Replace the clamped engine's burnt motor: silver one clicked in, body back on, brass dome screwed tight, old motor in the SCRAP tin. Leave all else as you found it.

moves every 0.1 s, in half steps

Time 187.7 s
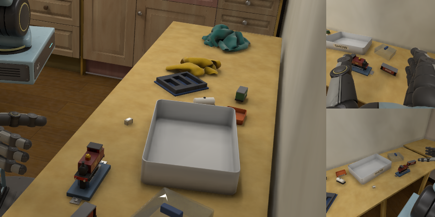C527 R434640474598520500502491400152t500408676i530590678m500590678r470590678e373525529

hold
Ri500503499r500503499
Ri500513494r500513494
Ri500520490r500520490
Ri500528483r500528483
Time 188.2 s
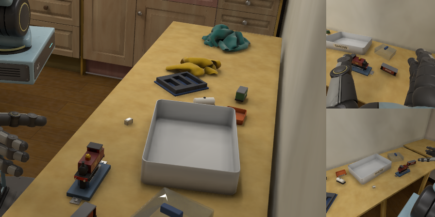C527 R434640474598520500502491400152t500408676i530605671m500590678r470605671e373525529

Ri500522485r500522485
Ri500512491r500512491
Ri500506495r500506495
Ri500503497r500503497
hold
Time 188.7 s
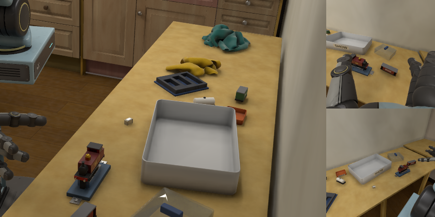C527 R434640474598520500502491400152t500407676i530623659m500590678r470623659e373525529

R503498500500502503500t500504500i500502498m500497500r500502498
R507498501500506508500t500507500m500493500
R511494503500512517500t500510500m500490500
R517492503500516523500t500510500m500490500
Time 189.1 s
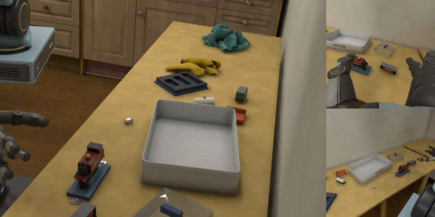C527 R436640474597525496498491400145t500414676i530622660m500583679r470622660e375521533

R521490504500520525500t500510499m500490499
R524492504500522528500t500508499m500490499
R524492504497524528500t500507500m500489500
R523492506493526527500t500506500m500489500
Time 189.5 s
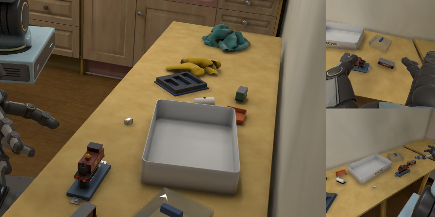C527 R440639475589542482485489402122t500425676i530622660m500570678r470622660e382510547

R523492506489528523500t500507500m500489500
R523492506487528521500t500507500m500489500
R523494506489526523500t500508500m500489500
R523494506489524523500t500508499m500489500
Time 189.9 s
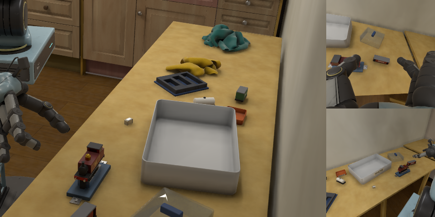C527 R444638475576553462469479407101t500432676i530622660m500557678r470622660e388502561

R520494506490522524500t500509500m500488500
R520494506493522524500t500509500m500488500
R521494507493522521500t500509500m500488500
R521496507496520518500t500509500m500488500
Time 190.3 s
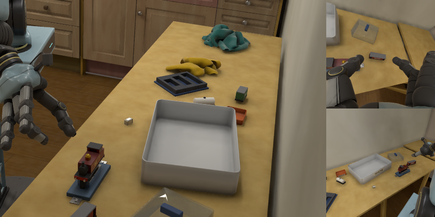C527 R448637476560561448459468415077t500442676i530622660m500543678r470622660e392498573

R520498506496518516500t500509500m500488500
R518498507494518511500t500509500m500488500
R518498507494518508500t500511500m500488500
R520496508497518508500t500512500m500488500
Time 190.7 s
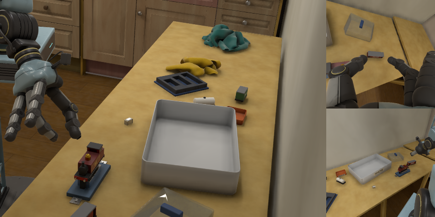C527 R452636477547564439452461421053t500452676i530622660m500528678r470622660e397496580

R518498507499518507500t500512500m500495500
R517500508500518506500t500512500m500495500
R516500510500516506500t500512500
R516500510499516504500t500512500
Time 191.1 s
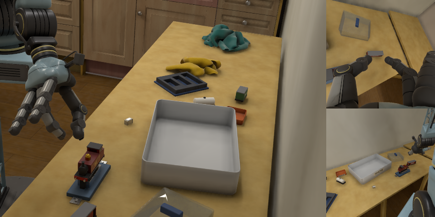C527 R455636479537566434444459428032t500465676i530622660m500521678r470622660e403496585

R513500510500516503500t500512500
R514502511500518503500t500504499i500502498m500493498r500502498e527502518
R511500511501518504500t500511496i500499501m500481493r500499501e525502520
R513502513504518504500t500503500i500503497m500501500r500503497e530502521
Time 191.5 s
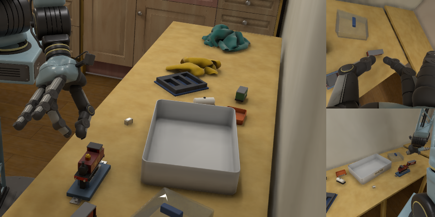C527 R458637481527567431437458435015t500475675i530621660m500513676r470621660e409496589

R513502513506516503500t500504499i500503497m500499500r500503497e531502523
R510504513506516503500t500499502i500504496m500511504r500504496e533504524
R508504514508516503500t500500501i500505496r500505496e530504524
R508504514510516501500e525504523
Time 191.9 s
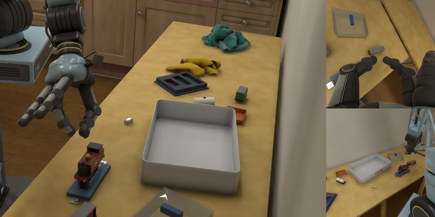C527 R460637484518570431431460440016t500478676i530621660m500518678r470621660e415496594

R508502511508516500500i500504496r500504496e523504520
R506504511507514501500i500501499m500501500r500501499e523504517
R506504511507512501500e524504518
R506504511507512501500e524506518
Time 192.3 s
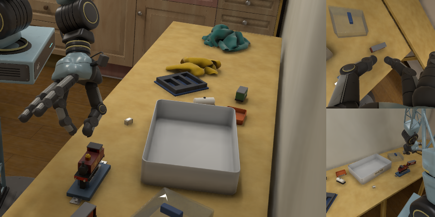C527 R461638487512574434425463445018t500478676i530625656m500520678r470625656e419497597

R506502508507512501500e517504511
R506502508507512501500
R504502507508512503500
R504504510508512503500
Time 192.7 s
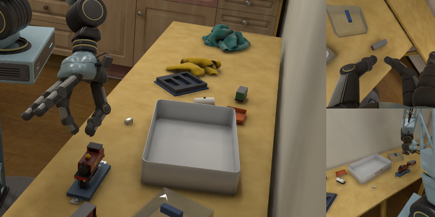C527 R462638488505578437421465450018t500478676i530625657m500520678r470625657e421498598

R503504511513514501500
R504504513517516500500
R504504513521518499500
R506506514524518499500
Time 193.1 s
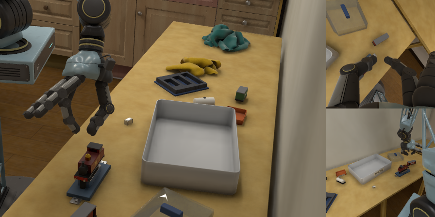C527 R463639491499584446416470455018t500478676i530625657m500520678r470625657e418497594

R504506516525518497500
R504504513525516494500
R501502510523514491500
R501502507521512493500e476502467
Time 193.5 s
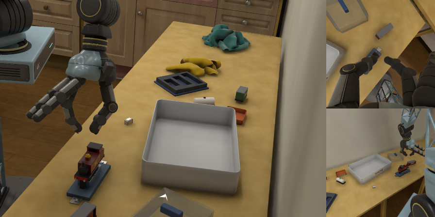C527 R464640494496592461410480461018t500478676i530625657m500520678r470625657e415498588

R501504507520510494500
R500504506517508494500e480502469
R501502507514508494500
R500502506513508496500
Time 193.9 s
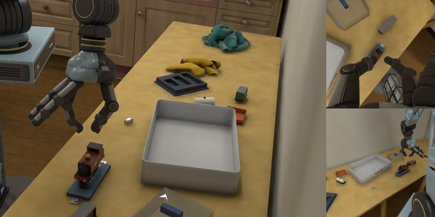C527 R464641496498596472407488466018t500478676i530625657m500520678r470625657e411498582

R501504507513508496500e486504477
R501504507511508497500e476504470
R500502506511508497500e469504466
R501504510513510496500e469506463
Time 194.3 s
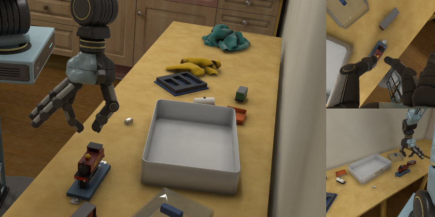C527 R465642498499598480405493470018t500478676i530625657m500520678r470625657e407499577

R501504510516512496500e469508460
R500504511516512496500e469510458
R503504511517512497500e469512455
R501506513516512499500e470512456
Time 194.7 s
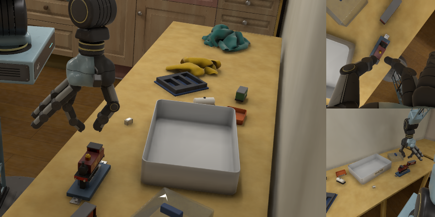C527 R465643500500600491402498478018t500478676i530625657m500520678r470625657e401501569

R503506511514512500500e475514460
R501504510511510500500e480512469
R501502507508506500500e486508477
hold
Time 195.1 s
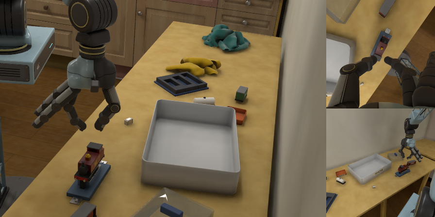C527 R465644502499600499401499485018t500478676i530625657m500520678r470625657e397503562

R500500503503500500500
hold
hold
R499514499e493506484
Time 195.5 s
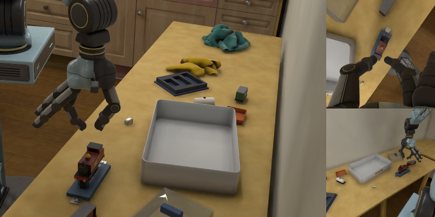C527 R465644503499600500401499485018t500478676i530625657m500520678r470625657e397503562

R497530497e487514467
R497546494500502500500e483524452
R496552496e480530443
R496552496e480530446
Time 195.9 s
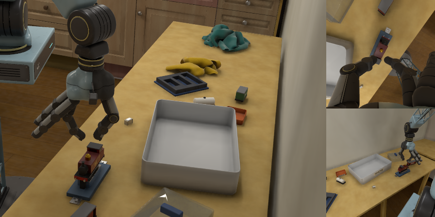C527 R465652502499600500401499486018t500478676i530625657m500520678r470625657e394508553

R496544496500500497500e483526455
R497532497e486520466
R500522500e490514476
Re496508487
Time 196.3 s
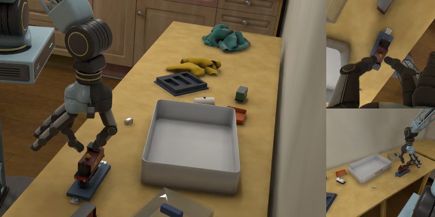C527 R464659501500600500401500486018t500478676i530625657m500520678r470625657e391512545

R500504500
hold
hold
hold
R500502500
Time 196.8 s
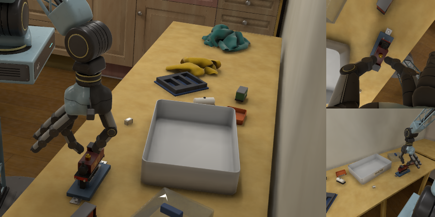C527 R464660501500600500401500486018t500478676i530625657m500520678r470625657e390512544

R500506497
R500510497
R499510499
R500508500
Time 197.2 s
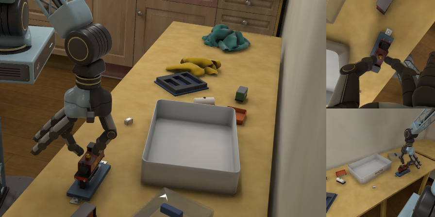C527 R464662501500600500401500486018t500478676i530625657m500520678r470625657e391513543

R500508500
R500508500
R500508500
R500506500
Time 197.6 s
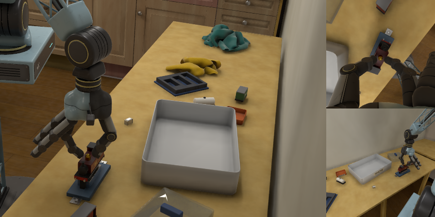C527 R464663501500600500401500486018t500478676i530625657m500520678r470625657e391514542

R500506500
R499506501
hold
R500504500
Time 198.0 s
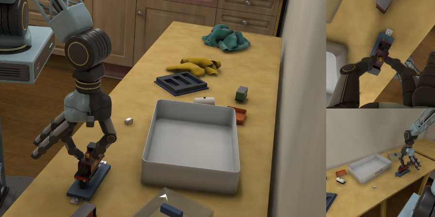C527 R464664501500600500401500486018t500478676i530625657m500520678r470625657e392514542

R500500500
hold
hold
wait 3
R500498500500542500500
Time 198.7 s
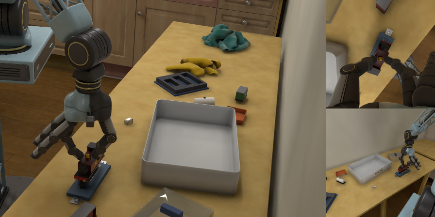C527 R464664501500600500401500488018t500478676i530625657m500520678r470625657e392515542

R501496501500578500500
R503496503499566501500
hold
R499500499500504500500
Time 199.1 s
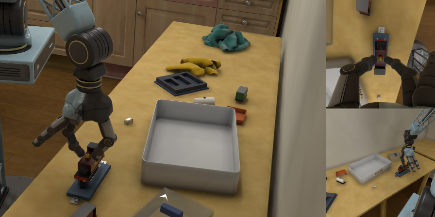C527 R464664501500600500403500525018t500478676i530625657m500520678r470625657e396512546

hold
R500500503
R504500516e497500500
R510500527e492502497
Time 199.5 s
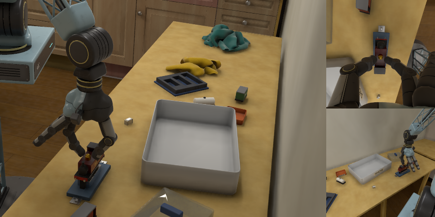C527 R465664503500600500403500525018t500478676i530625657m500520678r470625657e396512545

R523500520e493510484
R535500501e496520470
R518500482e491520472
R490500470
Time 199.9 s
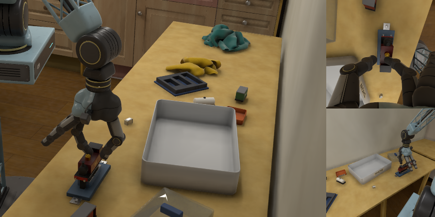C527 R469664503500600500403500525018t500478676i530625657m500520678r470625657e394515541

R484498462
R493500451
R473502473m500494498
R438500506m500493498
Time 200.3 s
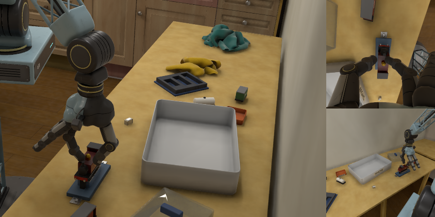C527 R464664497500600500403500525019t500478676i530625657m500521678r470625657e391517539

R451498527
R496500533m500499500
R516504541
R504504552m500501501
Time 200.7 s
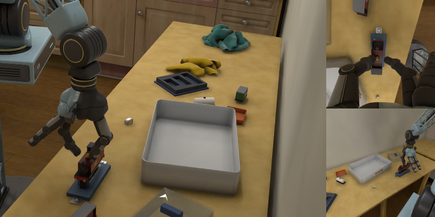C527 R461663503501600499403501525023t500473677i530625657m500519678r470625657e389513543

R523504531m500501500
R559502494t500506498
R551502475t500503499
R506500469t500501500
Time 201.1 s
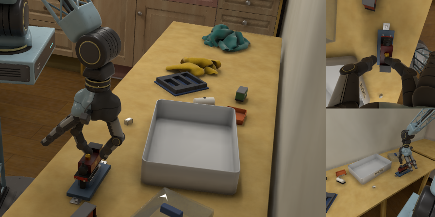C527 R469664503500600500403499525019t500478676i530625657m500521678r470625657e394515541

R486498463
R494500452m500497500
R473502473m500494499
R438500506m500492499
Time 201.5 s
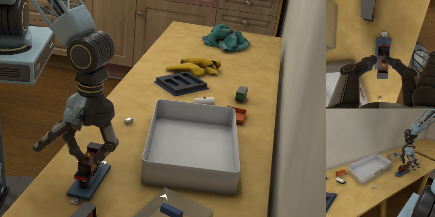C527 R464664496500600500403500525019t500478676i530625657m500521678r470625657e391517539

R451498527m500497499
R496500533m500499500
R514504542m500501500
R503502554
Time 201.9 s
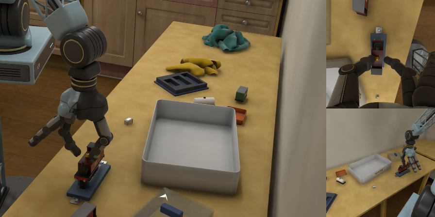C527 R461664503501600500403501525023t500472677i530625657m500519678r470625657e389513543

R524502530t500506498
R561502493t500507498
R549504473t500503499
R503500469t500501500
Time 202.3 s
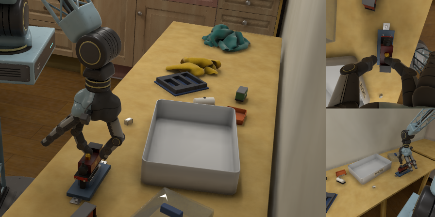C527 R469664503500600500403499525018t500479676i530625657m500521678r470625657e393515541

R484498462t500499500
R496500451
R475502475
R439500507m500493498
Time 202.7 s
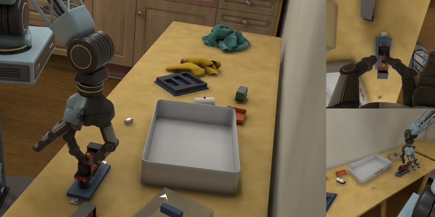C527 R464664497500600500403500525020t500478676i530625657m500521678r470625657e391517538

R451498527m500497499
R496498533m500499500
R514502542
R502502552t500504499
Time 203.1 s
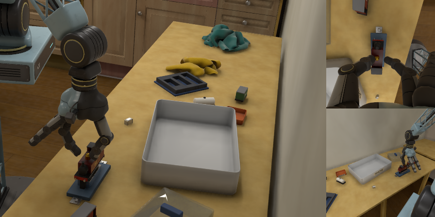C527 R461663503501600500403501525023t500473677i530625657m500519678r470625657e389513543

R521502527t500506499
R561502493t500507499
R552502473t500503500
R506500469t500501500
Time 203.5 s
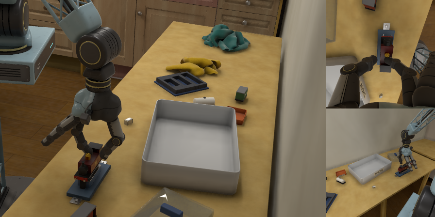C527 R469664503500600501403499525018t500479676i530625657m500520678r470625657e393516541

R484498462t500499500
R491500449
R475504472
R439500507m500493498
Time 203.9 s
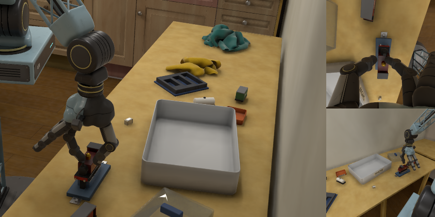C527 R464664497500600500403500525019t500478676i530625657m500521678r470625657e391517538

R449498528m500498499
R493498533
R514504542m500501500
R506502554t500503499
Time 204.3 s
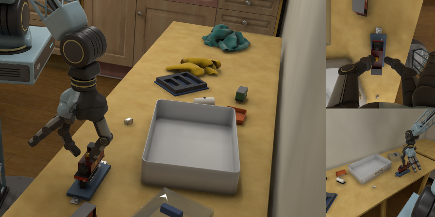C527 R461664503501600500403501525024t500472677i530625657m500519678r470625657e388514543

R523502531t500507498
R561502496t500508498
R551504475t500504499
R506500469t500501500
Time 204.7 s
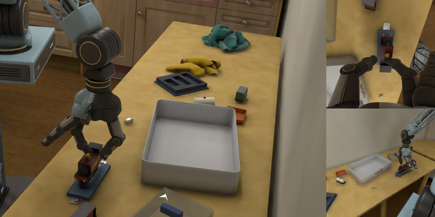C527 R469664503500600500403499525018t500479675i530625657m500520678r470625657e393516541

R484496462t500499500e494506489
R493498448
R473504470m500494499
R438502506m500492499
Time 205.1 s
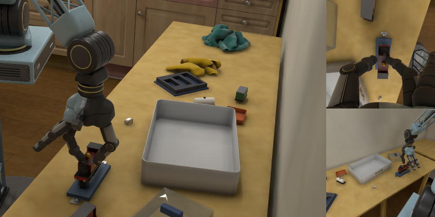C527 R464664497500600501403500525020t500478675i530625657m500521678r470625657e391517538

R449498528
R496498533m500499500
R514502542t500502500m500501500
R502502552t500504500m500501500
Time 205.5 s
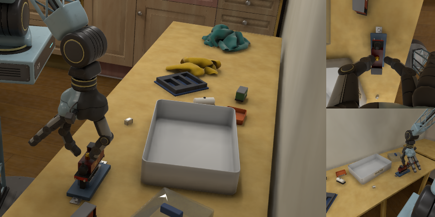C527 R461664503501600500403501525023t500473677i530625657m500519678r470625657e389513543

R506502531t500506499
R528502500t500507499
R528502477t500503499
R507500470t500501500
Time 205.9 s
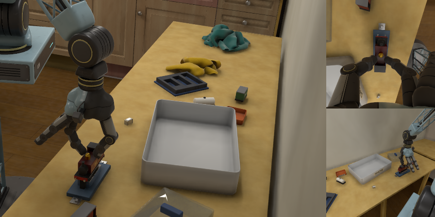C527 R465664503500600500403500525017t500479676i530625657m500520678r470625657e391514542

R494498477t500499500
R497500489
hold
hold
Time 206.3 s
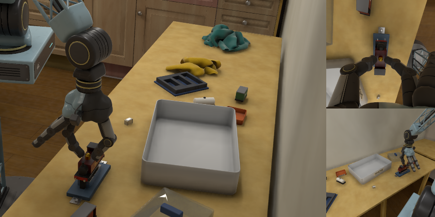C527 R464664501500600500403500525018t500478676i530625657m500520678r470625657e391515541

R504498518
R511498531
R527498521
R534500497
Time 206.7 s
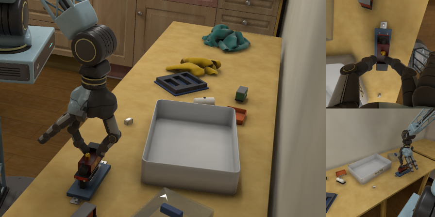C527 R468664505500600500403500525018t500478676i530625657m500520678r470625657e393514542

R514502477
R487500470
R486498460
R494500452
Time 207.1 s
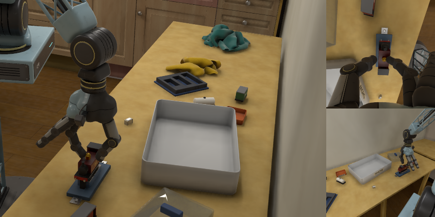C527 R467664498500600500403500525025t500478676i530625657m500526680r470625657e392516540

R469502477500498500500m500493498
R436500510m500492498
R455498528m500497499
R499498533m500500501
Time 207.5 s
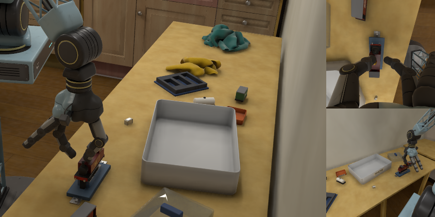C527 R459663498500600499403501525019t500476677i530625657m500519678r470625657e387514541

R513502544m500501500
R504502552t500504499
R527502527t500507498
R562502492t500508498
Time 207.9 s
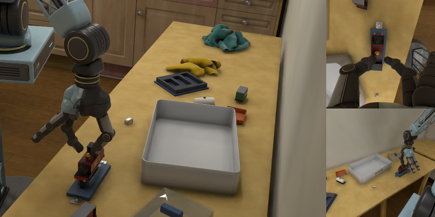C527 R465663505500600500403500525019t500477676i530625657m500520678r470625657e390513544

R547502473t500503499
R501500467t500501500
R486498460t500499500
R492500449
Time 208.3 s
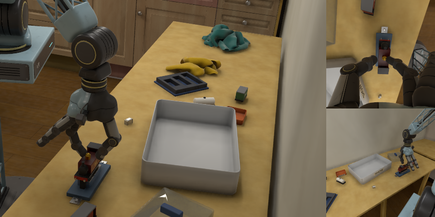C527 R467663499499600500403499525024t500479676i530625657m500527679r470625657e392516539

R469504472
R436502507m500492499
R453498530m500497500
R499498533m500499500
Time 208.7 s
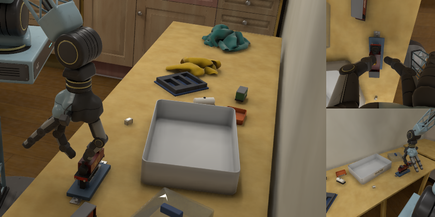C527 R459663498500600499403501525020t500475676i530625657m500519678r470625657e387514541

R514502545m500501500
R504502552
R527502524t500506499
R564502490t500506499
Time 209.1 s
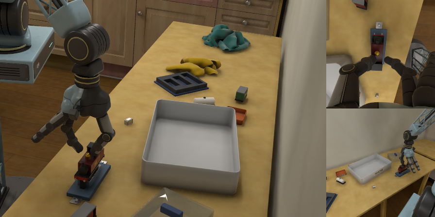C527 R465664505500600500403500525019t500477676i530625657m500520678r470625657e390513544

R547502473t500502500
R500500469
R483498460t500499500
R494500452m500497499
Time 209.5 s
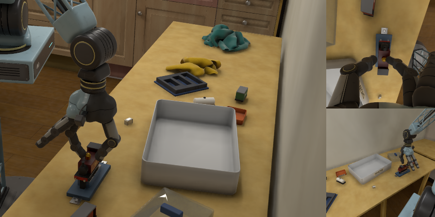C527 R467664498500600500403500525024t500478676i530625657m500526679r470625657e392516539

R472502477m500494498
R436500510m500493498
R452498528m500498500
R499498533
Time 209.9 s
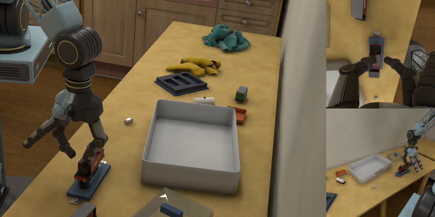C527 R459663498500600499403501525020t500476676i530625657m500519678r470625657e387514541

R516502544
R503502554t500504499m500501500
R507502533
R528502500t500508498
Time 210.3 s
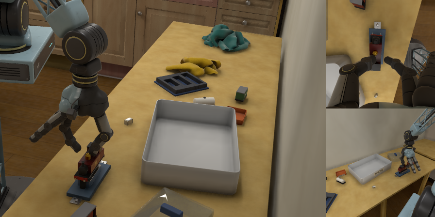C527 R462664506500600500403500525020t500477676i530625657m500520678r470625657e389512544

R528502477t500504499e517514486
R506500469t500501500
R494498477t500499500
hold
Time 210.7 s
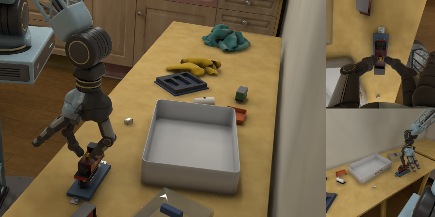C527 R464664501500600500403500525018t500479676i530625657m500520678r470625657e391515541

hold
hold
R499502501t500501500m500499500
Rt500504500m500495500
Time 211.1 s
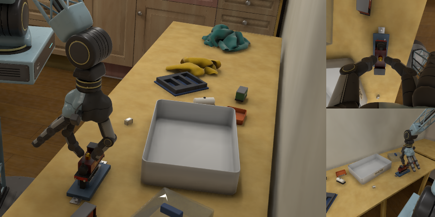C527 R464664501500600500403500524018t500479676i530625657m500520678r470625657e391515541

hold
R500500500t500504500m500495500
Rt500501500m500495500
Rm500499500
Rt500503499i500498501m500496498r500498501
Rt500506498i500494505m500491496r500494505
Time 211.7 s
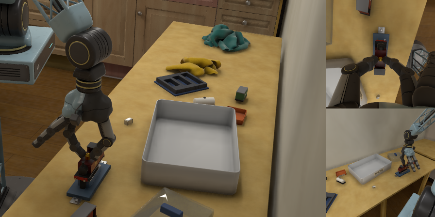C527 R464664501500600500403500524010t500481676i530623658m500515678r470623658e391515541

R500500500500506500500t500508497i500493506m500489495r500493506
R500500500500540500500i500492506r500492506
R500500500500578500500i500492506m500489496r500492506
R501500501500598500500i500492506r500492506
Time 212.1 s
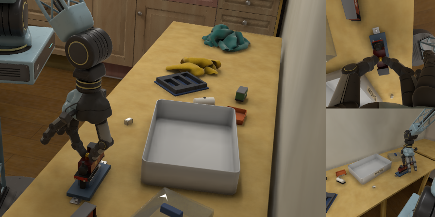C527 R464664501500600500418500558008t500482675i530614665m500514677r470614665e394514543

R500500500500596500500i500492505r500492505
R500500500500536500500i500492505r500492505
R499500501500458500500i500492505r500492505
R497500500500410500500i500492505r500492505
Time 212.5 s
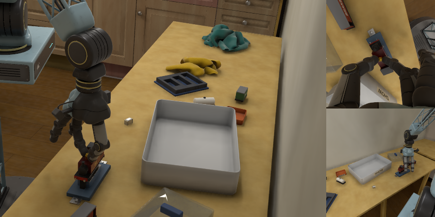C527 R464664501500600500423500563008t500482675i530605671m500514677r470605671e396512546

R500500500500398500500i500492505m500490496r500492505
R500500500500398500500
R500500500500398500500
R500500500500398500500
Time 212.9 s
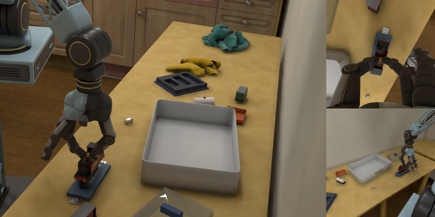C527 R464664501500600500400500495008t500482675i530598675m500514677r470598675e388516539

R500500500500400500500
R500498500500418500500
R501496499500456500500
R500492500
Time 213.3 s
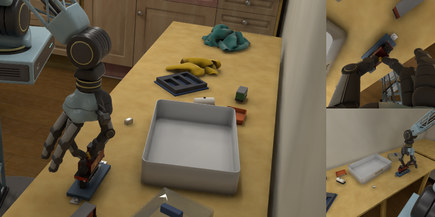C527 R464663501499600500413499450008t500482675i530598675m500514677r470598675e382521534

R501490501
R500486500
R500484500
R500484500
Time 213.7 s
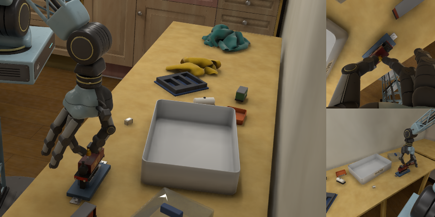C527 R464661501499600500413499450008t500482675i530598675m500514677r470598675e381519535

hold
hold
hold
R503490511501502499500
R507482524500506500500
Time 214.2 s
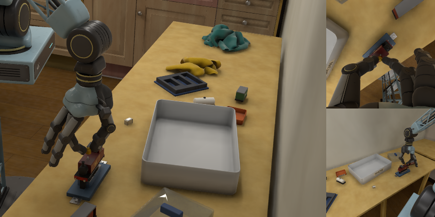C527 R464659501500600500413500451008t500482675i530598675m500514677r470598675e380519536

R514484545500510500500
R521494564500514500500
R526506576500518500500e535474535
R527514583500520500500e545476534
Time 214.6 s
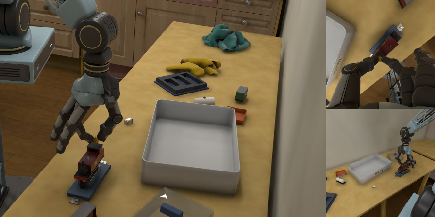C527 R468658513500600500408500460008t500482675i530598675m500514677r470598675e385514542

R528526585500518500500
R524534578500518500500
R521542569501518499500
R518544561501516499500
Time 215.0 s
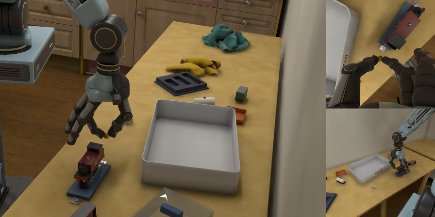C527 R473665529500600500404500473008t500482675i530598675m500514677r470598675e395512546

R514550548501514499500
R513552535500514500500
R509554525500514500500
R506554517500512500500
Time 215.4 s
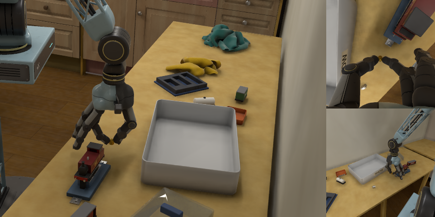C527 R476675537500600500402500483008t500482675i530598675m500514677r470598675e405515545

R500546508
R501532501500504500500
R500516500
hold
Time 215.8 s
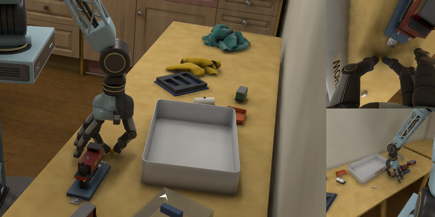C527 R476683539500600500401500487008t500482675i530598675m500514677r470598675e411518542

hold
hold
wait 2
R500502500
R500504500
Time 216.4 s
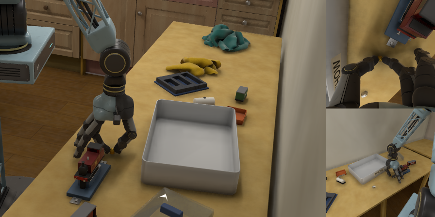C527 R476683539500600500401500487008t500482675i530598675m500514677r470598675e411518542

R500506500
hold
R500504500
R500504500
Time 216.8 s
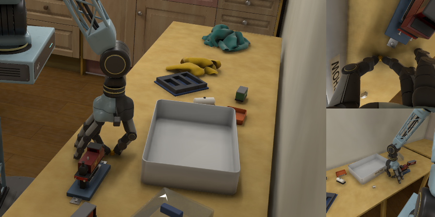C527 R476684539500600500401500487008t500482675i530598675m500514677r470598675e412519542

R500506500
hold
R500500500
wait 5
Rm500491497
R500498500t500503499m500496499
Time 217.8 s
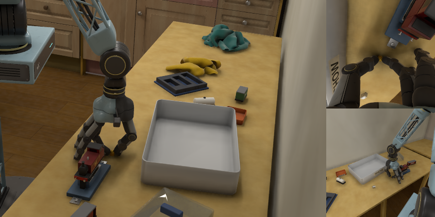C527 R477685538500600500401500487008t500482675i530598675m500514678r470598675e412519541

Rt500499500m500500499
Rm500500499
Rt500499500m500500499
Rt500499500m500501500
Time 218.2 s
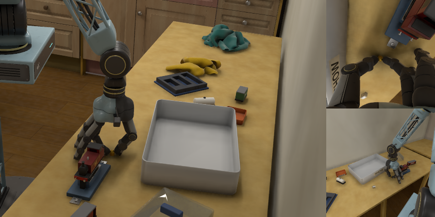C527 R477684538500600500401500487011t500481675i530598675m500516678r470598675e412519541

Rt500498500m500502500
Rt500494500i500505497m500507500r500505497
Ri500515491r500515491
Ri500520487r500520487
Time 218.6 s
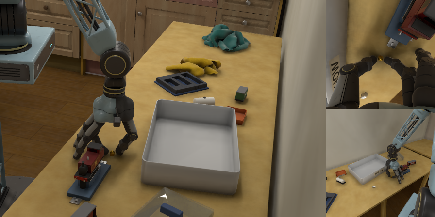C527 R477684538500600500401500487020t500477676i530603673m500521677r470603673e412519541

Rr500518487
Ri500512490r500513490
Ri500508493
Ri500506495r500504496
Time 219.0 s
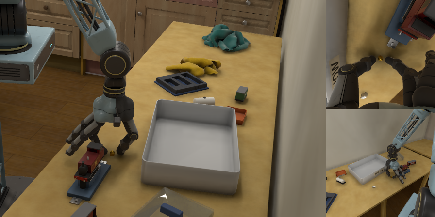C527 R477684538500600500401500487024t500475676i530621660m500523678r470623659e412519541

Rr500502498
R499496501t500497500m500503500
R499484501497500500500t500494500m500506500
R499468499494502500500t500491500m500509500
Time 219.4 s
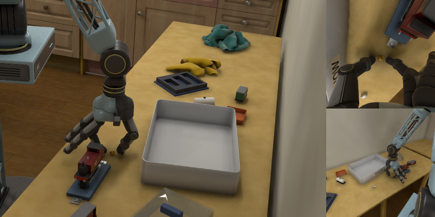C527 R476683538500600500401500487029t500473676i530624657m500525678r470625657e411518542

R499450496486508500500t500492500m500508500
R496440493480512500500
R496436487476514501500
R490440476475516503500
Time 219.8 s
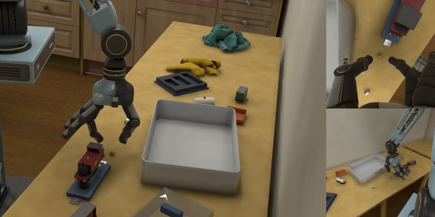C527 R476672537500599487400499494044t500465676i530624657m500533678r470625657e410508557

R487446465473516501500
R484450456472516503500
R482454448472516503500
R482460439469516503500
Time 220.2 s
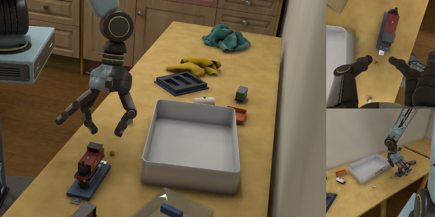C527 R472661527496595469400497506044t500465676i530624657m500533678r470625657e410502570

R477470432469518503500
R477478429469518503500
R477490432470518501500
R480500441473514501500
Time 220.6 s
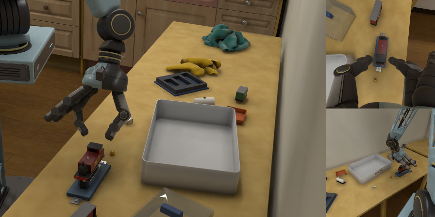C527 R467656513489586451402499519044t500465676i530624657m500533678r470625657e413502574

R487510459480510503500
R493516476487506501500
R496514490
hold
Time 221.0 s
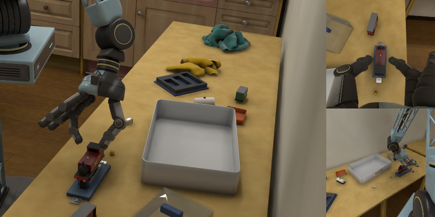C527 R466658507486581443403500524044t500465676i530624657m500533678r470625657e418504571

R500500500499500501500
hold
hold
hold
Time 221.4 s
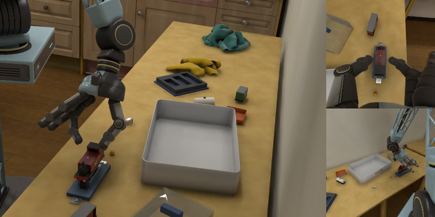C527 R465658506486581443403500524044t500465676i530624657m500533678r470625657e419504571

hold
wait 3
R499514501500502500500
R499530501
R500544500
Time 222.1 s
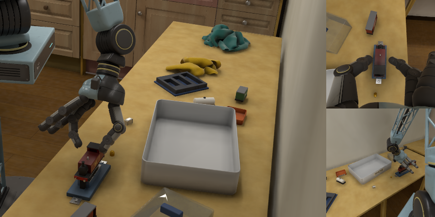C527 R465662507485581443403500525044t500465676i530624657m500533678r470625657e420506569

R500548500e525526463
R500540500
R499530499
R500514500
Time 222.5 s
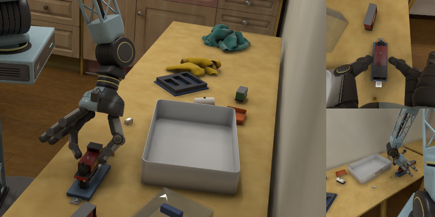C527 R465670506485581443403500525044t500465676i530624657m500533678r470625657e425510563

hold
R500500500
hold
Rt500501500m500499500
Rt500504500m500496500
hold
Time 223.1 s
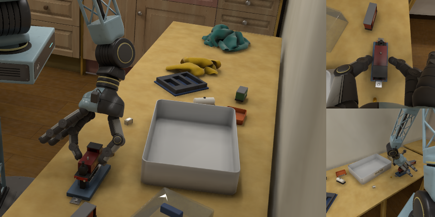C527 R465670506485581443403500525043t500466676i530624657m500532678r470625657e426511562

Rt500504500m500496500
Rt500504500m500496500
Rt500504500m500496500
Rt500504500m500496500
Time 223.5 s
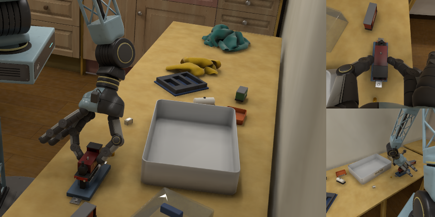C527 R465670506485581443403500525033t500471676i530624657m500527678r470625657e426511562

Rt500501500m500499500
Rt500504499i500497502m500493498r500497503
Rt500509497i500493506m500486495r500493506
Rt500512496i500493506m500481494r500493506
Ri500492506m500483494r500492506
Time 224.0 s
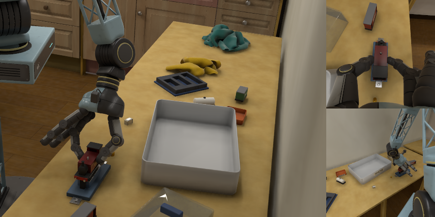C527 R465670506485581443403500525030t500472675i530618663m500525677r470619662e426511562

Rt500512496i500492506m500482494r500492506
Ri500492506r500492506
Ri500492505r500492505
Ri500507495r500507495
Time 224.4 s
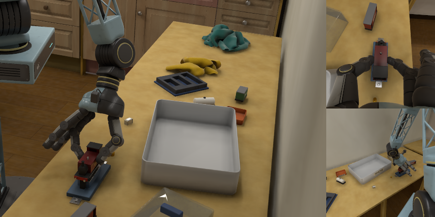C527 R465670506485581443403500525030t500472675i530608669m500525677r470609669e426511562

Ri500507495r500507495
Rr500507495
Ri500506495r500505496
Ri500506495r500506495
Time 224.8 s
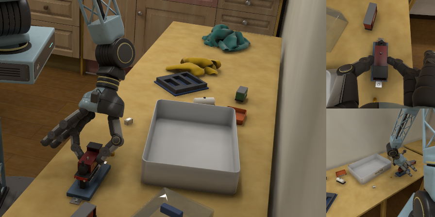C527 R465670506485581443403500525030t500472675i530619662m500525677r470619662e426511562

Ri500506495
Ri500506495r500504497
hold
hold
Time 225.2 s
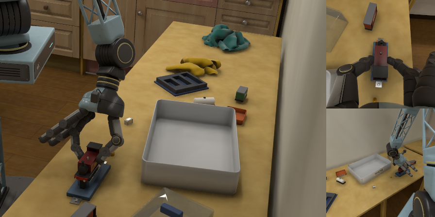C527 R465670506485581443403500525030t500472675i530626656m500525677r470623659e426511562

hold
R500490500
R500478500
R499466501
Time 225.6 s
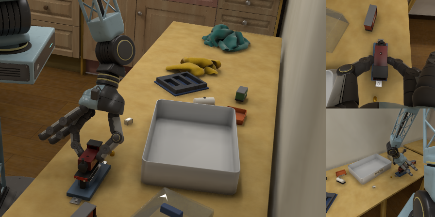C527 R465667506485581443403500525030t500472675i530626656m500525677r470622659e424510564

R499458501
R500458508
R500460520
R500472545
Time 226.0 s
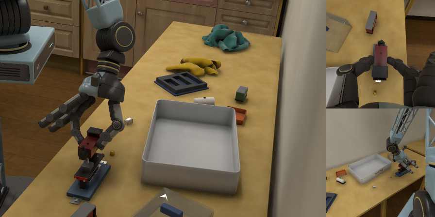C527 R465659509485581443403500525030t500472675i530626656m500525677r470622659e419505570

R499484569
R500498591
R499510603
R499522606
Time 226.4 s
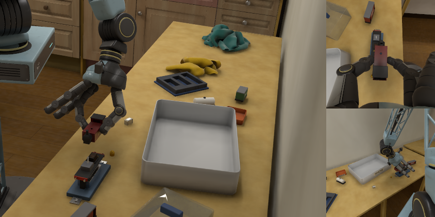C527 R465659529486581443403500525030t500472675i530626656m500525677r470622659e420502578

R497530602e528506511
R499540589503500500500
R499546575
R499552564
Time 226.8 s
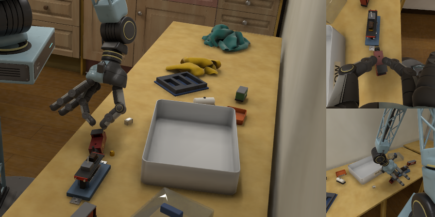C527 R465667546486581443403500525007t500480672i530626656m500511672r470622659e427504580

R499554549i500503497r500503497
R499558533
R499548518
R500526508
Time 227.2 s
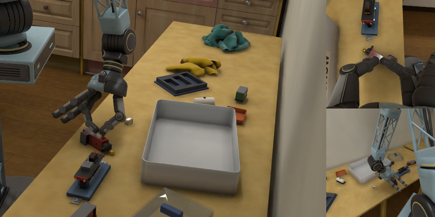C527 R465677552486581443403500525000t500484671i530628654m500508671r470622660e439511576

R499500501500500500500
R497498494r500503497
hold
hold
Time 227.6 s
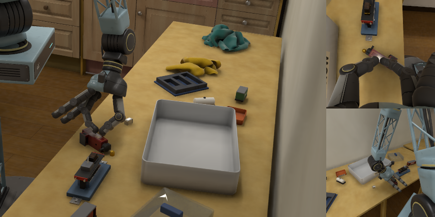C527 R465676552486581443403500525001t500484671i530628654m500508671r470621660e439512577

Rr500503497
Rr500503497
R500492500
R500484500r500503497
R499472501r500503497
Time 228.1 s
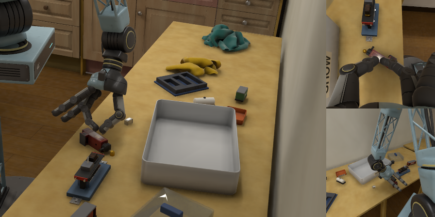C527 R465674552486581443403500525001t500484671i530628654m500508671r470620661e438510577

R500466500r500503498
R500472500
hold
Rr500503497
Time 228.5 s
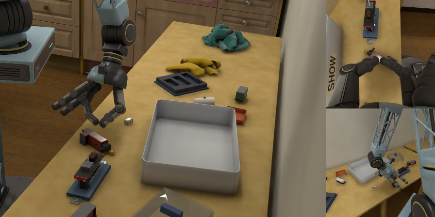C527 R465670552486581443403500525001t500484671i530628654m500508671r470622659e433507581

Rr500504496
Rt500493504i500497503m500515507r500502498
R493498499507504496500t500488505m500518507
R486498497518512490500t500485504m500519505
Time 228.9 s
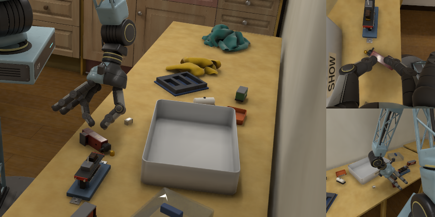C527 R464670552486583446404501527021t500477675i530625656m500521677r470625657e432506580

R479496493528516486500t500486502m500515502
R479498493530516484500t500487500m500513500
R480500494531516483500t500487500m500512500
R479502496530516484500t500487500m500512500
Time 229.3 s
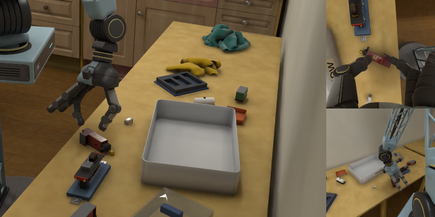C527 R460670551491593466408505539052t500461676i530625657m500537678r470625657e419501580

R480502494528516486500t500488500m500511500
R480502494527514487500
R483502494525512486500
R484502496523512489500
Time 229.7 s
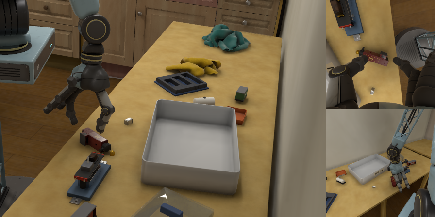C527 R456671551498599484413506549070t500452676i530625657m500546678r470625657e408499576

R486504494521512490500
R487504496520510489500
R486504497520510489500
R486504497518510490500e458510460
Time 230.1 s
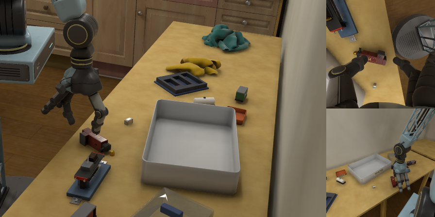C527 R453671550504600497417505556071t500452676i530625657m500546678r470625657e399500569

R487506496518510490500e459512459
R487510496523512489500e453518451
R484512496524514487500e442526439
R490516496524514487500
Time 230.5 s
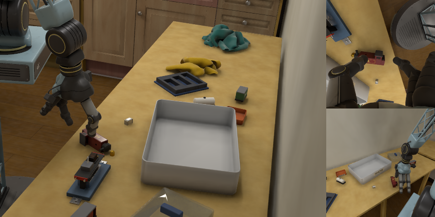C527 R451673550512599512423502564071t500452676i530625657m500546678r470625657e390504559

R494520497523512486500
R499530499518508490500e442550417
R499540499e474548429
R500540500e500536449
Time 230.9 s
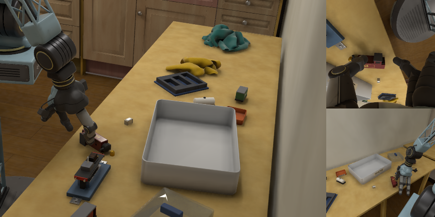C527 R451680550518596521426499567071t500452676i530625657m500546678r470625657e379513543

R501532501e510522467
R501518504e510512482
R504508507e506506492
R508500508e506502497
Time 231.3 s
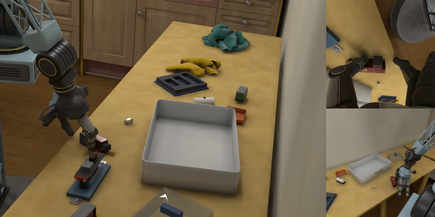C527 R451683550518596521426500567071t500452676i530625657m500546678r470625657e381517538

R513500513e508502497
R516500516e511502497
R517500520e513502499
R517498520e516498501
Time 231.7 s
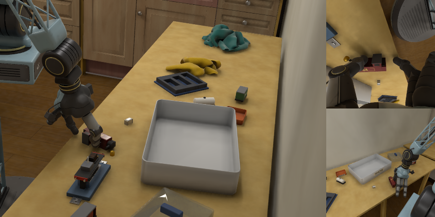C527 R455683554518596521426500567071t500452676i530625657m500546678r470625657e383517538

R517500520e520498503
R514500517e517498503
R511500514e510500499
R507500510e501502496
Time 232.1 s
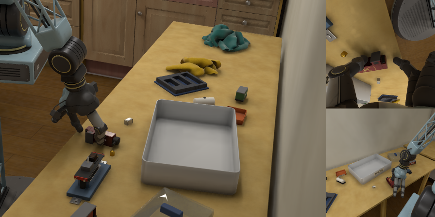C527 R457683557518596521426500567071t500452676i530625657m500546678r470625657e387517538

R506500506e499504493
R503500503e497504494
Re497502497
hold
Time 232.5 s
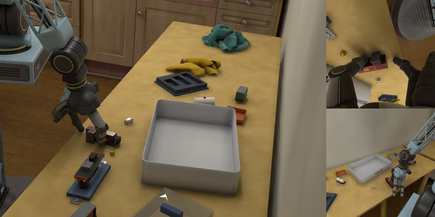C527 R458683557518596521426500567071t500452676i530625657m500546678r470625657e386518537

hold
R500498500
R497490497t500496500m500504500
R496480496t500493500m500507500
R496472496t500490500m500510500
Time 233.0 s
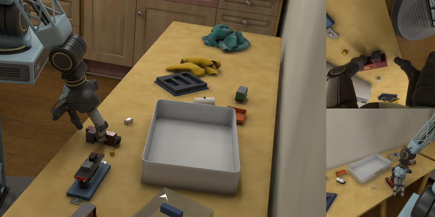C527 R457681557518596521426500567079t500448676i530625657m500550678r470625657e384517538

R500470497t500488500m500511500
R500472497500496500500t500488500m500512500
R501472499500490500500t500487500m500512500
R510476499500482500500t500488500m500512500
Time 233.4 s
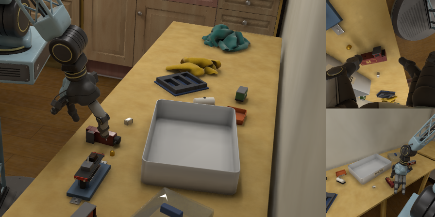C527 R457675557517596521423500564107t500434676i530625657m500565678r470625657e378515541

R521482499501474499500t500487500m500512500
R528490497501472499500
R531496497500474500500
R531500500500474500500
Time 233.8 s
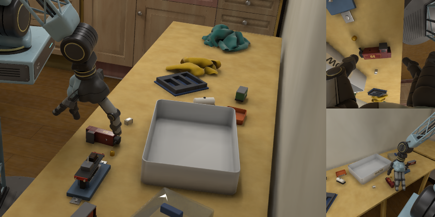C527 R463673556513596524412500548126t500424676i530625657m500574678r470625657e377519536

R531504500500474500500
R528506497499480499500
R524506499500488500500
R514502500500494500500
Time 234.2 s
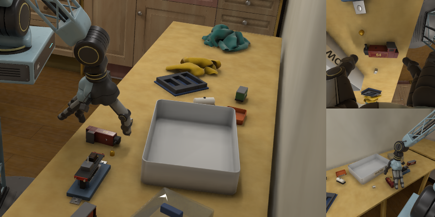C527 R468674556510596526407500536127t500423676i530625657m500574678r470625657e382523530

hold
hold
hold
R500514500500498500500
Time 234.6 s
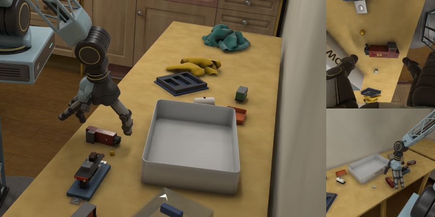C527 R469674556510596526407500536127t500423676i530625657m500574678r470625657e382524530

R499526499
R499538499
R499538499
R499532501
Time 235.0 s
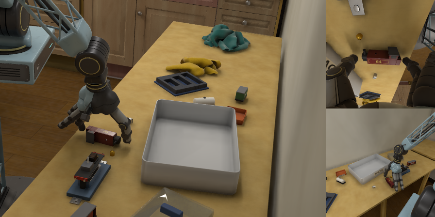C527 R468681556510596526406500535127t500423676i530625657m500574678r470625657e386528526

R500522500
R500512500
hold
hold
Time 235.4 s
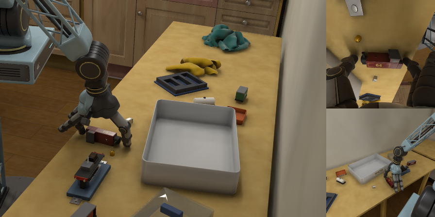C527 R468684556510596526406500535127t500423676i530625657m500574678r470625657e388529525

hold
Rt500503500m500499500
Rt500506500m500496500
hold
Rm500496500
Rm500496500
Rm500496500
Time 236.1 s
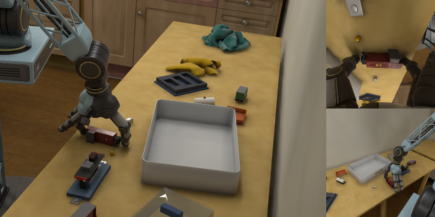C527 R468684556510596526406500535116t500429676i530625657m500568678r470625657e388529525

Rt500502500m500496500
Rt500503500m500496500
Rt500504500m500496500
Rm500496500
Rt500501500m500500499
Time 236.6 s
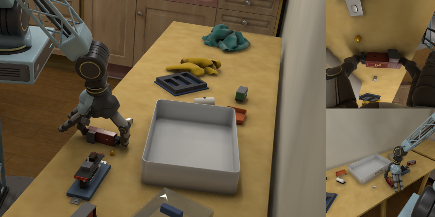C527 R468684556510596526406500535110t500431676i530625657m500565678r470625657e388529525

Rt500503501i500499501m500493501r500498502
Rt500508501i500495504m500485501r500493506
Rt500513501i500491508m500478500r500493506
Rm500480500r500492506
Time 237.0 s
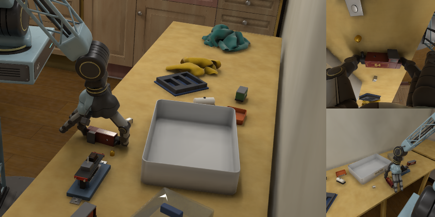C527 R468684556510596526406500535107t500432676i530620661m500562678r470620661e388529525

Rt500516500i500492506m500479499r500492506
Ri500492506r500492506
Ri500492506r500492505
Ri500492505m500478499r500492505
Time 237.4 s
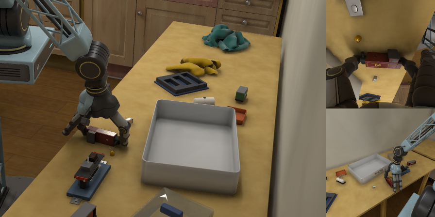C527 R468684556510596526406500535106t500433676i530611668m500563678r470611668e388529525

Ri500503498r500507495
Ri500504497r500508495
Ri500506496
Ri500504497r500507494
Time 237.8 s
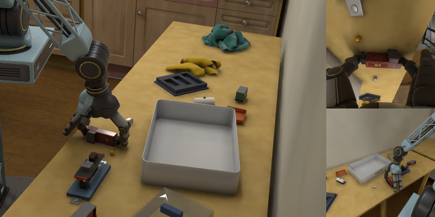C527 R468684556510596526406500535106t500433676i530612667m500563678r470615665e388529525

Ri500504497r500507494
Rr500507494
Ri500503497r500505496
hold
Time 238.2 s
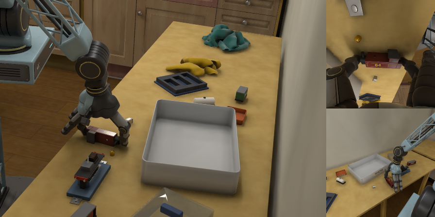C527 R468684556510596526406500535106t500433676i530616664m500563678r470623658e388529525

hold
hold
R499486501
R500472500
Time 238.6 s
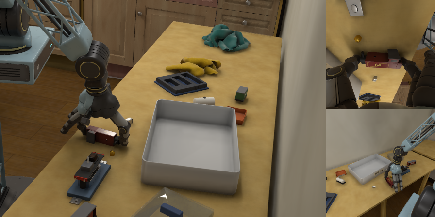C527 R468683556510596526406500535106t500433676i530617663m500563678r470624657e387529526

R500470500497506503500
R501480501496512510500
R503486503492520517500
R501488501490526521500
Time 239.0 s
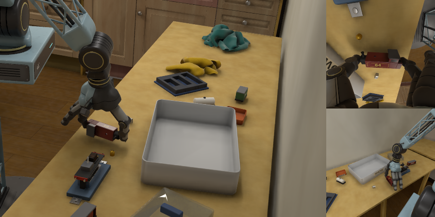C527 R468678556506597522410495543106t500433676i530618663m500563678r470624657e390523532

R501488501487530521500
R501490501489530523500
R503490500489528523500
R500490497489528523500
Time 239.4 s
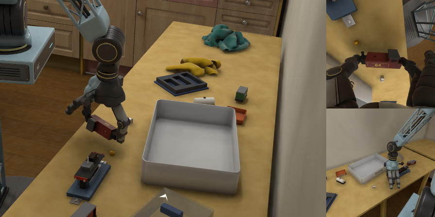C527 R469676556494599515422486561106t500433676i530618663m500563678r470624657e402516542

R499490496487530524500
R499492496487530524500
R499496496489528523500
R499496493489528523500
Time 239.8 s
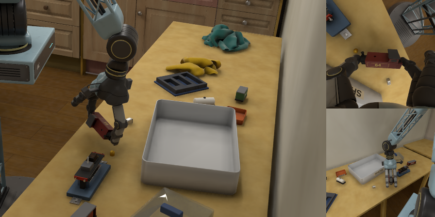C527 R468674555480598509440481578106t500433676i530618663m500563678r470624657e412514548

R497498492489528523500
R499502493487528524500
R497504494487528524500
R499506493489528523500
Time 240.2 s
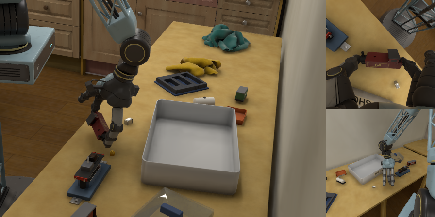C527 R467674553466594507461479590106t500433676i530618663m500563678r470624657e421517550

R497506494489530523500
R497508494489530523500
R500510494489528523500
R499510496489528523500
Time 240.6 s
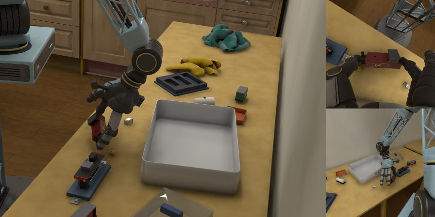C527 R466676552453588509484482597106t500433676i530618663m500563678r470624657e430522549

R499510496489528523500
R500510497487528524500
R500512497487528524500
R503512497489530523500
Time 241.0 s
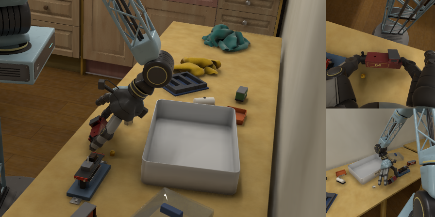C527 R466678551441580513507490599106t500433676i530618663m500563678r470624657e440528548

R501512496487530521500
R500512497489526520500
R500516500493518516500
R500518500
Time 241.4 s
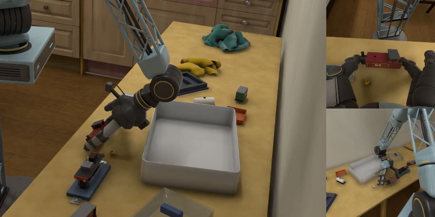C527 R466680551434572519526499596106t500433676i530618663m500563678r470624657e447535546

R499512499499502501500
hold
R500498500500500500500
hold
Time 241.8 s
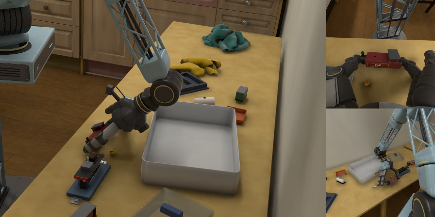C527 R466682551433572519527500596106t500433676i530618663m500563678r470624657e448536546

hold
R499500501
R500504500
R500508500500502500500
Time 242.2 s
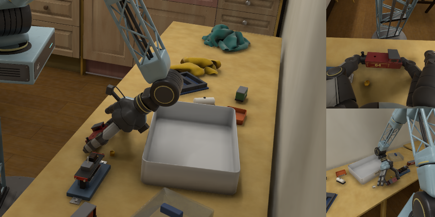C527 R466682551433572519527500596106t500433676i530618663m500563678r470624657e448536546

R500508500e496508487
Re491510480
R500504500e490510479
R501504501e490510482
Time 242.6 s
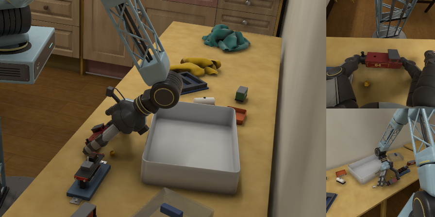C527 R466683551433572520528500596106t500433676i530618663m500563678r470624657e447538542

R500506500e493508487
R500500500e503498503
hold
hold
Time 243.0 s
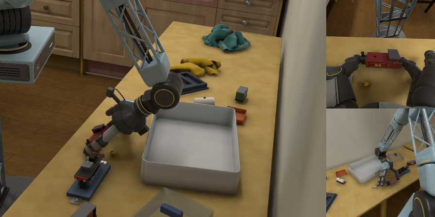C527 R466684551433572520528500596106t500433676i530618663m500563678r470624657e447539542

hold
hold
hold
R497498500t500511501i500505496m500483500r500502499
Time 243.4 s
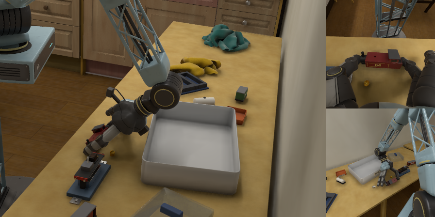C527 R466684551433572520528500596106t500433676i530618663m500563678r470624657e447539542

Rt500504500i500502499m500494500r500501500
R500498500t500499500i500499501m500501500
Rr500499501
Rt500499500
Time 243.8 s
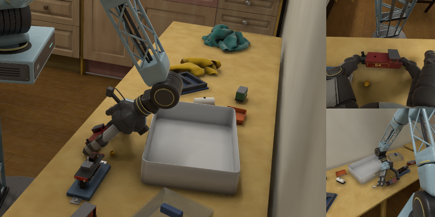C527 R466683551433572520528500596110t500432676i530618663m500565678r470625657e447538542

Rt500499500m500501500
Rt500497500m500502500
Rt500493500i500503498m500507500
Rt500492500i500505496m500509500
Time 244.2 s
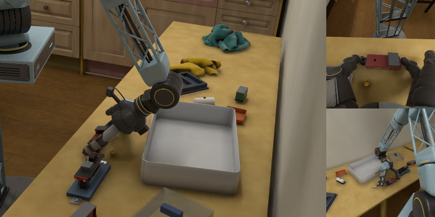C527 R466683551433572520528500596118t500428676i530620662m500569678r470625657e447538542

Rt500495500i500505496m500506500
Ri500503497
Ri500504496
hold
Ri500505496
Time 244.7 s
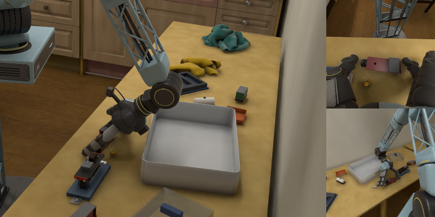C527 R466683551433572520528500596125t500424676i530621660m500573678r470625657e447538542

Ri500503497
R500498500t500502500i500503497m500498500
R500484500t500506500m500494500
R500468500t500509500m500491500
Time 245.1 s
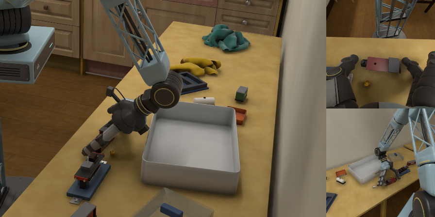C527 R466682551433572520528500596122t500426676i530624657m500571678r470625657e446538542

R499454501500496497500t500511500m500489500
R499450501501490496500m500489500
R500454500504482493500t500507500m500489500
R500458497507472490500t500506500m500489500
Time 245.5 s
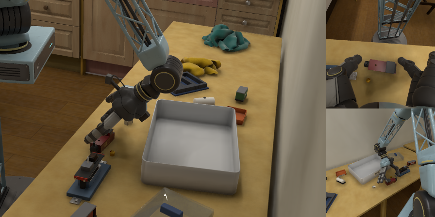C527 R466673551434574516522498598099t500436676i530624657m500558678r470625657e441530547

R500462492508468486500t500507500m500489500
R499464487508466486500t500508500m500488500
R499468479508466486500t500509500m500488500
R500472475507468487500t500509500m500488500
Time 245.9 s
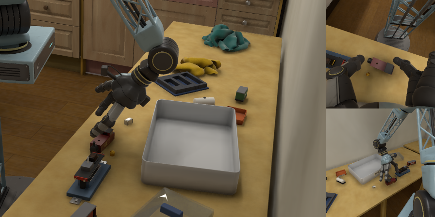C527 R466666548440580505497491600078t500443676i530625657m500544678r470625657e434522551

R499474473507468487500t500508500m500489500
R499478470508466486500t500509500m500495500e456474507
R500480469508466486500t500510500m500496500e455476506
R500482466508468486500t500512500e458478506
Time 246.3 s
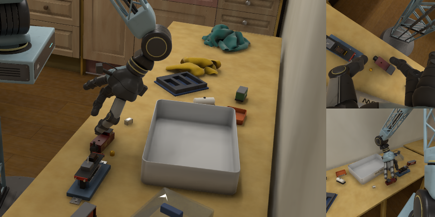C527 R466661541448585497472486595059t500453676i530625657m500536678r470625657e425516553

R501484465507468484500t500507500m500499500e458476509
R499486465507468484500t500503499i500499501m500493499r500499501
R499488465508468486500t500501500i500501500m500499500r500500499
R499490465508466486500t500504500
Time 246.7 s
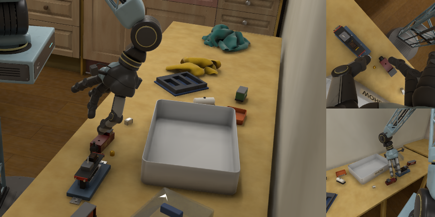C527 R466658534458590491450485585048t500460676i530625657m500531678r470624658e417512554

R500492463507466484500i500499501m500497500r500500499
R497492463507468484500t500508498i500496504m500489497r500499501
R497494463507468484500t500502500i500500499m500501500r500504496
R499496462508468486500r500503497
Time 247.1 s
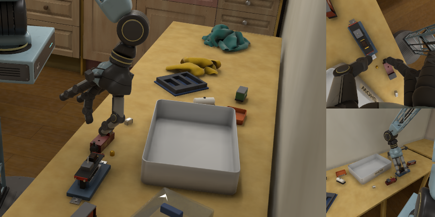C527 R466657526471595488429487570037t500465675i530622659m500526676r470619662e408509555

R499496462508466486500t500499501r500505496
R500498460507466484500r500503497
R499500462507468484500i500501500
R499502462507468484500r500505496
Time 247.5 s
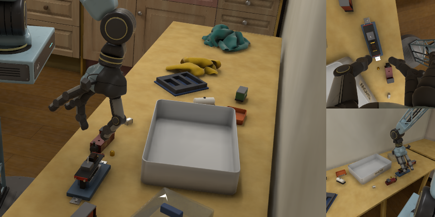C527 R466656518484598488414492550045t500464676i530625656m500532678r470619662e399508553

R499506462508468486500r500505496
R497510463508468486500r500508493
R499514473506474489500r500504496
R499518482504482490500
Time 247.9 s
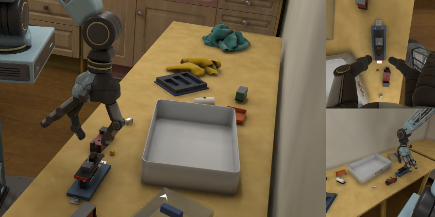C527 R466658511495599491404498529045t500464676i530625657m500533678r470625657e390511547

R500512492503490494500
hold
hold
R501500501
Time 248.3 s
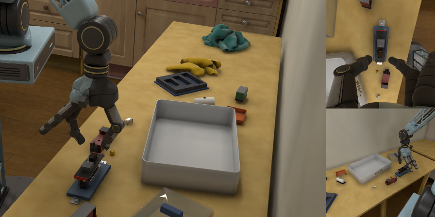C527 R466660510498600492403500525045t500464676i530625657m500533678r470625657e388512545

hold
hold
hold
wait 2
R500514500t500501500m500499500e500510489
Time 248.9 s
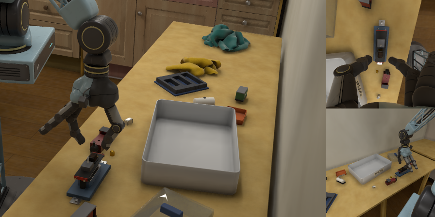C527 R466660510498600492403500525045t500464676i530625657m500533678r470625657e389512545

R500530500t500505500m500496500e507516479
R500540500500498500500t500508500m500492500
R500540500t500511500m500490500
R500534503t500502500m500498500r500499501
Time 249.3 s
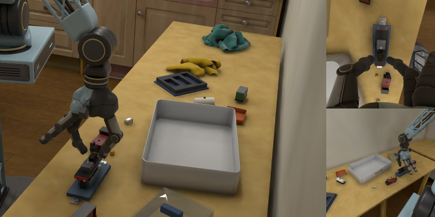C527 R466668510498600492403500524029t500472676i530625657m500525678r470625657e391516540

R500524500t500506499i500498502m500492498r500496504
Rt500502500i500500499m500499500r500501500
R500502500t500501500r500501499
Rt500505499i500499500m500494499r500499501
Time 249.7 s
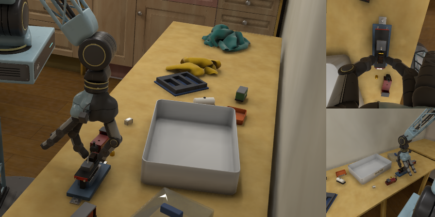C527 R466670510498600492403500524024t500475676i530621661m500522677r470623658e392517539

Rt500501500i500503497m500500501r500501499
Rt500504500m500498501
Rt500504501m500498501
Rm500496500
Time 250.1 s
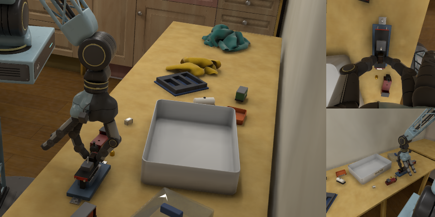C527 R466670509498600492403500524017t500478676i530620661m500519678r470623659e392517539

Rt500504500m500495500
Rt500505500m500495500
Rt500501500m500495500
Rt500508497i500503497m500489495r500501499
Rt500516493i500499500m500477489r500497502
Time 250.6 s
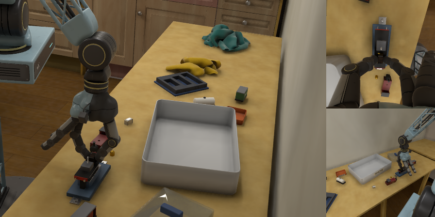C527 R466670509498600492403500524012t500480676i530620661m500516678r470623659e392517539

Rt500523489i500496503m500467482r500493506
Ri500494504m500469483r500492507
Rt500522490i500496503m500467483r500494505
Ri500498502r500495504
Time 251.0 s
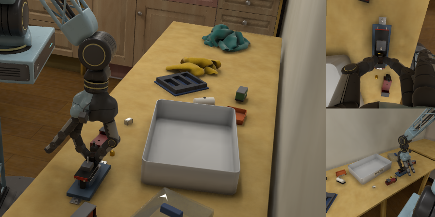C527 R466670509498600492403500524009t500482675i530609670m500515678r470613667e392517539

Rr500496503
Ri500500499m500467482r500496502
R500496500
R500492500i500496502r500498501
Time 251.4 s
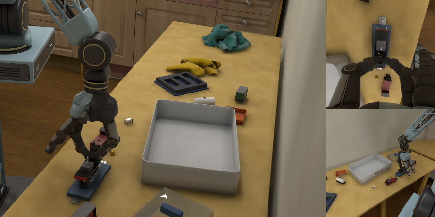C527 R466670509498600492403500524009t500482675i530608670m500515678r470607670e392517539

R500486500i500492504r500494503
R500480500i500492505r500493504
R501472501i500493504
R501462501500502500500i500494503r500495503
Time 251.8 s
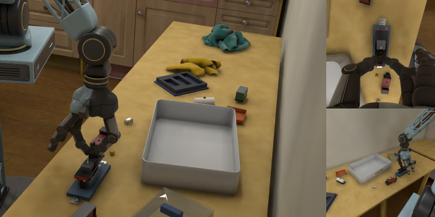C527 R466666510498600492403500524009t500482675i530600674m500515678r470602673e390515541

R507460507500506500500i500497501r500496502
R518462518500508500500
R540468537500512500500i500498501
R558474555500516500500
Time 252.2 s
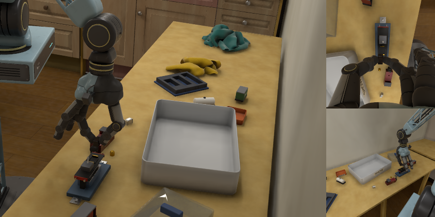C527 R470658513498600492405501530009t500482675i530597676m500515678r470598675e391511546

R572482569500520500500r500498500
R576486573500520500500
R578490575500520500500
R576494573500520500500r500499501
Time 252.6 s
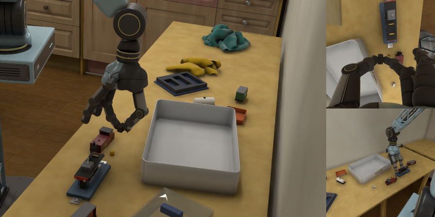C527 R485655528497600492410501543009t500482675i530595677m500515678r470595676e403510551

R578496575500522500500
R578496575500522500500
R578498575501520499500
R578500572501520499500
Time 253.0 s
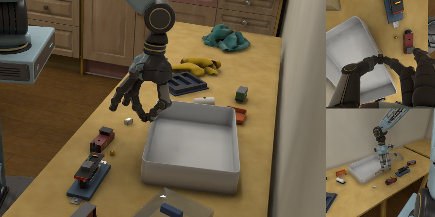C527 R502654543495600492418500557009t500482675i530595677m500515678r470595677e416512554

R576502573501520499500
R578502575500520500500
R576502573500520500500
R579502573500520500500
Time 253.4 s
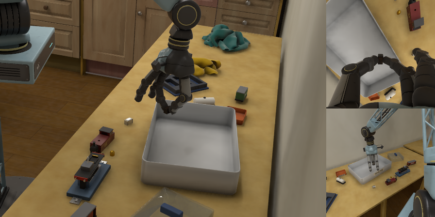C527 R518655559494600493427500568009t500482675i530595677m500515678r470595677e430516558

R576504573501520499500
R578506575501520499500
R576506573499520499500
R578508575499520499500
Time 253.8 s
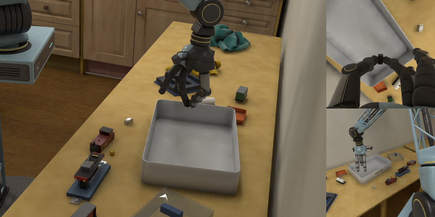C527 R534656574493600495438500579009t500482675i530595677m500515678r470595677e445521563

R576510573500520500500
R576512573501520499500
R578512572501520499500
R578512575500520497500
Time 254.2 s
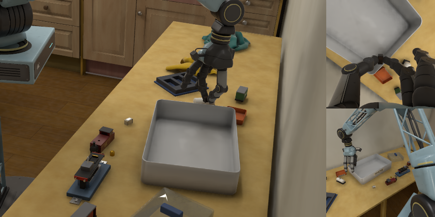C527 R550658589492600496450500587009t500482675i530595677m500515678r470595677e459529569

R576516573499520499500
R575522572499520499500
R574526571500520500500
R569530566501520499500
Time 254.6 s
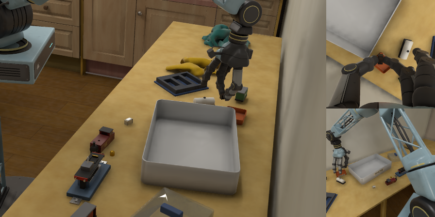C527 R566662604491600497464500593009t500482675i530595677m500515678r470595677e474540579

R557534554500518497500e551556525
R542536542500514497500e541556504
R524534524500508497500e528544494
R511528508501504499500
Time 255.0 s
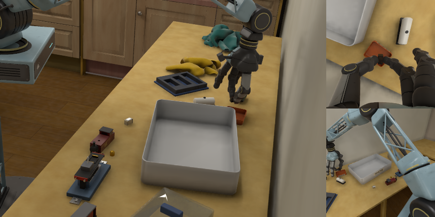C527 R575670613491600497474500596009t500482675i530595677m500515678r470595677e483551582

R501514501
R500504500
hold
hold
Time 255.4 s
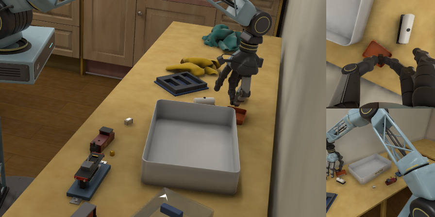C527 R576672614492600498474500597009t500482675i530595677m500515678r470595677e483552581

Ri500509495r500509495
Ri500513493r500513493
Ri500513493r500513493
Ri500513492r500513492
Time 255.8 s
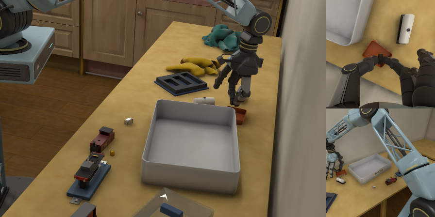C527 R576672614492600498474500597009t500482675i530606671m500515678r470606671e483552581

Ri500513491r500513491
Ri500512491r500512491
Ri500512490r500512490
Ri500509492r500509492
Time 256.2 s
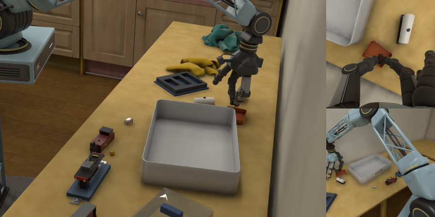C527 R576672614492600498474500597009t500482675i530620661m500515678r470620661e483552581

hold
hold
R503512494
R506524489499502501500
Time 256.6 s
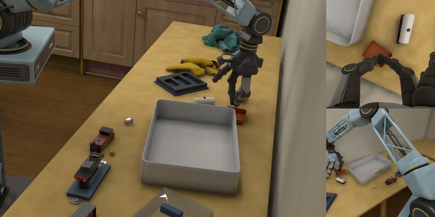C527 R576672613492600498474500597009t500482675i530626655m500515678r470626655e483553581

R507536487
R506538492
R503534494
R501526499
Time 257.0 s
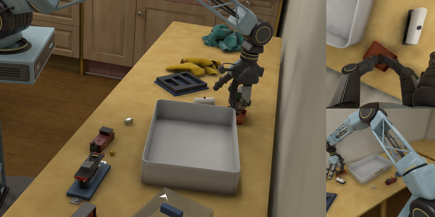C527 R577680611491600498475500597009t500482675i530626655m500515678r470626655e486557581

R500514500
R500504500500500497500
hold
hold
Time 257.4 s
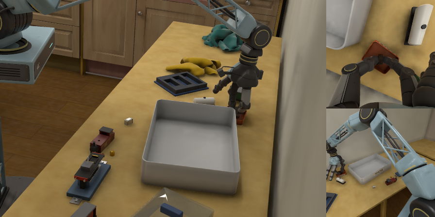C527 R577682611492600497475500597009t500482675i530626655m500515678r470626655e486558581

R500500500
R500502500
R500504500
R500506500
R500506500
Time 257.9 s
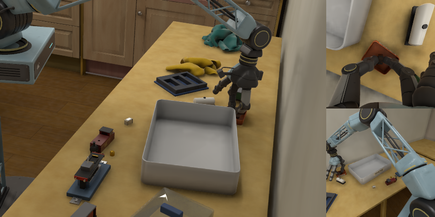C527 R577683611492600497475500597009t500482675i530626655m500515678r470626655e487558581

R500504500
R500504500
R500500500
hold
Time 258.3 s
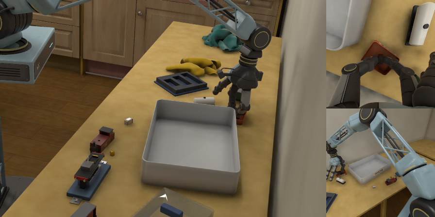C527 R577683611492600498475500597009t500482675i530626655m500515678r470626655e487559581

hold
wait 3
Rt500516493m500474487
R500498500t500506498m500491497
Rt500499500m500500501
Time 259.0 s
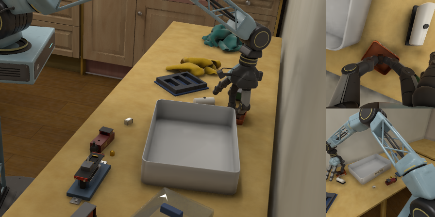C527 R577683611492600498475500597009t500482675i530626655m500515678r470626655e487558581

Rm500501500
hold
Rt500499500m500500499
Rt500497499m500502499
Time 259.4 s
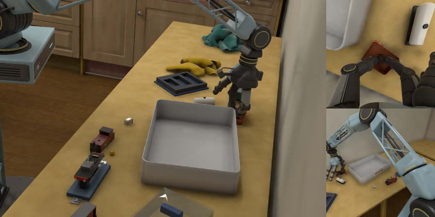C527 R577683611492600498475500597014t500480676i530626655m500517678r470626655e487558581

hold
Rt500497500
Rt500499500i500500501m500502500
Rt500499501i500499501r500499501
hold
Ri500499501
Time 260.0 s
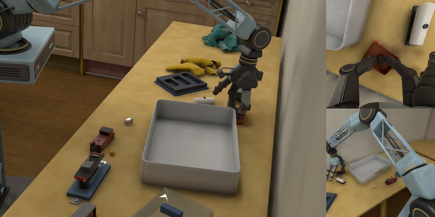C527 R577683611492600497475500597020t500477676i530625656m500520678r470625656e487558581

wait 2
R500482500t500498500m500503500
R500462500
R499444499499498501500
R496440499500494503500
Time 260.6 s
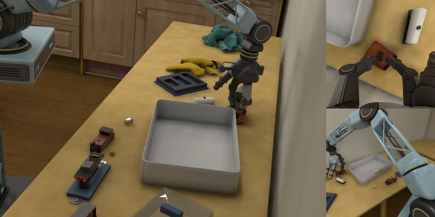C527 R577676611492600497475501597024t500475676i530625656m500523678r470625656e485555581

R483442497500492503500
R463446492497490503500
R441454486497488503500
R421460480497486506500
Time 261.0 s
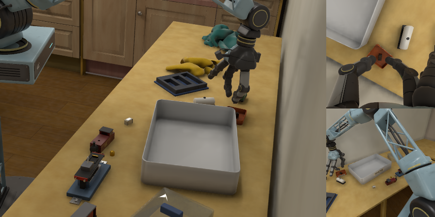C527 R570665610491599495468501595025t500475676i530625656m500523678r470625656e478546579

R407468475497484506500
R400474473497482506500
R395482475499482507500
R394488473499482507500
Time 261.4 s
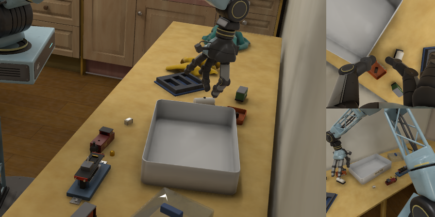C527 R550660604488599492456502590025t500475676i530625656m500523678r470625656e465532574

R394494473499482507500
R391496473497482506500
R392500475496482507500
R394504473497482508500
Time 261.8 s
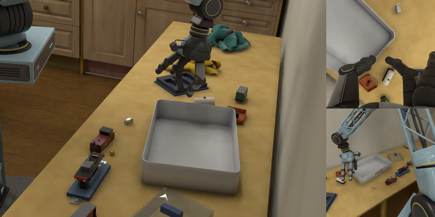C527 R528659599487598488445502583025t500475676i530625656m500523678r470625656e451521573

R395508472499484507500
R395512472499484507500
R394518476497482506500
R397524476497482506500
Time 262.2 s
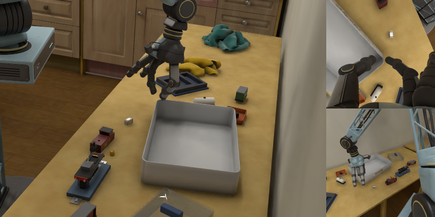C527 R506661593485598485434501575025t500475676i530625656m500523678r470625656e440513573

R405532476497484506500e466484494
R417538479497486506500
R438544483497486506500
R458546489499488504500
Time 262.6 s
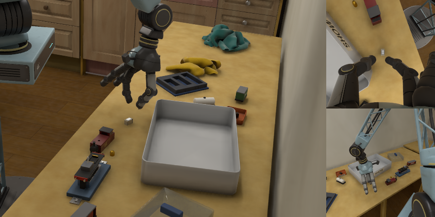C527 R489669589484597481426501568025t500475676i530625656m500523678r470625656e435511572

R477542494
R493534499500498503500
R499518501
hold
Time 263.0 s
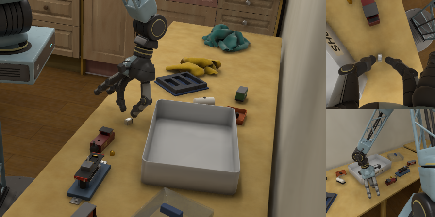C527 R486676588482596480424499565025t500475676i530625656m500523678r470625656e440514570

hold
hold
R500510500500498500500
R501518499
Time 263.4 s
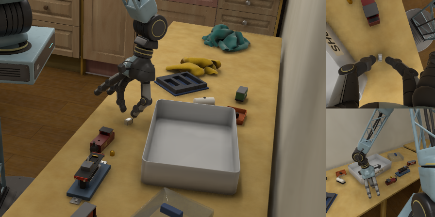C527 R486677588482596480424500565025t500475676i530625656m500523678r470625656e440515570

R503526500501498499500
R501524501500498497500
R499520501
R500514500
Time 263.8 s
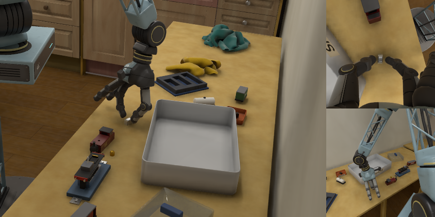C527 R486682588484597480423500564025t500475676i530625656m500523678r470625656e444517569

hold
R500502500
hold
R500500500
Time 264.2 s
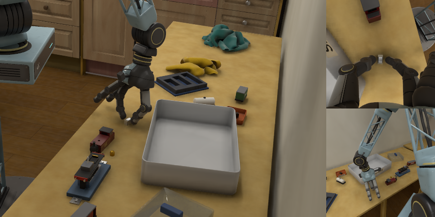C527 R486683588484597480423500564025t500475676i530625656m500523678r470625656e445518569

hold
R501504501
R501506501
R501506501
R500504500
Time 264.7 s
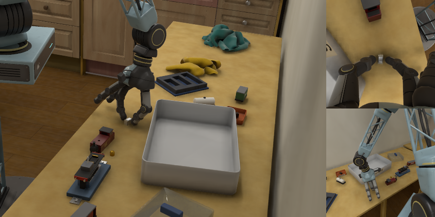C527 R486684588484597480423500564025t500475676i530625656m500523678r470625656e446519569

R500504500
R500504500
R499504499
R500500500
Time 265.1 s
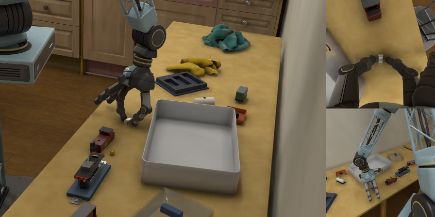C527 R486684588484597480423501564024t500475676i530625656m500523678r470625656e446519569

hold
hold
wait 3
R497498500t500502500m500499500
Rt500505500m500496500
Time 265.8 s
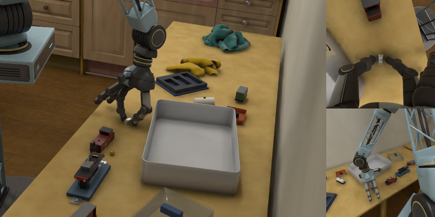C527 R486684588484597480423500564024t500475676i530625656m500523678r470625656e446519569

R499498499
Rt500505500m500496500
Rt500505500m500496500
Rm500496500
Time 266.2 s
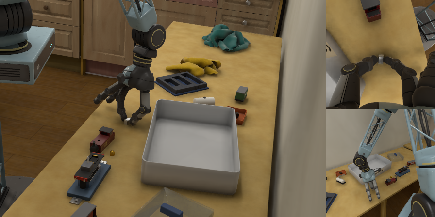C527 R486684588484597480423500564014t500481676i530625656m500519678r470625656e446519569

Rt500505500m500496500
Rt500508497i500497503m500487495r500497503
R500498500t500517492i500493506m500473487r500495505
R499482499500498500500t500524487i500493506m500462478r500493506
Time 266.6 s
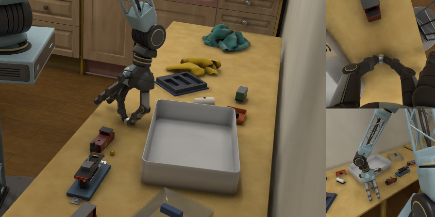C527 R486684588484597480423500564010t500483676i530623659m500517678r470623658e446519569

R497462494500494500500i500492506m500463479r500492506
R494444483500492500500t500524488i500492506m500462479r500492506
R491434466501490501500t500523489i500492506r500492506
R487434448501488501500i500492505r500492505
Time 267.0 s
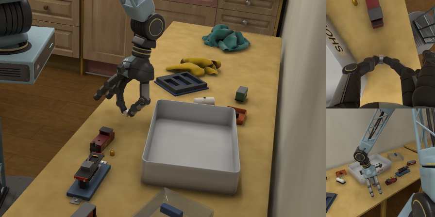C527 R485673585485597479420500560008t500485675i530613666m500517677r470614666e435512571

R483440432500488500500i500492505r500492505
R480448418499488501500i500492505r500492505
R476454408499486501500i500492505r500492505
R474460401500486500500i500492504r500492505
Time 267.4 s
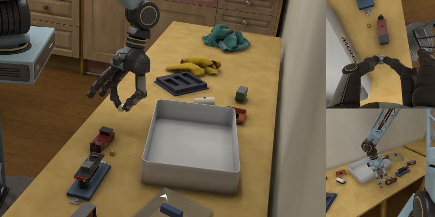C527 R481662568486597478414500552008t500485675i530603672m500517677r470604672e419505571

R473466397500486500500e436484490
R473474394500486500500e445490484
R473478391499484501500i500496502e452494483
R473484391497484500500e456498482
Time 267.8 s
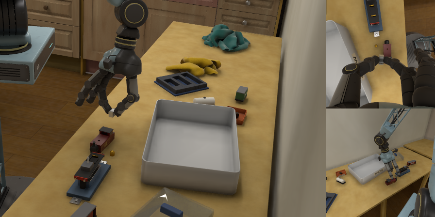C527 R475656546489597477409499542008t500485675i530597675m500517677r470598675e407502568

R473488391497486500500
R473496391500486500500
R473500394500486500500
R476508402499486499500
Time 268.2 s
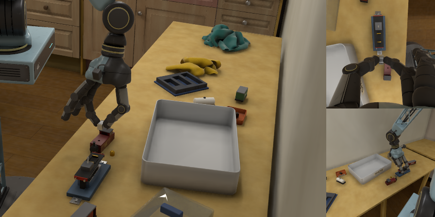C527 R470655524491597477405499532008t500485675i530595677m500517677r470598675e400504562

R477516415497488500500
R484528439497490500500
R491536463497492500500
R496540484
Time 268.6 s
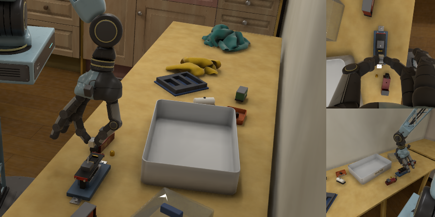C527 R466660510493597475403499525008t500485675i530595677m500517677r470598675e398508554

R500538497
R501532501500500500500
R500524503
R499514501
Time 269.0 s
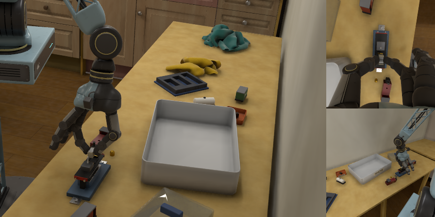C527 R466667510493597475403499524008t500485675i530595677m500517677r470598675e401511550

hold
R501500501
hold
hold
hold
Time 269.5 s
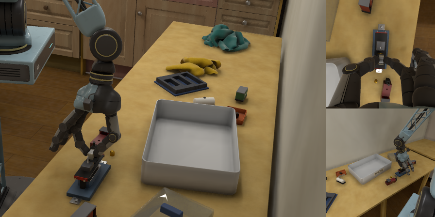C527 R466668510493597475403500525008t500485675i530595677m500517677r470598675e401511549

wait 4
R503502500500502500500
R504504499500504500500
R504506499500504500500
R501506499
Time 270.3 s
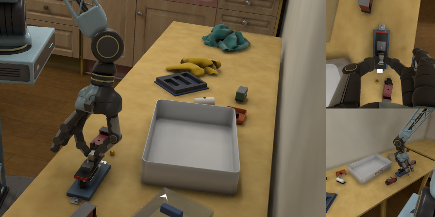C527 R467668510493597475404499526008t500485675i530595677m500517677r470598675e402512549

R500506500
R500506500
R500508500
R500508500
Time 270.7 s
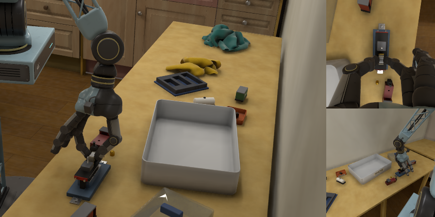C527 R467670510493597475404500527008t500485675i530595677m500517677r470598675e403512548

R500508500
R500508500
R500512500
R500514500
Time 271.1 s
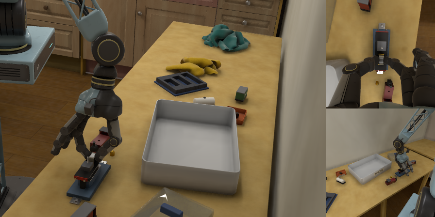C527 R467671510493597475404499527008t500485675i530595677m500517677r470598675e404513547

R500518500
R499522499
R500500500
hold
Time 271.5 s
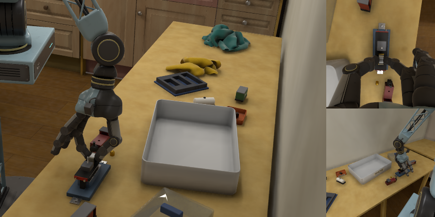C527 R467671510493597475404499527009t500484675i530595677m500517677r470598675e404513547

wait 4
R499502499t500514494m500478491
R499500499t500501500m500498500
Rt500499500m500501500
hold
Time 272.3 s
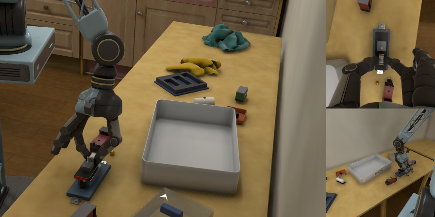C527 R467670510493597475404499527013t500482675i530595677m500519678r470598675e404513548

Rt500500499
Rt500499500m500500499
Rt500498500m500502500
Rt500498500
R500498500
R501482501t500494500i500509496m500505500r500507496
R501464501t500490500i500517491m500508500r500515491
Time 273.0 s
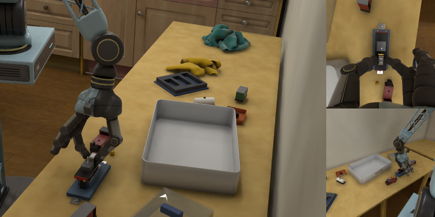C527 R467669509493597475404499527018t500479675i530596676m500521677r470599675e403512548

R500454506497500500500t500487501i500517490m500511501r500520487
R500454511494502503500t500488501i500514491m500510501r500518487
R501464533490504504500t500492500i500512491
R501474555487504504500i500511491m500503500r500507494
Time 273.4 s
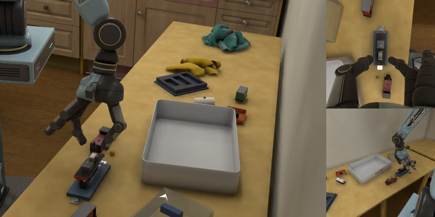C527 R467661512491595472404499528042t500467676i530617664m500532678r470620661e402507556

R503486582483504506500i500506495
R503496599480504506500t500499500e540482554
R504508603480504506500i500505496e545496534
R503516599480504506500i500504496r500501499e554506520
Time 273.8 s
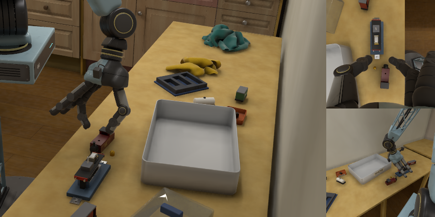C527 R467659531487590459405500531045t500465676i530622659m500533678r470624658e409503567

R503526591482506507500
R504530583483504506500i500503497
R503536568486504506500i500504496
R503540551487504504500
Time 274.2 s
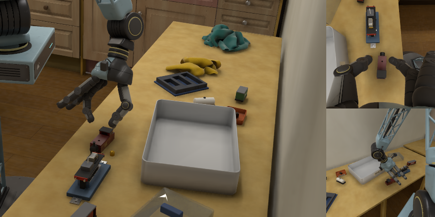C527 R468665548482584449406501534045t500465676i530622660m500533678r470624657e423507569

R501542533490504504500
R500534517494502503500i500503497
R499520507
hold
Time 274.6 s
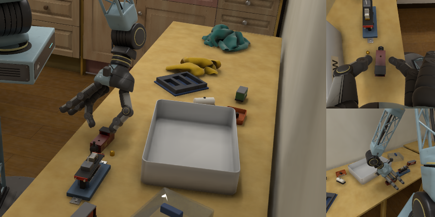C527 R468672552480581445406500535045t500465676i530621660m500533678r470624657e434513567

R500502500
Ri500503497
hold
R499512501
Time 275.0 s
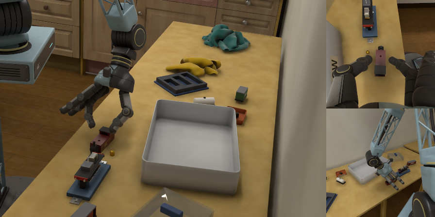C527 R468672552480581445406500535045t500465676i530620661m500533678r470624657e434513566

R499528504i500503497e524524479
R500542503
R500548500i500503497
R500542500i500503497
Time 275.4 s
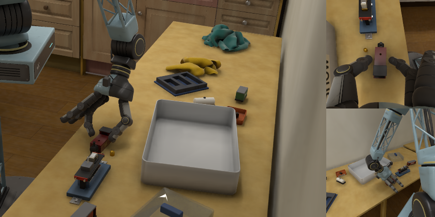C527 R468681552479581445406500535045t500465676i530618663m500533678r470624657e441519562

R500530500500498500500i500503497
R499516501i500503497
hold
Ri500505496
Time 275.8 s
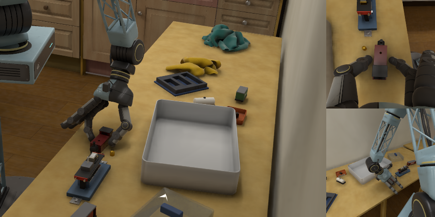C527 R468684553480581445406500534045t500465676i530615665m500533678r470624657e445523560

Ri500506495
Rt500501500i500509492m500499500
Rt500504500m500495500
Rt500505500
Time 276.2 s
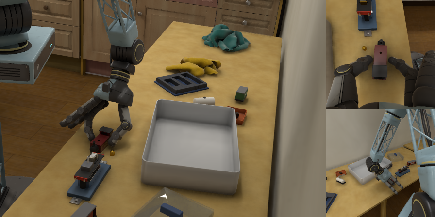C527 R468684553480581445406500535041t500466676i530620661m500531678r470624657e444523560

Rt500505500m500495500
Rt500505500m500495500
Rt500505500m500495500
Rt500501500m500495500
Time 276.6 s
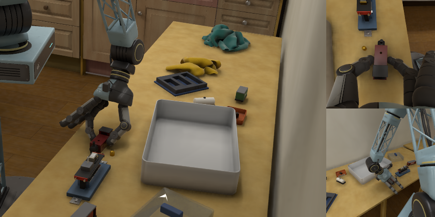C527 R468684553480581445406500535033t500471676i530621661m500527678r470624657e444523560

Rt500503499i500503497m500494498r500499501
Rt500508497i500500499m500487495r500494505
Rt500513496i500496503m500481493r500493506
Ri500494505m500482494r500492506
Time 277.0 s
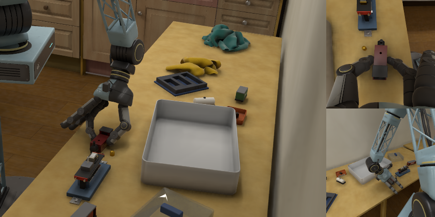C527 R468684553480581445406500535030t500471675i530615665m500525678r470619662e444523560

Rt500513496i500495504m500482494r500492506
Ri500496503r500492506
Rr500492505
Ri500497502r500492505
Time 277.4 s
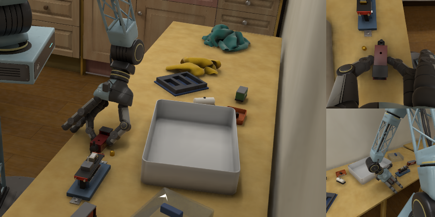C527 R468684553480581445406500535030t500472675i530610669m500525678r470610668e444523560

Rr500492505
R501488499r500492505
R500472497
R500456492500498500500i500498501r500492505
R499446487r500493503
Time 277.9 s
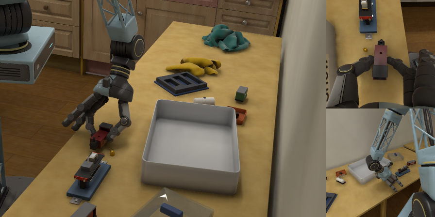C527 R468679552480581445406500534030t500472675i530608670m500525678r470602673e440518563

R500442477500498500500e443458520
R499444467500496500500i500497502e441462517
R497450455i500496502r500497501e441464517
R497452446500496500500e445468518
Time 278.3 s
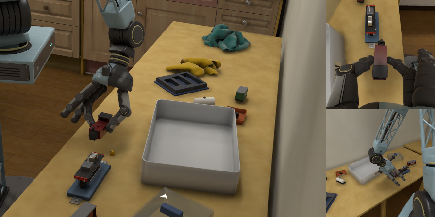C527 R468667546481581445405500532030t500472675i530604672m500525678r470596675e428510567

R496456434497496500500e448474513
R496460422497496500500i500497501
R497466412500496500500
R496472408500496500500i500496502
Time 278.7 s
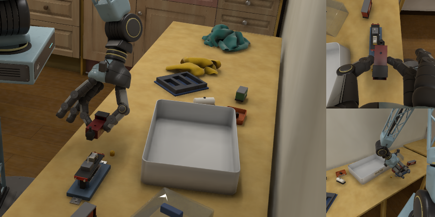C527 R467659530483581444404500529030t500472675i530600674m500525678r470595676e417505569

R493482408500494500500i500496502
R496492411
R497502424497496500500e487510467
R499510439499496499500
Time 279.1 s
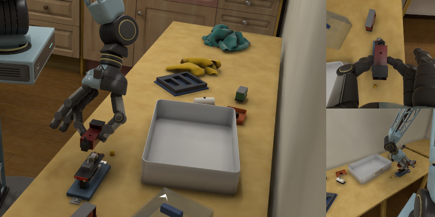C527 R466657512484581444403499526030t500472675i530596676m500525678r470595676e413505564

R497518460i500498500
R499520482
R499516496
R501506499
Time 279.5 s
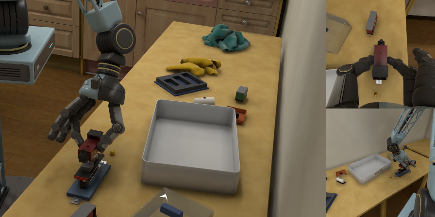C527 R466661506485581443403500525030t500472675i530594676m500525678r470595676e413508560

hold
hold
R499514501
R499528501
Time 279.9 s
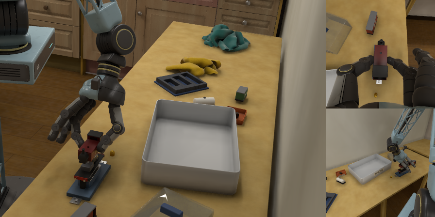C527 R465661506485581443403500525030t500472675i530594676m500525678r470595676e414509559

R500532500
R500524500
R499512501
hold
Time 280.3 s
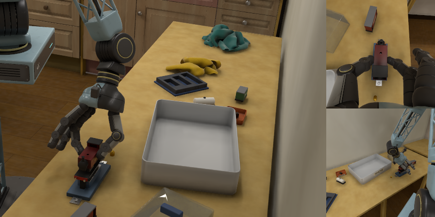C527 R465667506485581443403500525030t500472675i530594676m500525678r470595676e417511555

hold
hold
R500502500
R501504499
R501508499
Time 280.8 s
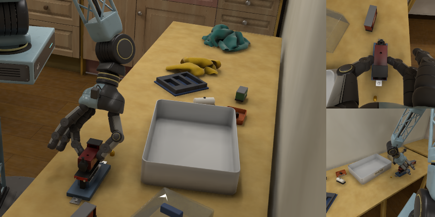C527 R465667506485581443403500525030t500472675i530594676m500525678r470595676e417512555

R500508500
R499508501
R500508500
R500508500
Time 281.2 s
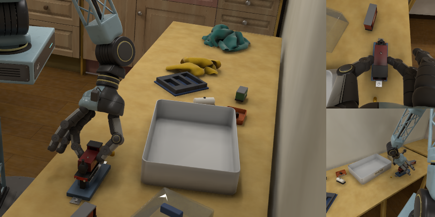C527 R465669506485581443403500525030t500472675i530594676m500525678r470595676e418513554

R500508500
R499506501
R500506500
R500506500
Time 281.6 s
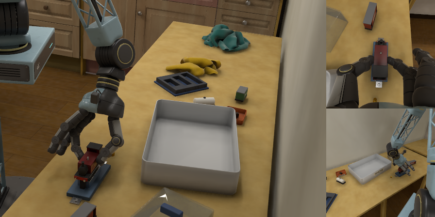C527 R465670506485581443403500525030t500472675i530594676m500525678r470595676e419514553

R500500500
hold
hold
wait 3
R500498500t500509498m500486496
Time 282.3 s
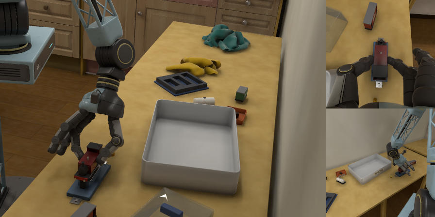C527 R465670506485581443403500525030t500472675i530594676m500525678r470595676e419514553

Rt500503499m500495499
Rt500499500m500501500
hold
Rt500499500
Rt500499500m500500499
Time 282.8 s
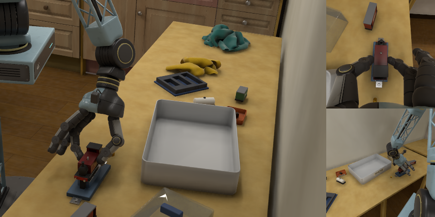C527 R465670506485581443403500525034t500470675i530594676m500527678r470595676e419514553

Rt500497500i500502499m500503500r500502499
Rt500494500i500511495m500506500r500511495
Rt500494500i500516491m500506500r500520489
Rt500497500i500520488m500504500r500520488
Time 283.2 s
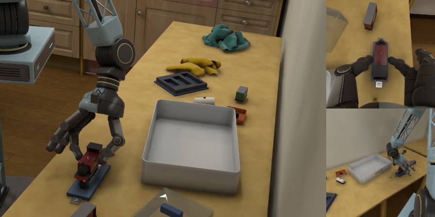C527 R465670506485581443403500525043t500466676i530603672m500532678r470605671e419514553

Ri500519487r500516489
Ri500514490r500511491
Ri500508494r500508494
Ri500504497
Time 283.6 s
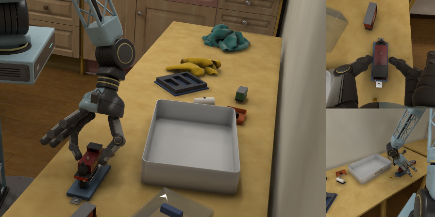C527 R465670506485581443403500525045t500465676i530622659m500533678r470622659e419514553

Ri500502498
R500498500r500501499
R500486500
R500470500500498500500i500504496
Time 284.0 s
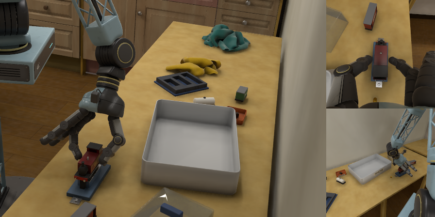C527 R466669506485581443403500525045t500465676i530621661m500533678r470624657e418513554

R500458503503496500500i500505496
R501456507510494499500
R506462520516492499500
R511472534520488500500i500501499
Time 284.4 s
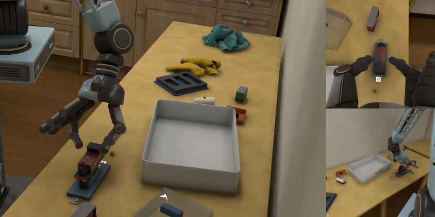C527 R466661508488584447402499521045t500465676i530625657m500533678r470625657e412507561

R518486552525484500500
R523496562530484499500
R524506566531482497500e470498490
R524516566533482499500
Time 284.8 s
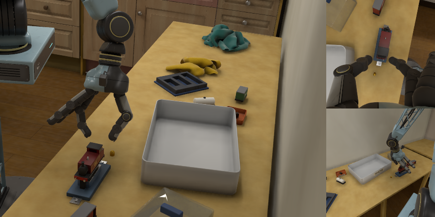C527 R471659521494593463400497509045t500465676i530625657m500533678r470625657e406504563

R521526564533482499500
R521534561533482499500
R520540551531482497500
R514546540528484497500
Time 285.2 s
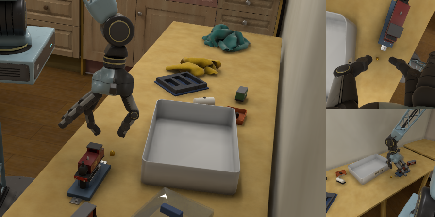C527 R475666533498599483400497495045t500465676i530625657m500533678r470625657e403508554

R510550527525486497500
R507550518524488499500
R503542508516492499500
R501532501508496500500
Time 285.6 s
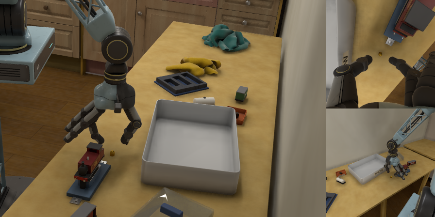C527 R477676538500600498401500487045t500465676i530625657m500533678r470625657e402518540

R500518503
hold
hold
hold
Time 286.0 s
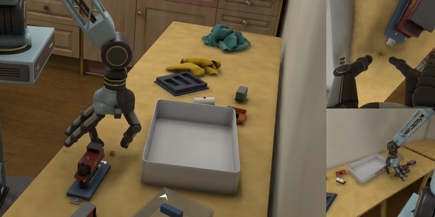C527 R477678538500600500401500486045t500465676i530625657m500533678r470625657e403520538

R500512500t500503500m500497500
R500524500t500506500m500494500
R500526500501500499500t500509500m500491500
R500520500
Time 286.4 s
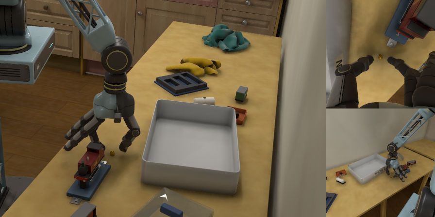C527 R477682538500600500401500486036t500469676i530625657m500528678r470625657e405522536

R499510501t500503500i500498501m500495499r500498501
Ri500499500m500499500r500500501
Rt500503500i500501499m500497500
R500500500t500502500i500501499m500498500
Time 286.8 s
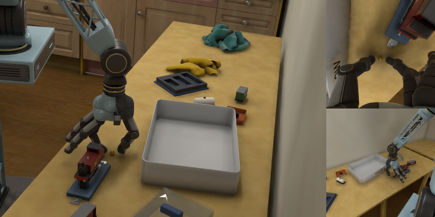C527 R477683538501600500401501486028t500473676i530624657m500524678r470624657e406522535

Rt500506498i500497503m500490497r500496504
Rt500501500i500500501m500499500r500501500
R500502500m500499500
R500504500t500504499i500498502m500495499r500499501
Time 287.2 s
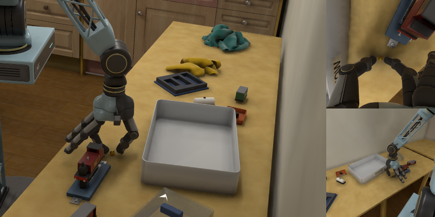C527 R477683538501600500401501486020t500476675i530624658m500520677r470624658e406523535

R500506500t500500501i500501499m500501501r500501499
Rt500501500i500500499m500499500r500501499
R500504500t500499501i500502498m500504502
R500504500r500502498
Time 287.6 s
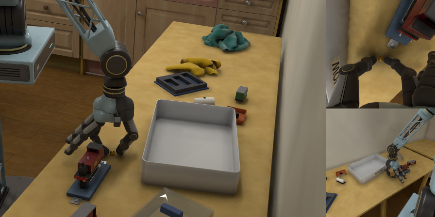C527 R477684538500600500401501486018t500477675i530623657m500519677r470623659e406523535

R500506500m500502501
R500500500
hold
Rm500502500
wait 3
R499500501t500501500m500499500r500502498
Rt500504500m500496500
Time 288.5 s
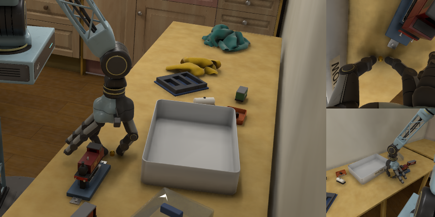C527 R477684538501600500401501486021t500477676i530625657m500521678r470623659e407523535

hold
Rt500504500m500496500
Rt500504500m500496500
Rt500504500m500496500
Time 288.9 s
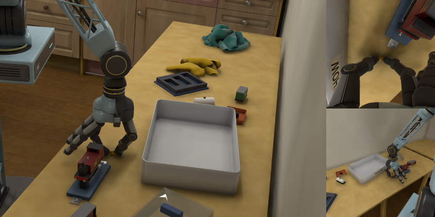C527 R477684538501600500401501486012t500481676i530625657m500517678r470622660e407523535

Rt500504500m500495500
Rt500501500m500499500
Rt500503499i500497503m500495498r500501499
Rt500505498i500493506m500492496r500497503
Ri500493506r500493506
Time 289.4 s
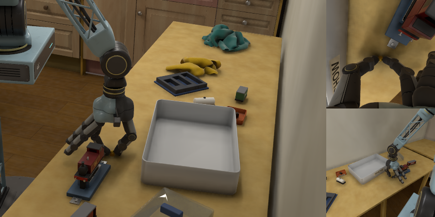C527 R477684538501600500401501486009t500483676i530622659m500515678r470621661e406523535

Rt500506498i500492506m500491497r500491507
Ri500492506r500491506
Ri500492506r500493505
Ri500492505r500494504
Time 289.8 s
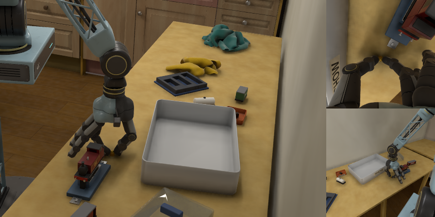C527 R477684538501600500401501486008t500483676i530613666m500514678r470610668e406523535

Ri500492505r500492505
Ri500492505r500495503
Ri500492505m500492497r500496502
R499492501i500492504r500497501
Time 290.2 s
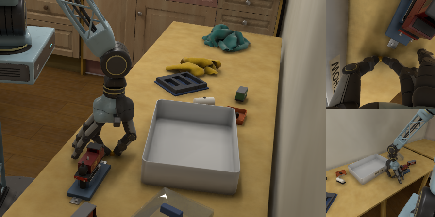C527 R477684538501600500401501486008t500483676i530603672m500514678r470604672e406523535

R500482500
R499466499i500496502r500496502
R499452496i500496502r500495502
R497444489
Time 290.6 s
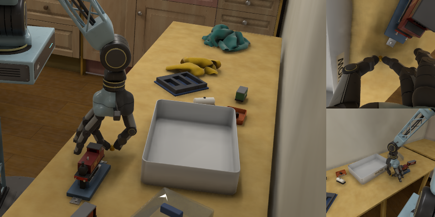C527 R476678538501600500401501486008t500483676i530597676m500514678r470599674e402520538

R493442479r500496502
R490442467
R487442459500502503500
R483446449
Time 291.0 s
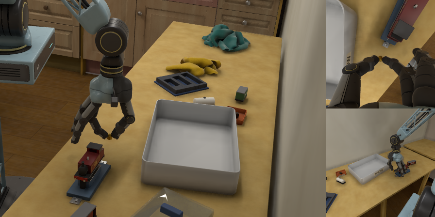C527 R474666532500600500401500487008t500483676i530595677m500514678r470596676e393515541

R482450439
R474458429
R473464422
R473474419
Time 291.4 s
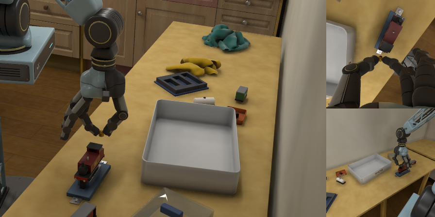C527 R470657518500600500401500487008t500483676i530595677m500514678r470595676e384514542

R474482421
R474494429
R482504442
R489516463
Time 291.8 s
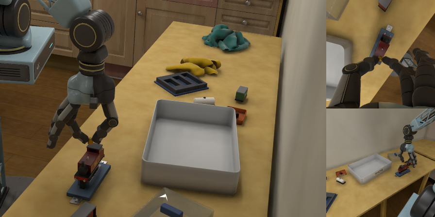C527 R465655503500600500401500487008t500483676i530595677m500514678r470595676e378517537

R494520483
R499514496
hold
hold
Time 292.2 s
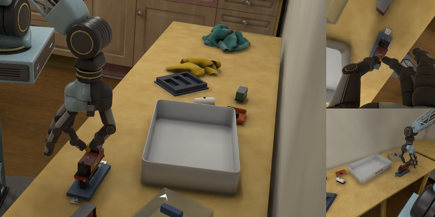C527 R464658501499600500401499487008t500483676i530595677m500514678r470595676e378519535

hold
hold
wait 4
R500504497
R500508494
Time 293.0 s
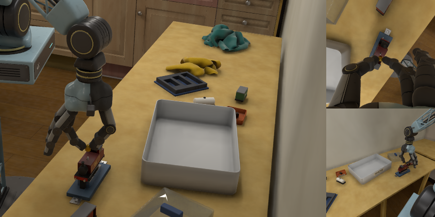C527 R464658501499600500401499487008t500483676i530595677m500514678r470595676e378519535

R501510496
R501510499
R500508500
R499510501
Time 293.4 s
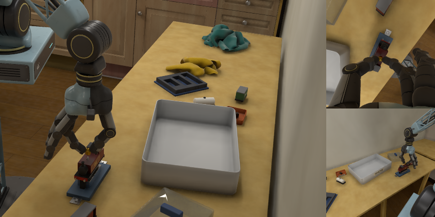C527 R464660500499600500401499487008t500483676i530595677m500514678r470595676e379520534

R499510501
R500510500
R500508500
R500506500
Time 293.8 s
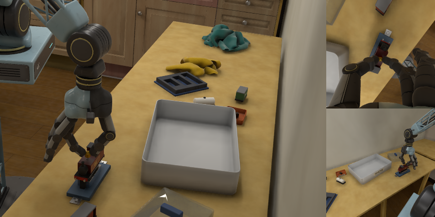C527 R464662500499600500401499487008t500483676i530595677m500514678r470595676e380521533

R500504500
R500504500
hold
R500504503
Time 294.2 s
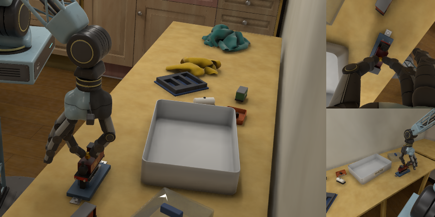C527 R464663500499600500401499487008t500483676i530595677m500514678r470595676e380522532

R500500500
hold
R500500500
hold
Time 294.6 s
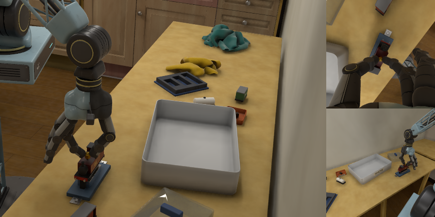C527 R464663500499600500401499487008t500483676i530595677m500514678r470595676e380522532

hold
hold
R500498503500500497500
hold
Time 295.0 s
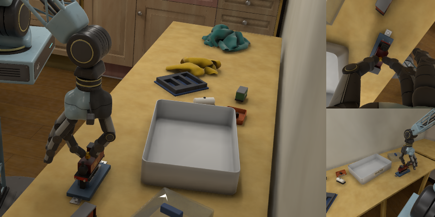C527 R464662500500600500401500487008t500483676i530595677m500514678r470595676e379521533

R500496503
hold
hold
hold
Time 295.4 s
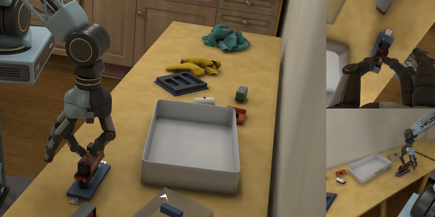C527 R464662500501600500401501487008t500483676i530595677m500514678r470595676e379521533

hold
R499502501
R497504500
R499506499
R500504500
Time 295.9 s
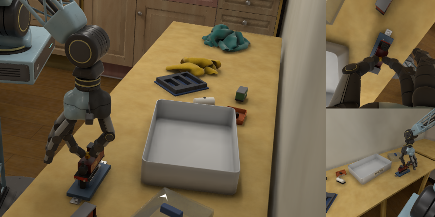C527 R464663500501600500401501487008t500483676i530595677m500514678r470595676e379521533

R501504501
R500504500
R500504500
R500504500
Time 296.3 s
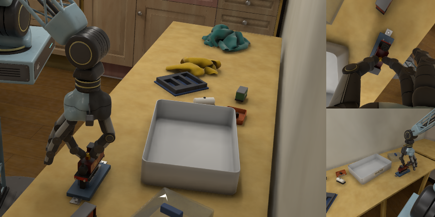C527 R464664501501600500401501487008t500483676i530595677m500514678r470595676e379522532

R500498500
hold
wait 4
R500500500
R500502500501498501500
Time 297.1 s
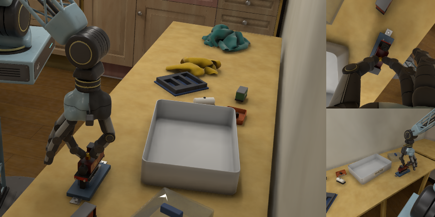C527 R464664501501600500401500487008t500483676i530595677m500514678r470595676e379522532

R500504500
R499506499
R500500500
hold
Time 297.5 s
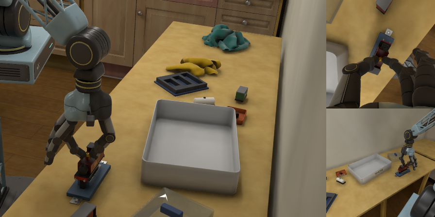C527 R464664501500600501401500486008t500483676i530595677m500514678r470595676e379522532

hold
hold
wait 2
R500500500500542500500
R500500500500578500500
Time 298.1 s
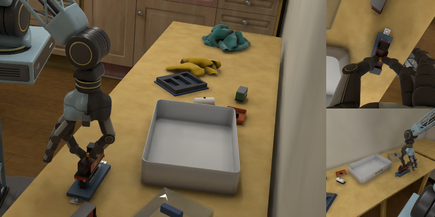C527 R464664501500600501400500505008t500483676i530595677m500514678r470595676e380521533

R500500500499564501500
R500500500499528501500
hold
hold
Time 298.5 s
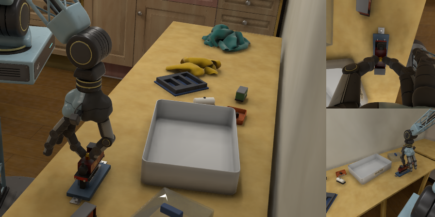C527 R464664501500600500403500525008t500483676i530595677m500514678r470595676e384519536

Rm500494498r500499500
Rt500502499m500498499
Rt500499500m500501500r500501500
R499500499r500501500
Rt500499500
Rt500499500m500501500
Rt500497500m500503500
Rt500496500m500504500
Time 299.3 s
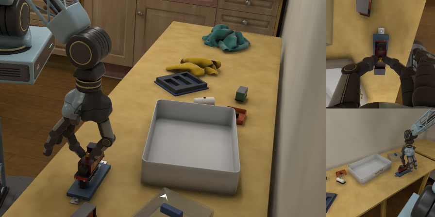C527 R464664500500600500403500525012t500481676i530595677m500516678r470596676e384519536

Rm500503500
Rt500498500i500514493r500513493
Ri500519490r500517490
Ri500518489r500516490
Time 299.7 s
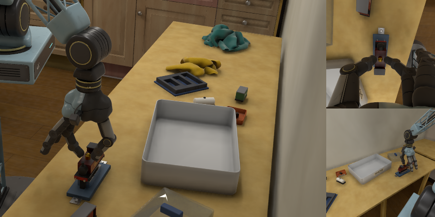C527 R464664500500600500403500525018t500478676i530606671m500519678r470605671e384519536

Ri500512491r500515489
Ri500509492r500513490
Ri500510492r500510492
R500498497i500508494r500506495
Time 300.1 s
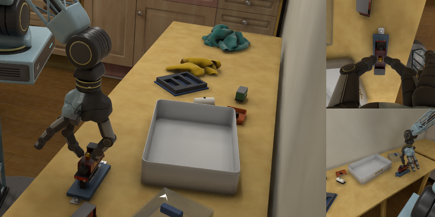C527 R464664500500600500403500525018t500478676i530620661m500519678r470621660e384519536

R497500486i500505496m500501500
R499500473501498499500
R516500473r500501499
R531500486i500503497
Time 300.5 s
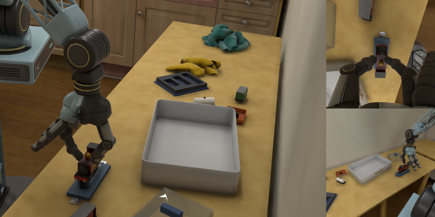C527 R464663496500600501403500524019t500478676i530622660m500520678r470624657e384521533

R523500511
R503500534
R504500544m500499500
R518500547
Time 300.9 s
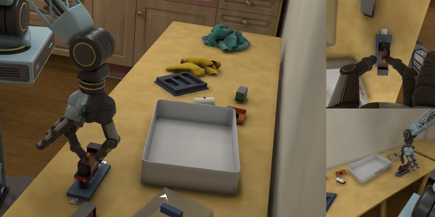C527 R467663500500600501403500524024t500478676i530623659m500525679r470624657e386520535

R486500534m500493499
R439500521m500493499
R445498499m500498500
R484500473
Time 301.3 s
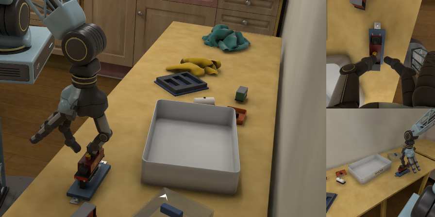C527 R460663505501600500403500524019t500476676i530623659m500519678r470625657e382516539

R494502455m500501500
R480502455t500503499
R511502466t500505499
R559502480t500507498
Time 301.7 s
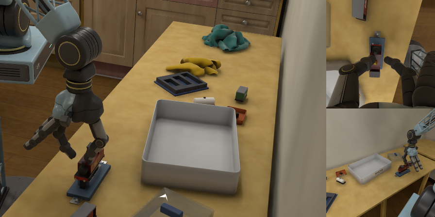C527 R460663497501600501403500524020t500476676i530623659m500520678r470625657e381519535

R555502504t500503499i500503497
R517500528t500501500
R506498542t500499500
R520500545m500497499
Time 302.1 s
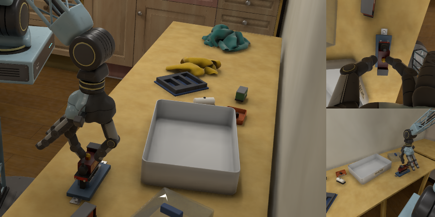C527 R467663500500600501403500524023t500479676i530622659m500525680r470625657e386520534

R486502537m500494498
R441500523m500492498
R443498497m500498499
R483498472
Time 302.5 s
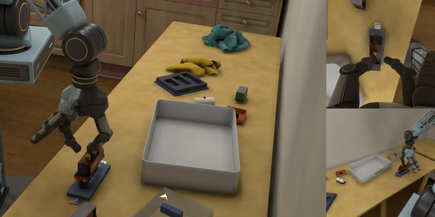C527 R460663505500600500403500524018t500477676i530622659m500519678r470625657e382516539

R494502458t500501500m500501500
R480504455
R511504466t500503500
R558504479t500505499
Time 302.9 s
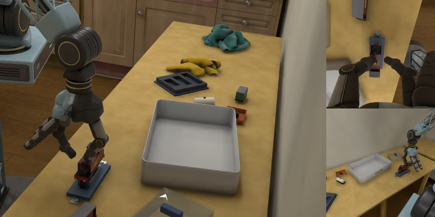C527 R460663497501600501403500524020t500476676i530622659m500520678r470625657e381519535

R557502503t500502500
R517500528
R506498542
R517500545
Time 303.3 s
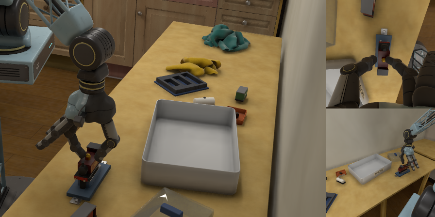C527 R467663500500600501403500524023t500478676i530622659m500525679r470625657e386520534

R486502534m500494499
R441500523m500493499
R445498499m500498500
R483498472
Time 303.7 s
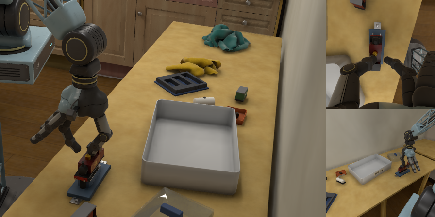C527 R460663505500600500403500524018t500477676i530622659m500519678r470625657e382516539

R493502456m500501500
R482504456t500501499
R513504467t500503499
R559504477
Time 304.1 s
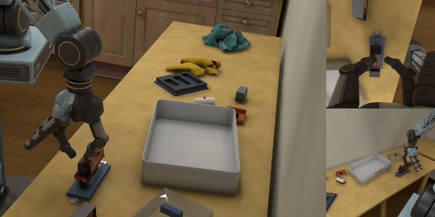C527 R460663497501600501403500524020t500476676i530622659m500520678r470625657e381519535

R557502503
R517500528
R504498544
R517500545
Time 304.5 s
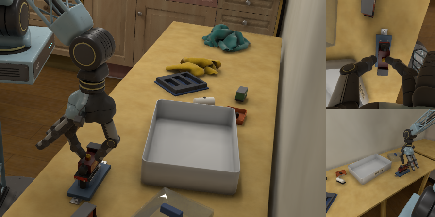C527 R467663500500600501403500524023t500478676i530622659m500525679r470625657e386520534

R486502534m500494499
R441500523
R445498499
R483498472m500500499
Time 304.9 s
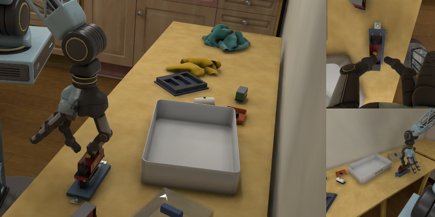C527 R460663505500600500403500524018t500478676i530622659m500519678r470625657e382516539

R494502458m500501500
R483504455
R513506465t500501500
R558504476
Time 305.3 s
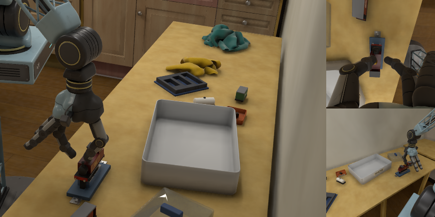C527 R460663497501600501403500524019t500477676i530622659m500520678r470625657e381520535

R555502504
R517500531
R506498542
R517500548
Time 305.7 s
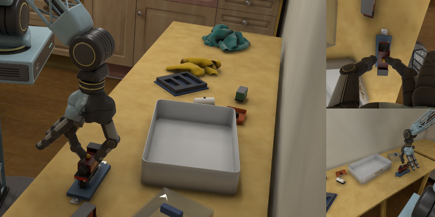C527 R467663500500600500403500524023t500478676i530622659m500524679r470625657e386520534

R486502537m500495499
R441502523m500494499
R446498497
R483498472m500499500
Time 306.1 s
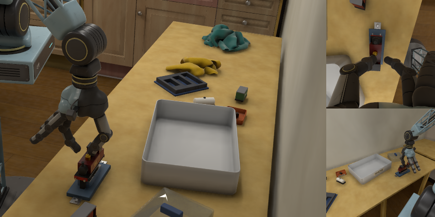C527 R460663505500600500403500524019t500477676i530622659m500519678r470625657e382516538

R494502458
R479504456m500501500
R493504470
R525504486
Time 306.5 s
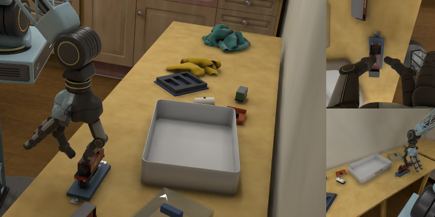C527 R459663497501600501403500524020t500477676i530622659m500520678r470625657e380519535

R537502508
R521500524
R504498524
hold
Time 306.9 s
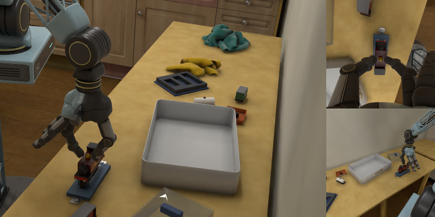C527 R464663501500600500403500524019t500478676i530622659m500520678r470625657e384519535

R501500501
hold
hold
hold
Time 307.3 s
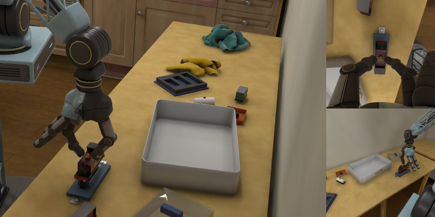C527 R464663501500600501403500524019t500478676i530622659m500520678r470625657e384519535

R496502484
R496502470
R513502470
R530500484
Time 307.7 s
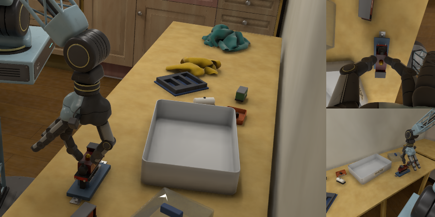C527 R464664496500600501403500524019t500478676i530622659m500520678r470625657e383521533

R523500511
R504500533
R506500542
R517500551500502500500
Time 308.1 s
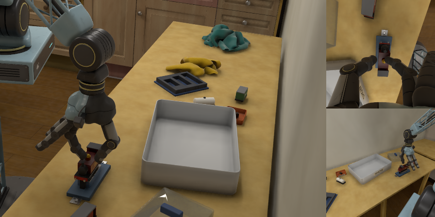C527 R467664500500600500403500524024t500478676i530622659m500525679r470625657e386520534

R486500540m500495499
R441500523m500493498
R443500497m500498500
R484500473
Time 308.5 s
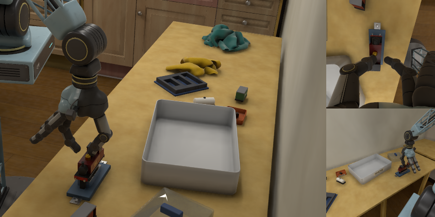C527 R460663505500600500403500525020t500477676i530622659m500520678r470625657e382516539

R494502458
R479504456
R492504469
R524504484t500504499
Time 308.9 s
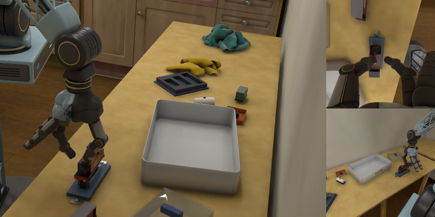C527 R459663497500600500403500525020t500476676i530622659m500520678r470625657e380519536

R537502508
R521500527t500501500
R507498524
R501498510
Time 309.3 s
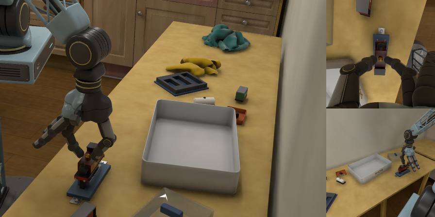C527 R464664501500600500403500525018t500478676i530622659m500520678r470625657e384519536

hold
hold
hold
hold
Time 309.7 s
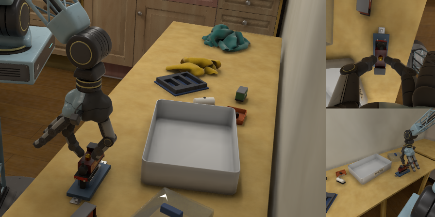C527 R464664501500600500403500525018t500478676i530622659m500520678r470625657e384519536

Rt500504500i500502498m500496500
Rt500505500m500494500
Rt500505500m500494500
Rt500505500i500503497m500494500
Rt500505500m500499499
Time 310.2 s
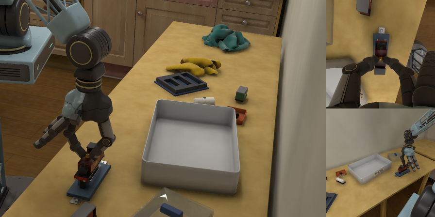C527 R464664501500600500403500525008t500483676i530621660m500515679r470625657e384519536

Rt500502499m500495498
Rt500505497i500501499m500489495r500496504
Rt500509495i500497502m500482492r500493506
Rt500511495i500494505m500481492r500493506
Rt500510496i500493505r500492506
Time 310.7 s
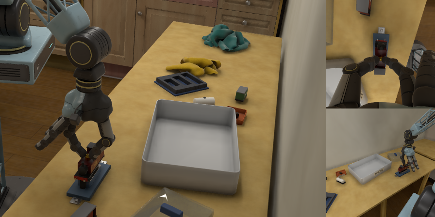C527 R464664501500600500403500525005t500485675i530615665m500513678r470619662e384519536

R500500500t500507497i500495503m500486494r500492506
R500504500t500503499i500498501m500492497r500492506
Ri500499501m500493497r500492505
Ri500498501r500496502
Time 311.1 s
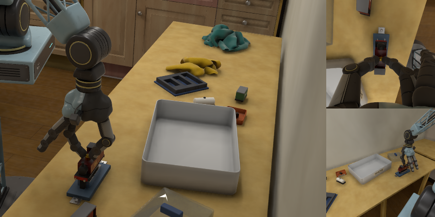C527 R464664501500600500403500525005t500485675i530611668m500513678r470610668e384519536

R500504500t500503499i500500499r500499500
Ri500503497r500503498
Ri500502498
R500504500500522500500i500502499r500503498
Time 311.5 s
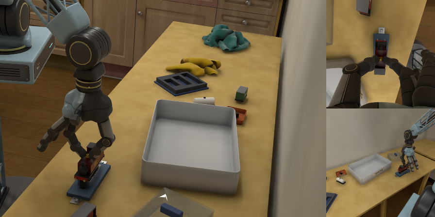C527 R464664501500600500403500525006t500485675i530612667m500514678r470610668e384519536

R500506500500560500500r500503498
R501506501500590500500i500501499
R500508500500602500500m500492498r500502499
R500508500500588500500
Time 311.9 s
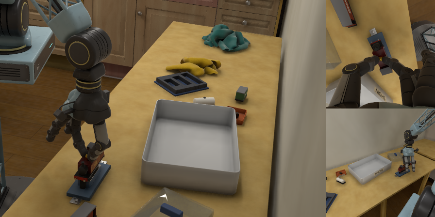C527 R464664501500600500430500571006t500484675i530612666m500514678r470613666e390515541

R500506500500550500500t500505499i500500501m500490497r500499501
Rt500505498i500498502m500488496r500497502
hold
Rt500507497i500497502m500487495r500496503
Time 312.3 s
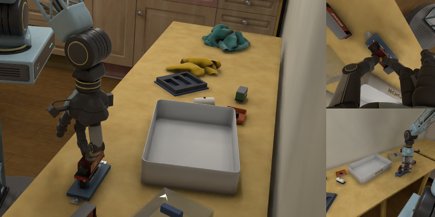C527 R464664501500600500447500585006t500484675i530611668m500514678r470610668e393514543

R501504501t500504498i500499500m500492497r500498501
R501498501t500501500i500501499m500499500r500501499
R500496500t500499500i500502499m500501500
R500496500
Rt500499500m500501500
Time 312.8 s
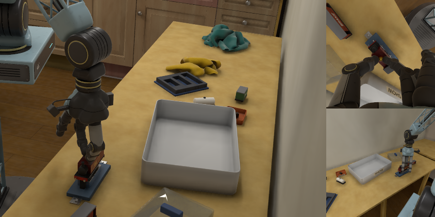C527 R464664501500600500447500585009t500483675i530612667m500516678r470611667e392514543

Rt500498500m500501500
Rt500496500m500504500
Rm500503500
Ri500505496m500503500r500505497
R500494500t500498501i500508493m500502500r500509494
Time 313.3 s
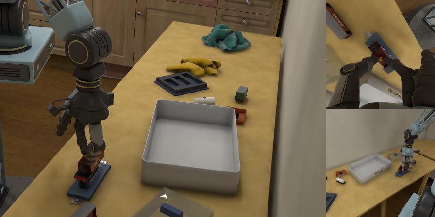C527 R464663501500600500447500585016t500479675i530614665m500519678r470614665e392514543

R500478500t500495501i500510492m500505500r500510493
R500460503497496503500t500492501i500508494m500508500r500507494
R500450503493486507500t500489500i500505496m500510500r500504496
R500448506487476510500t500488500i500502498m500511500r500504497
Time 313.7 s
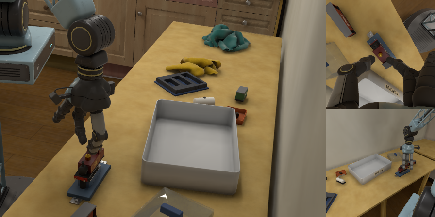C527 R464655501498600496442501581033t500471676i530623658m500528678r470620661e392510548

R499446507486468511500t500490500m500509500r500505496
R494446514484466513500i500503497m500506500r500504496
R493448518483468511500i500505496
R490452524483468511500r500501499
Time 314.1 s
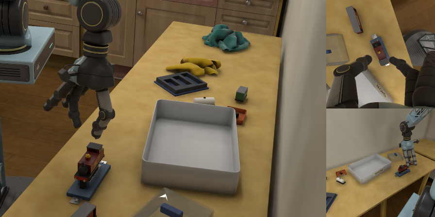C527 R463644504492598484424505565048t500463676i530623658m500535678r470622660e392504560

R487454530484468513500i500503497r500504496
R484458533484468513500
R482464535484468513500r500504497
R480468540484466513500
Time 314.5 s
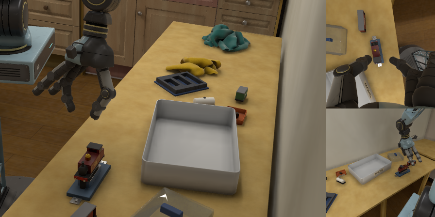C527 R459636510489595470410504544049t500463676i530625657m500535678r470624658e392497575

R479472544486466511500r500502498
R479480541486470511500
R482490535489478508500
R489498525494486506500
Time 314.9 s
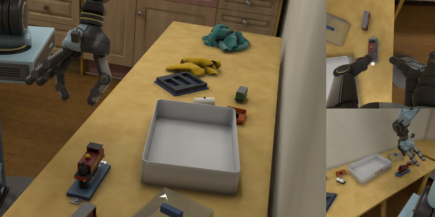C527 R455632518490591459403501526049t500463676i530625657m500535678r470625656e391492592

R494502511
hold
hold
hold
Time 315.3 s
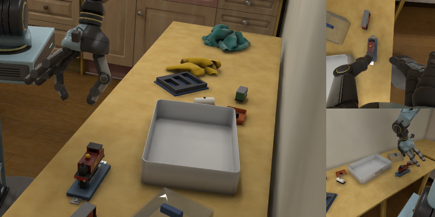C527 R455633519490591459403500525049t500463676i530625657m500535678r470625656e390492594

hold
hold
hold
hold
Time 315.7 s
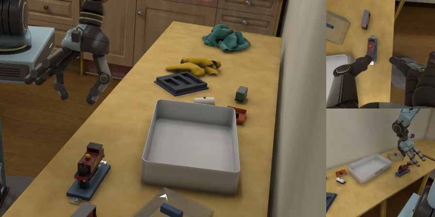C527 R455633519490591459403500525049t500463676i530625657m500535678r470625656e390492594

hold
hold
hold
hold
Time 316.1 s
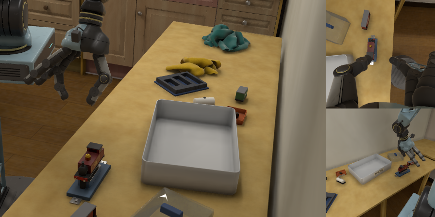C527 R455633519490591459403500525049t500463676i530625657m500535678r470625656e390492594

done
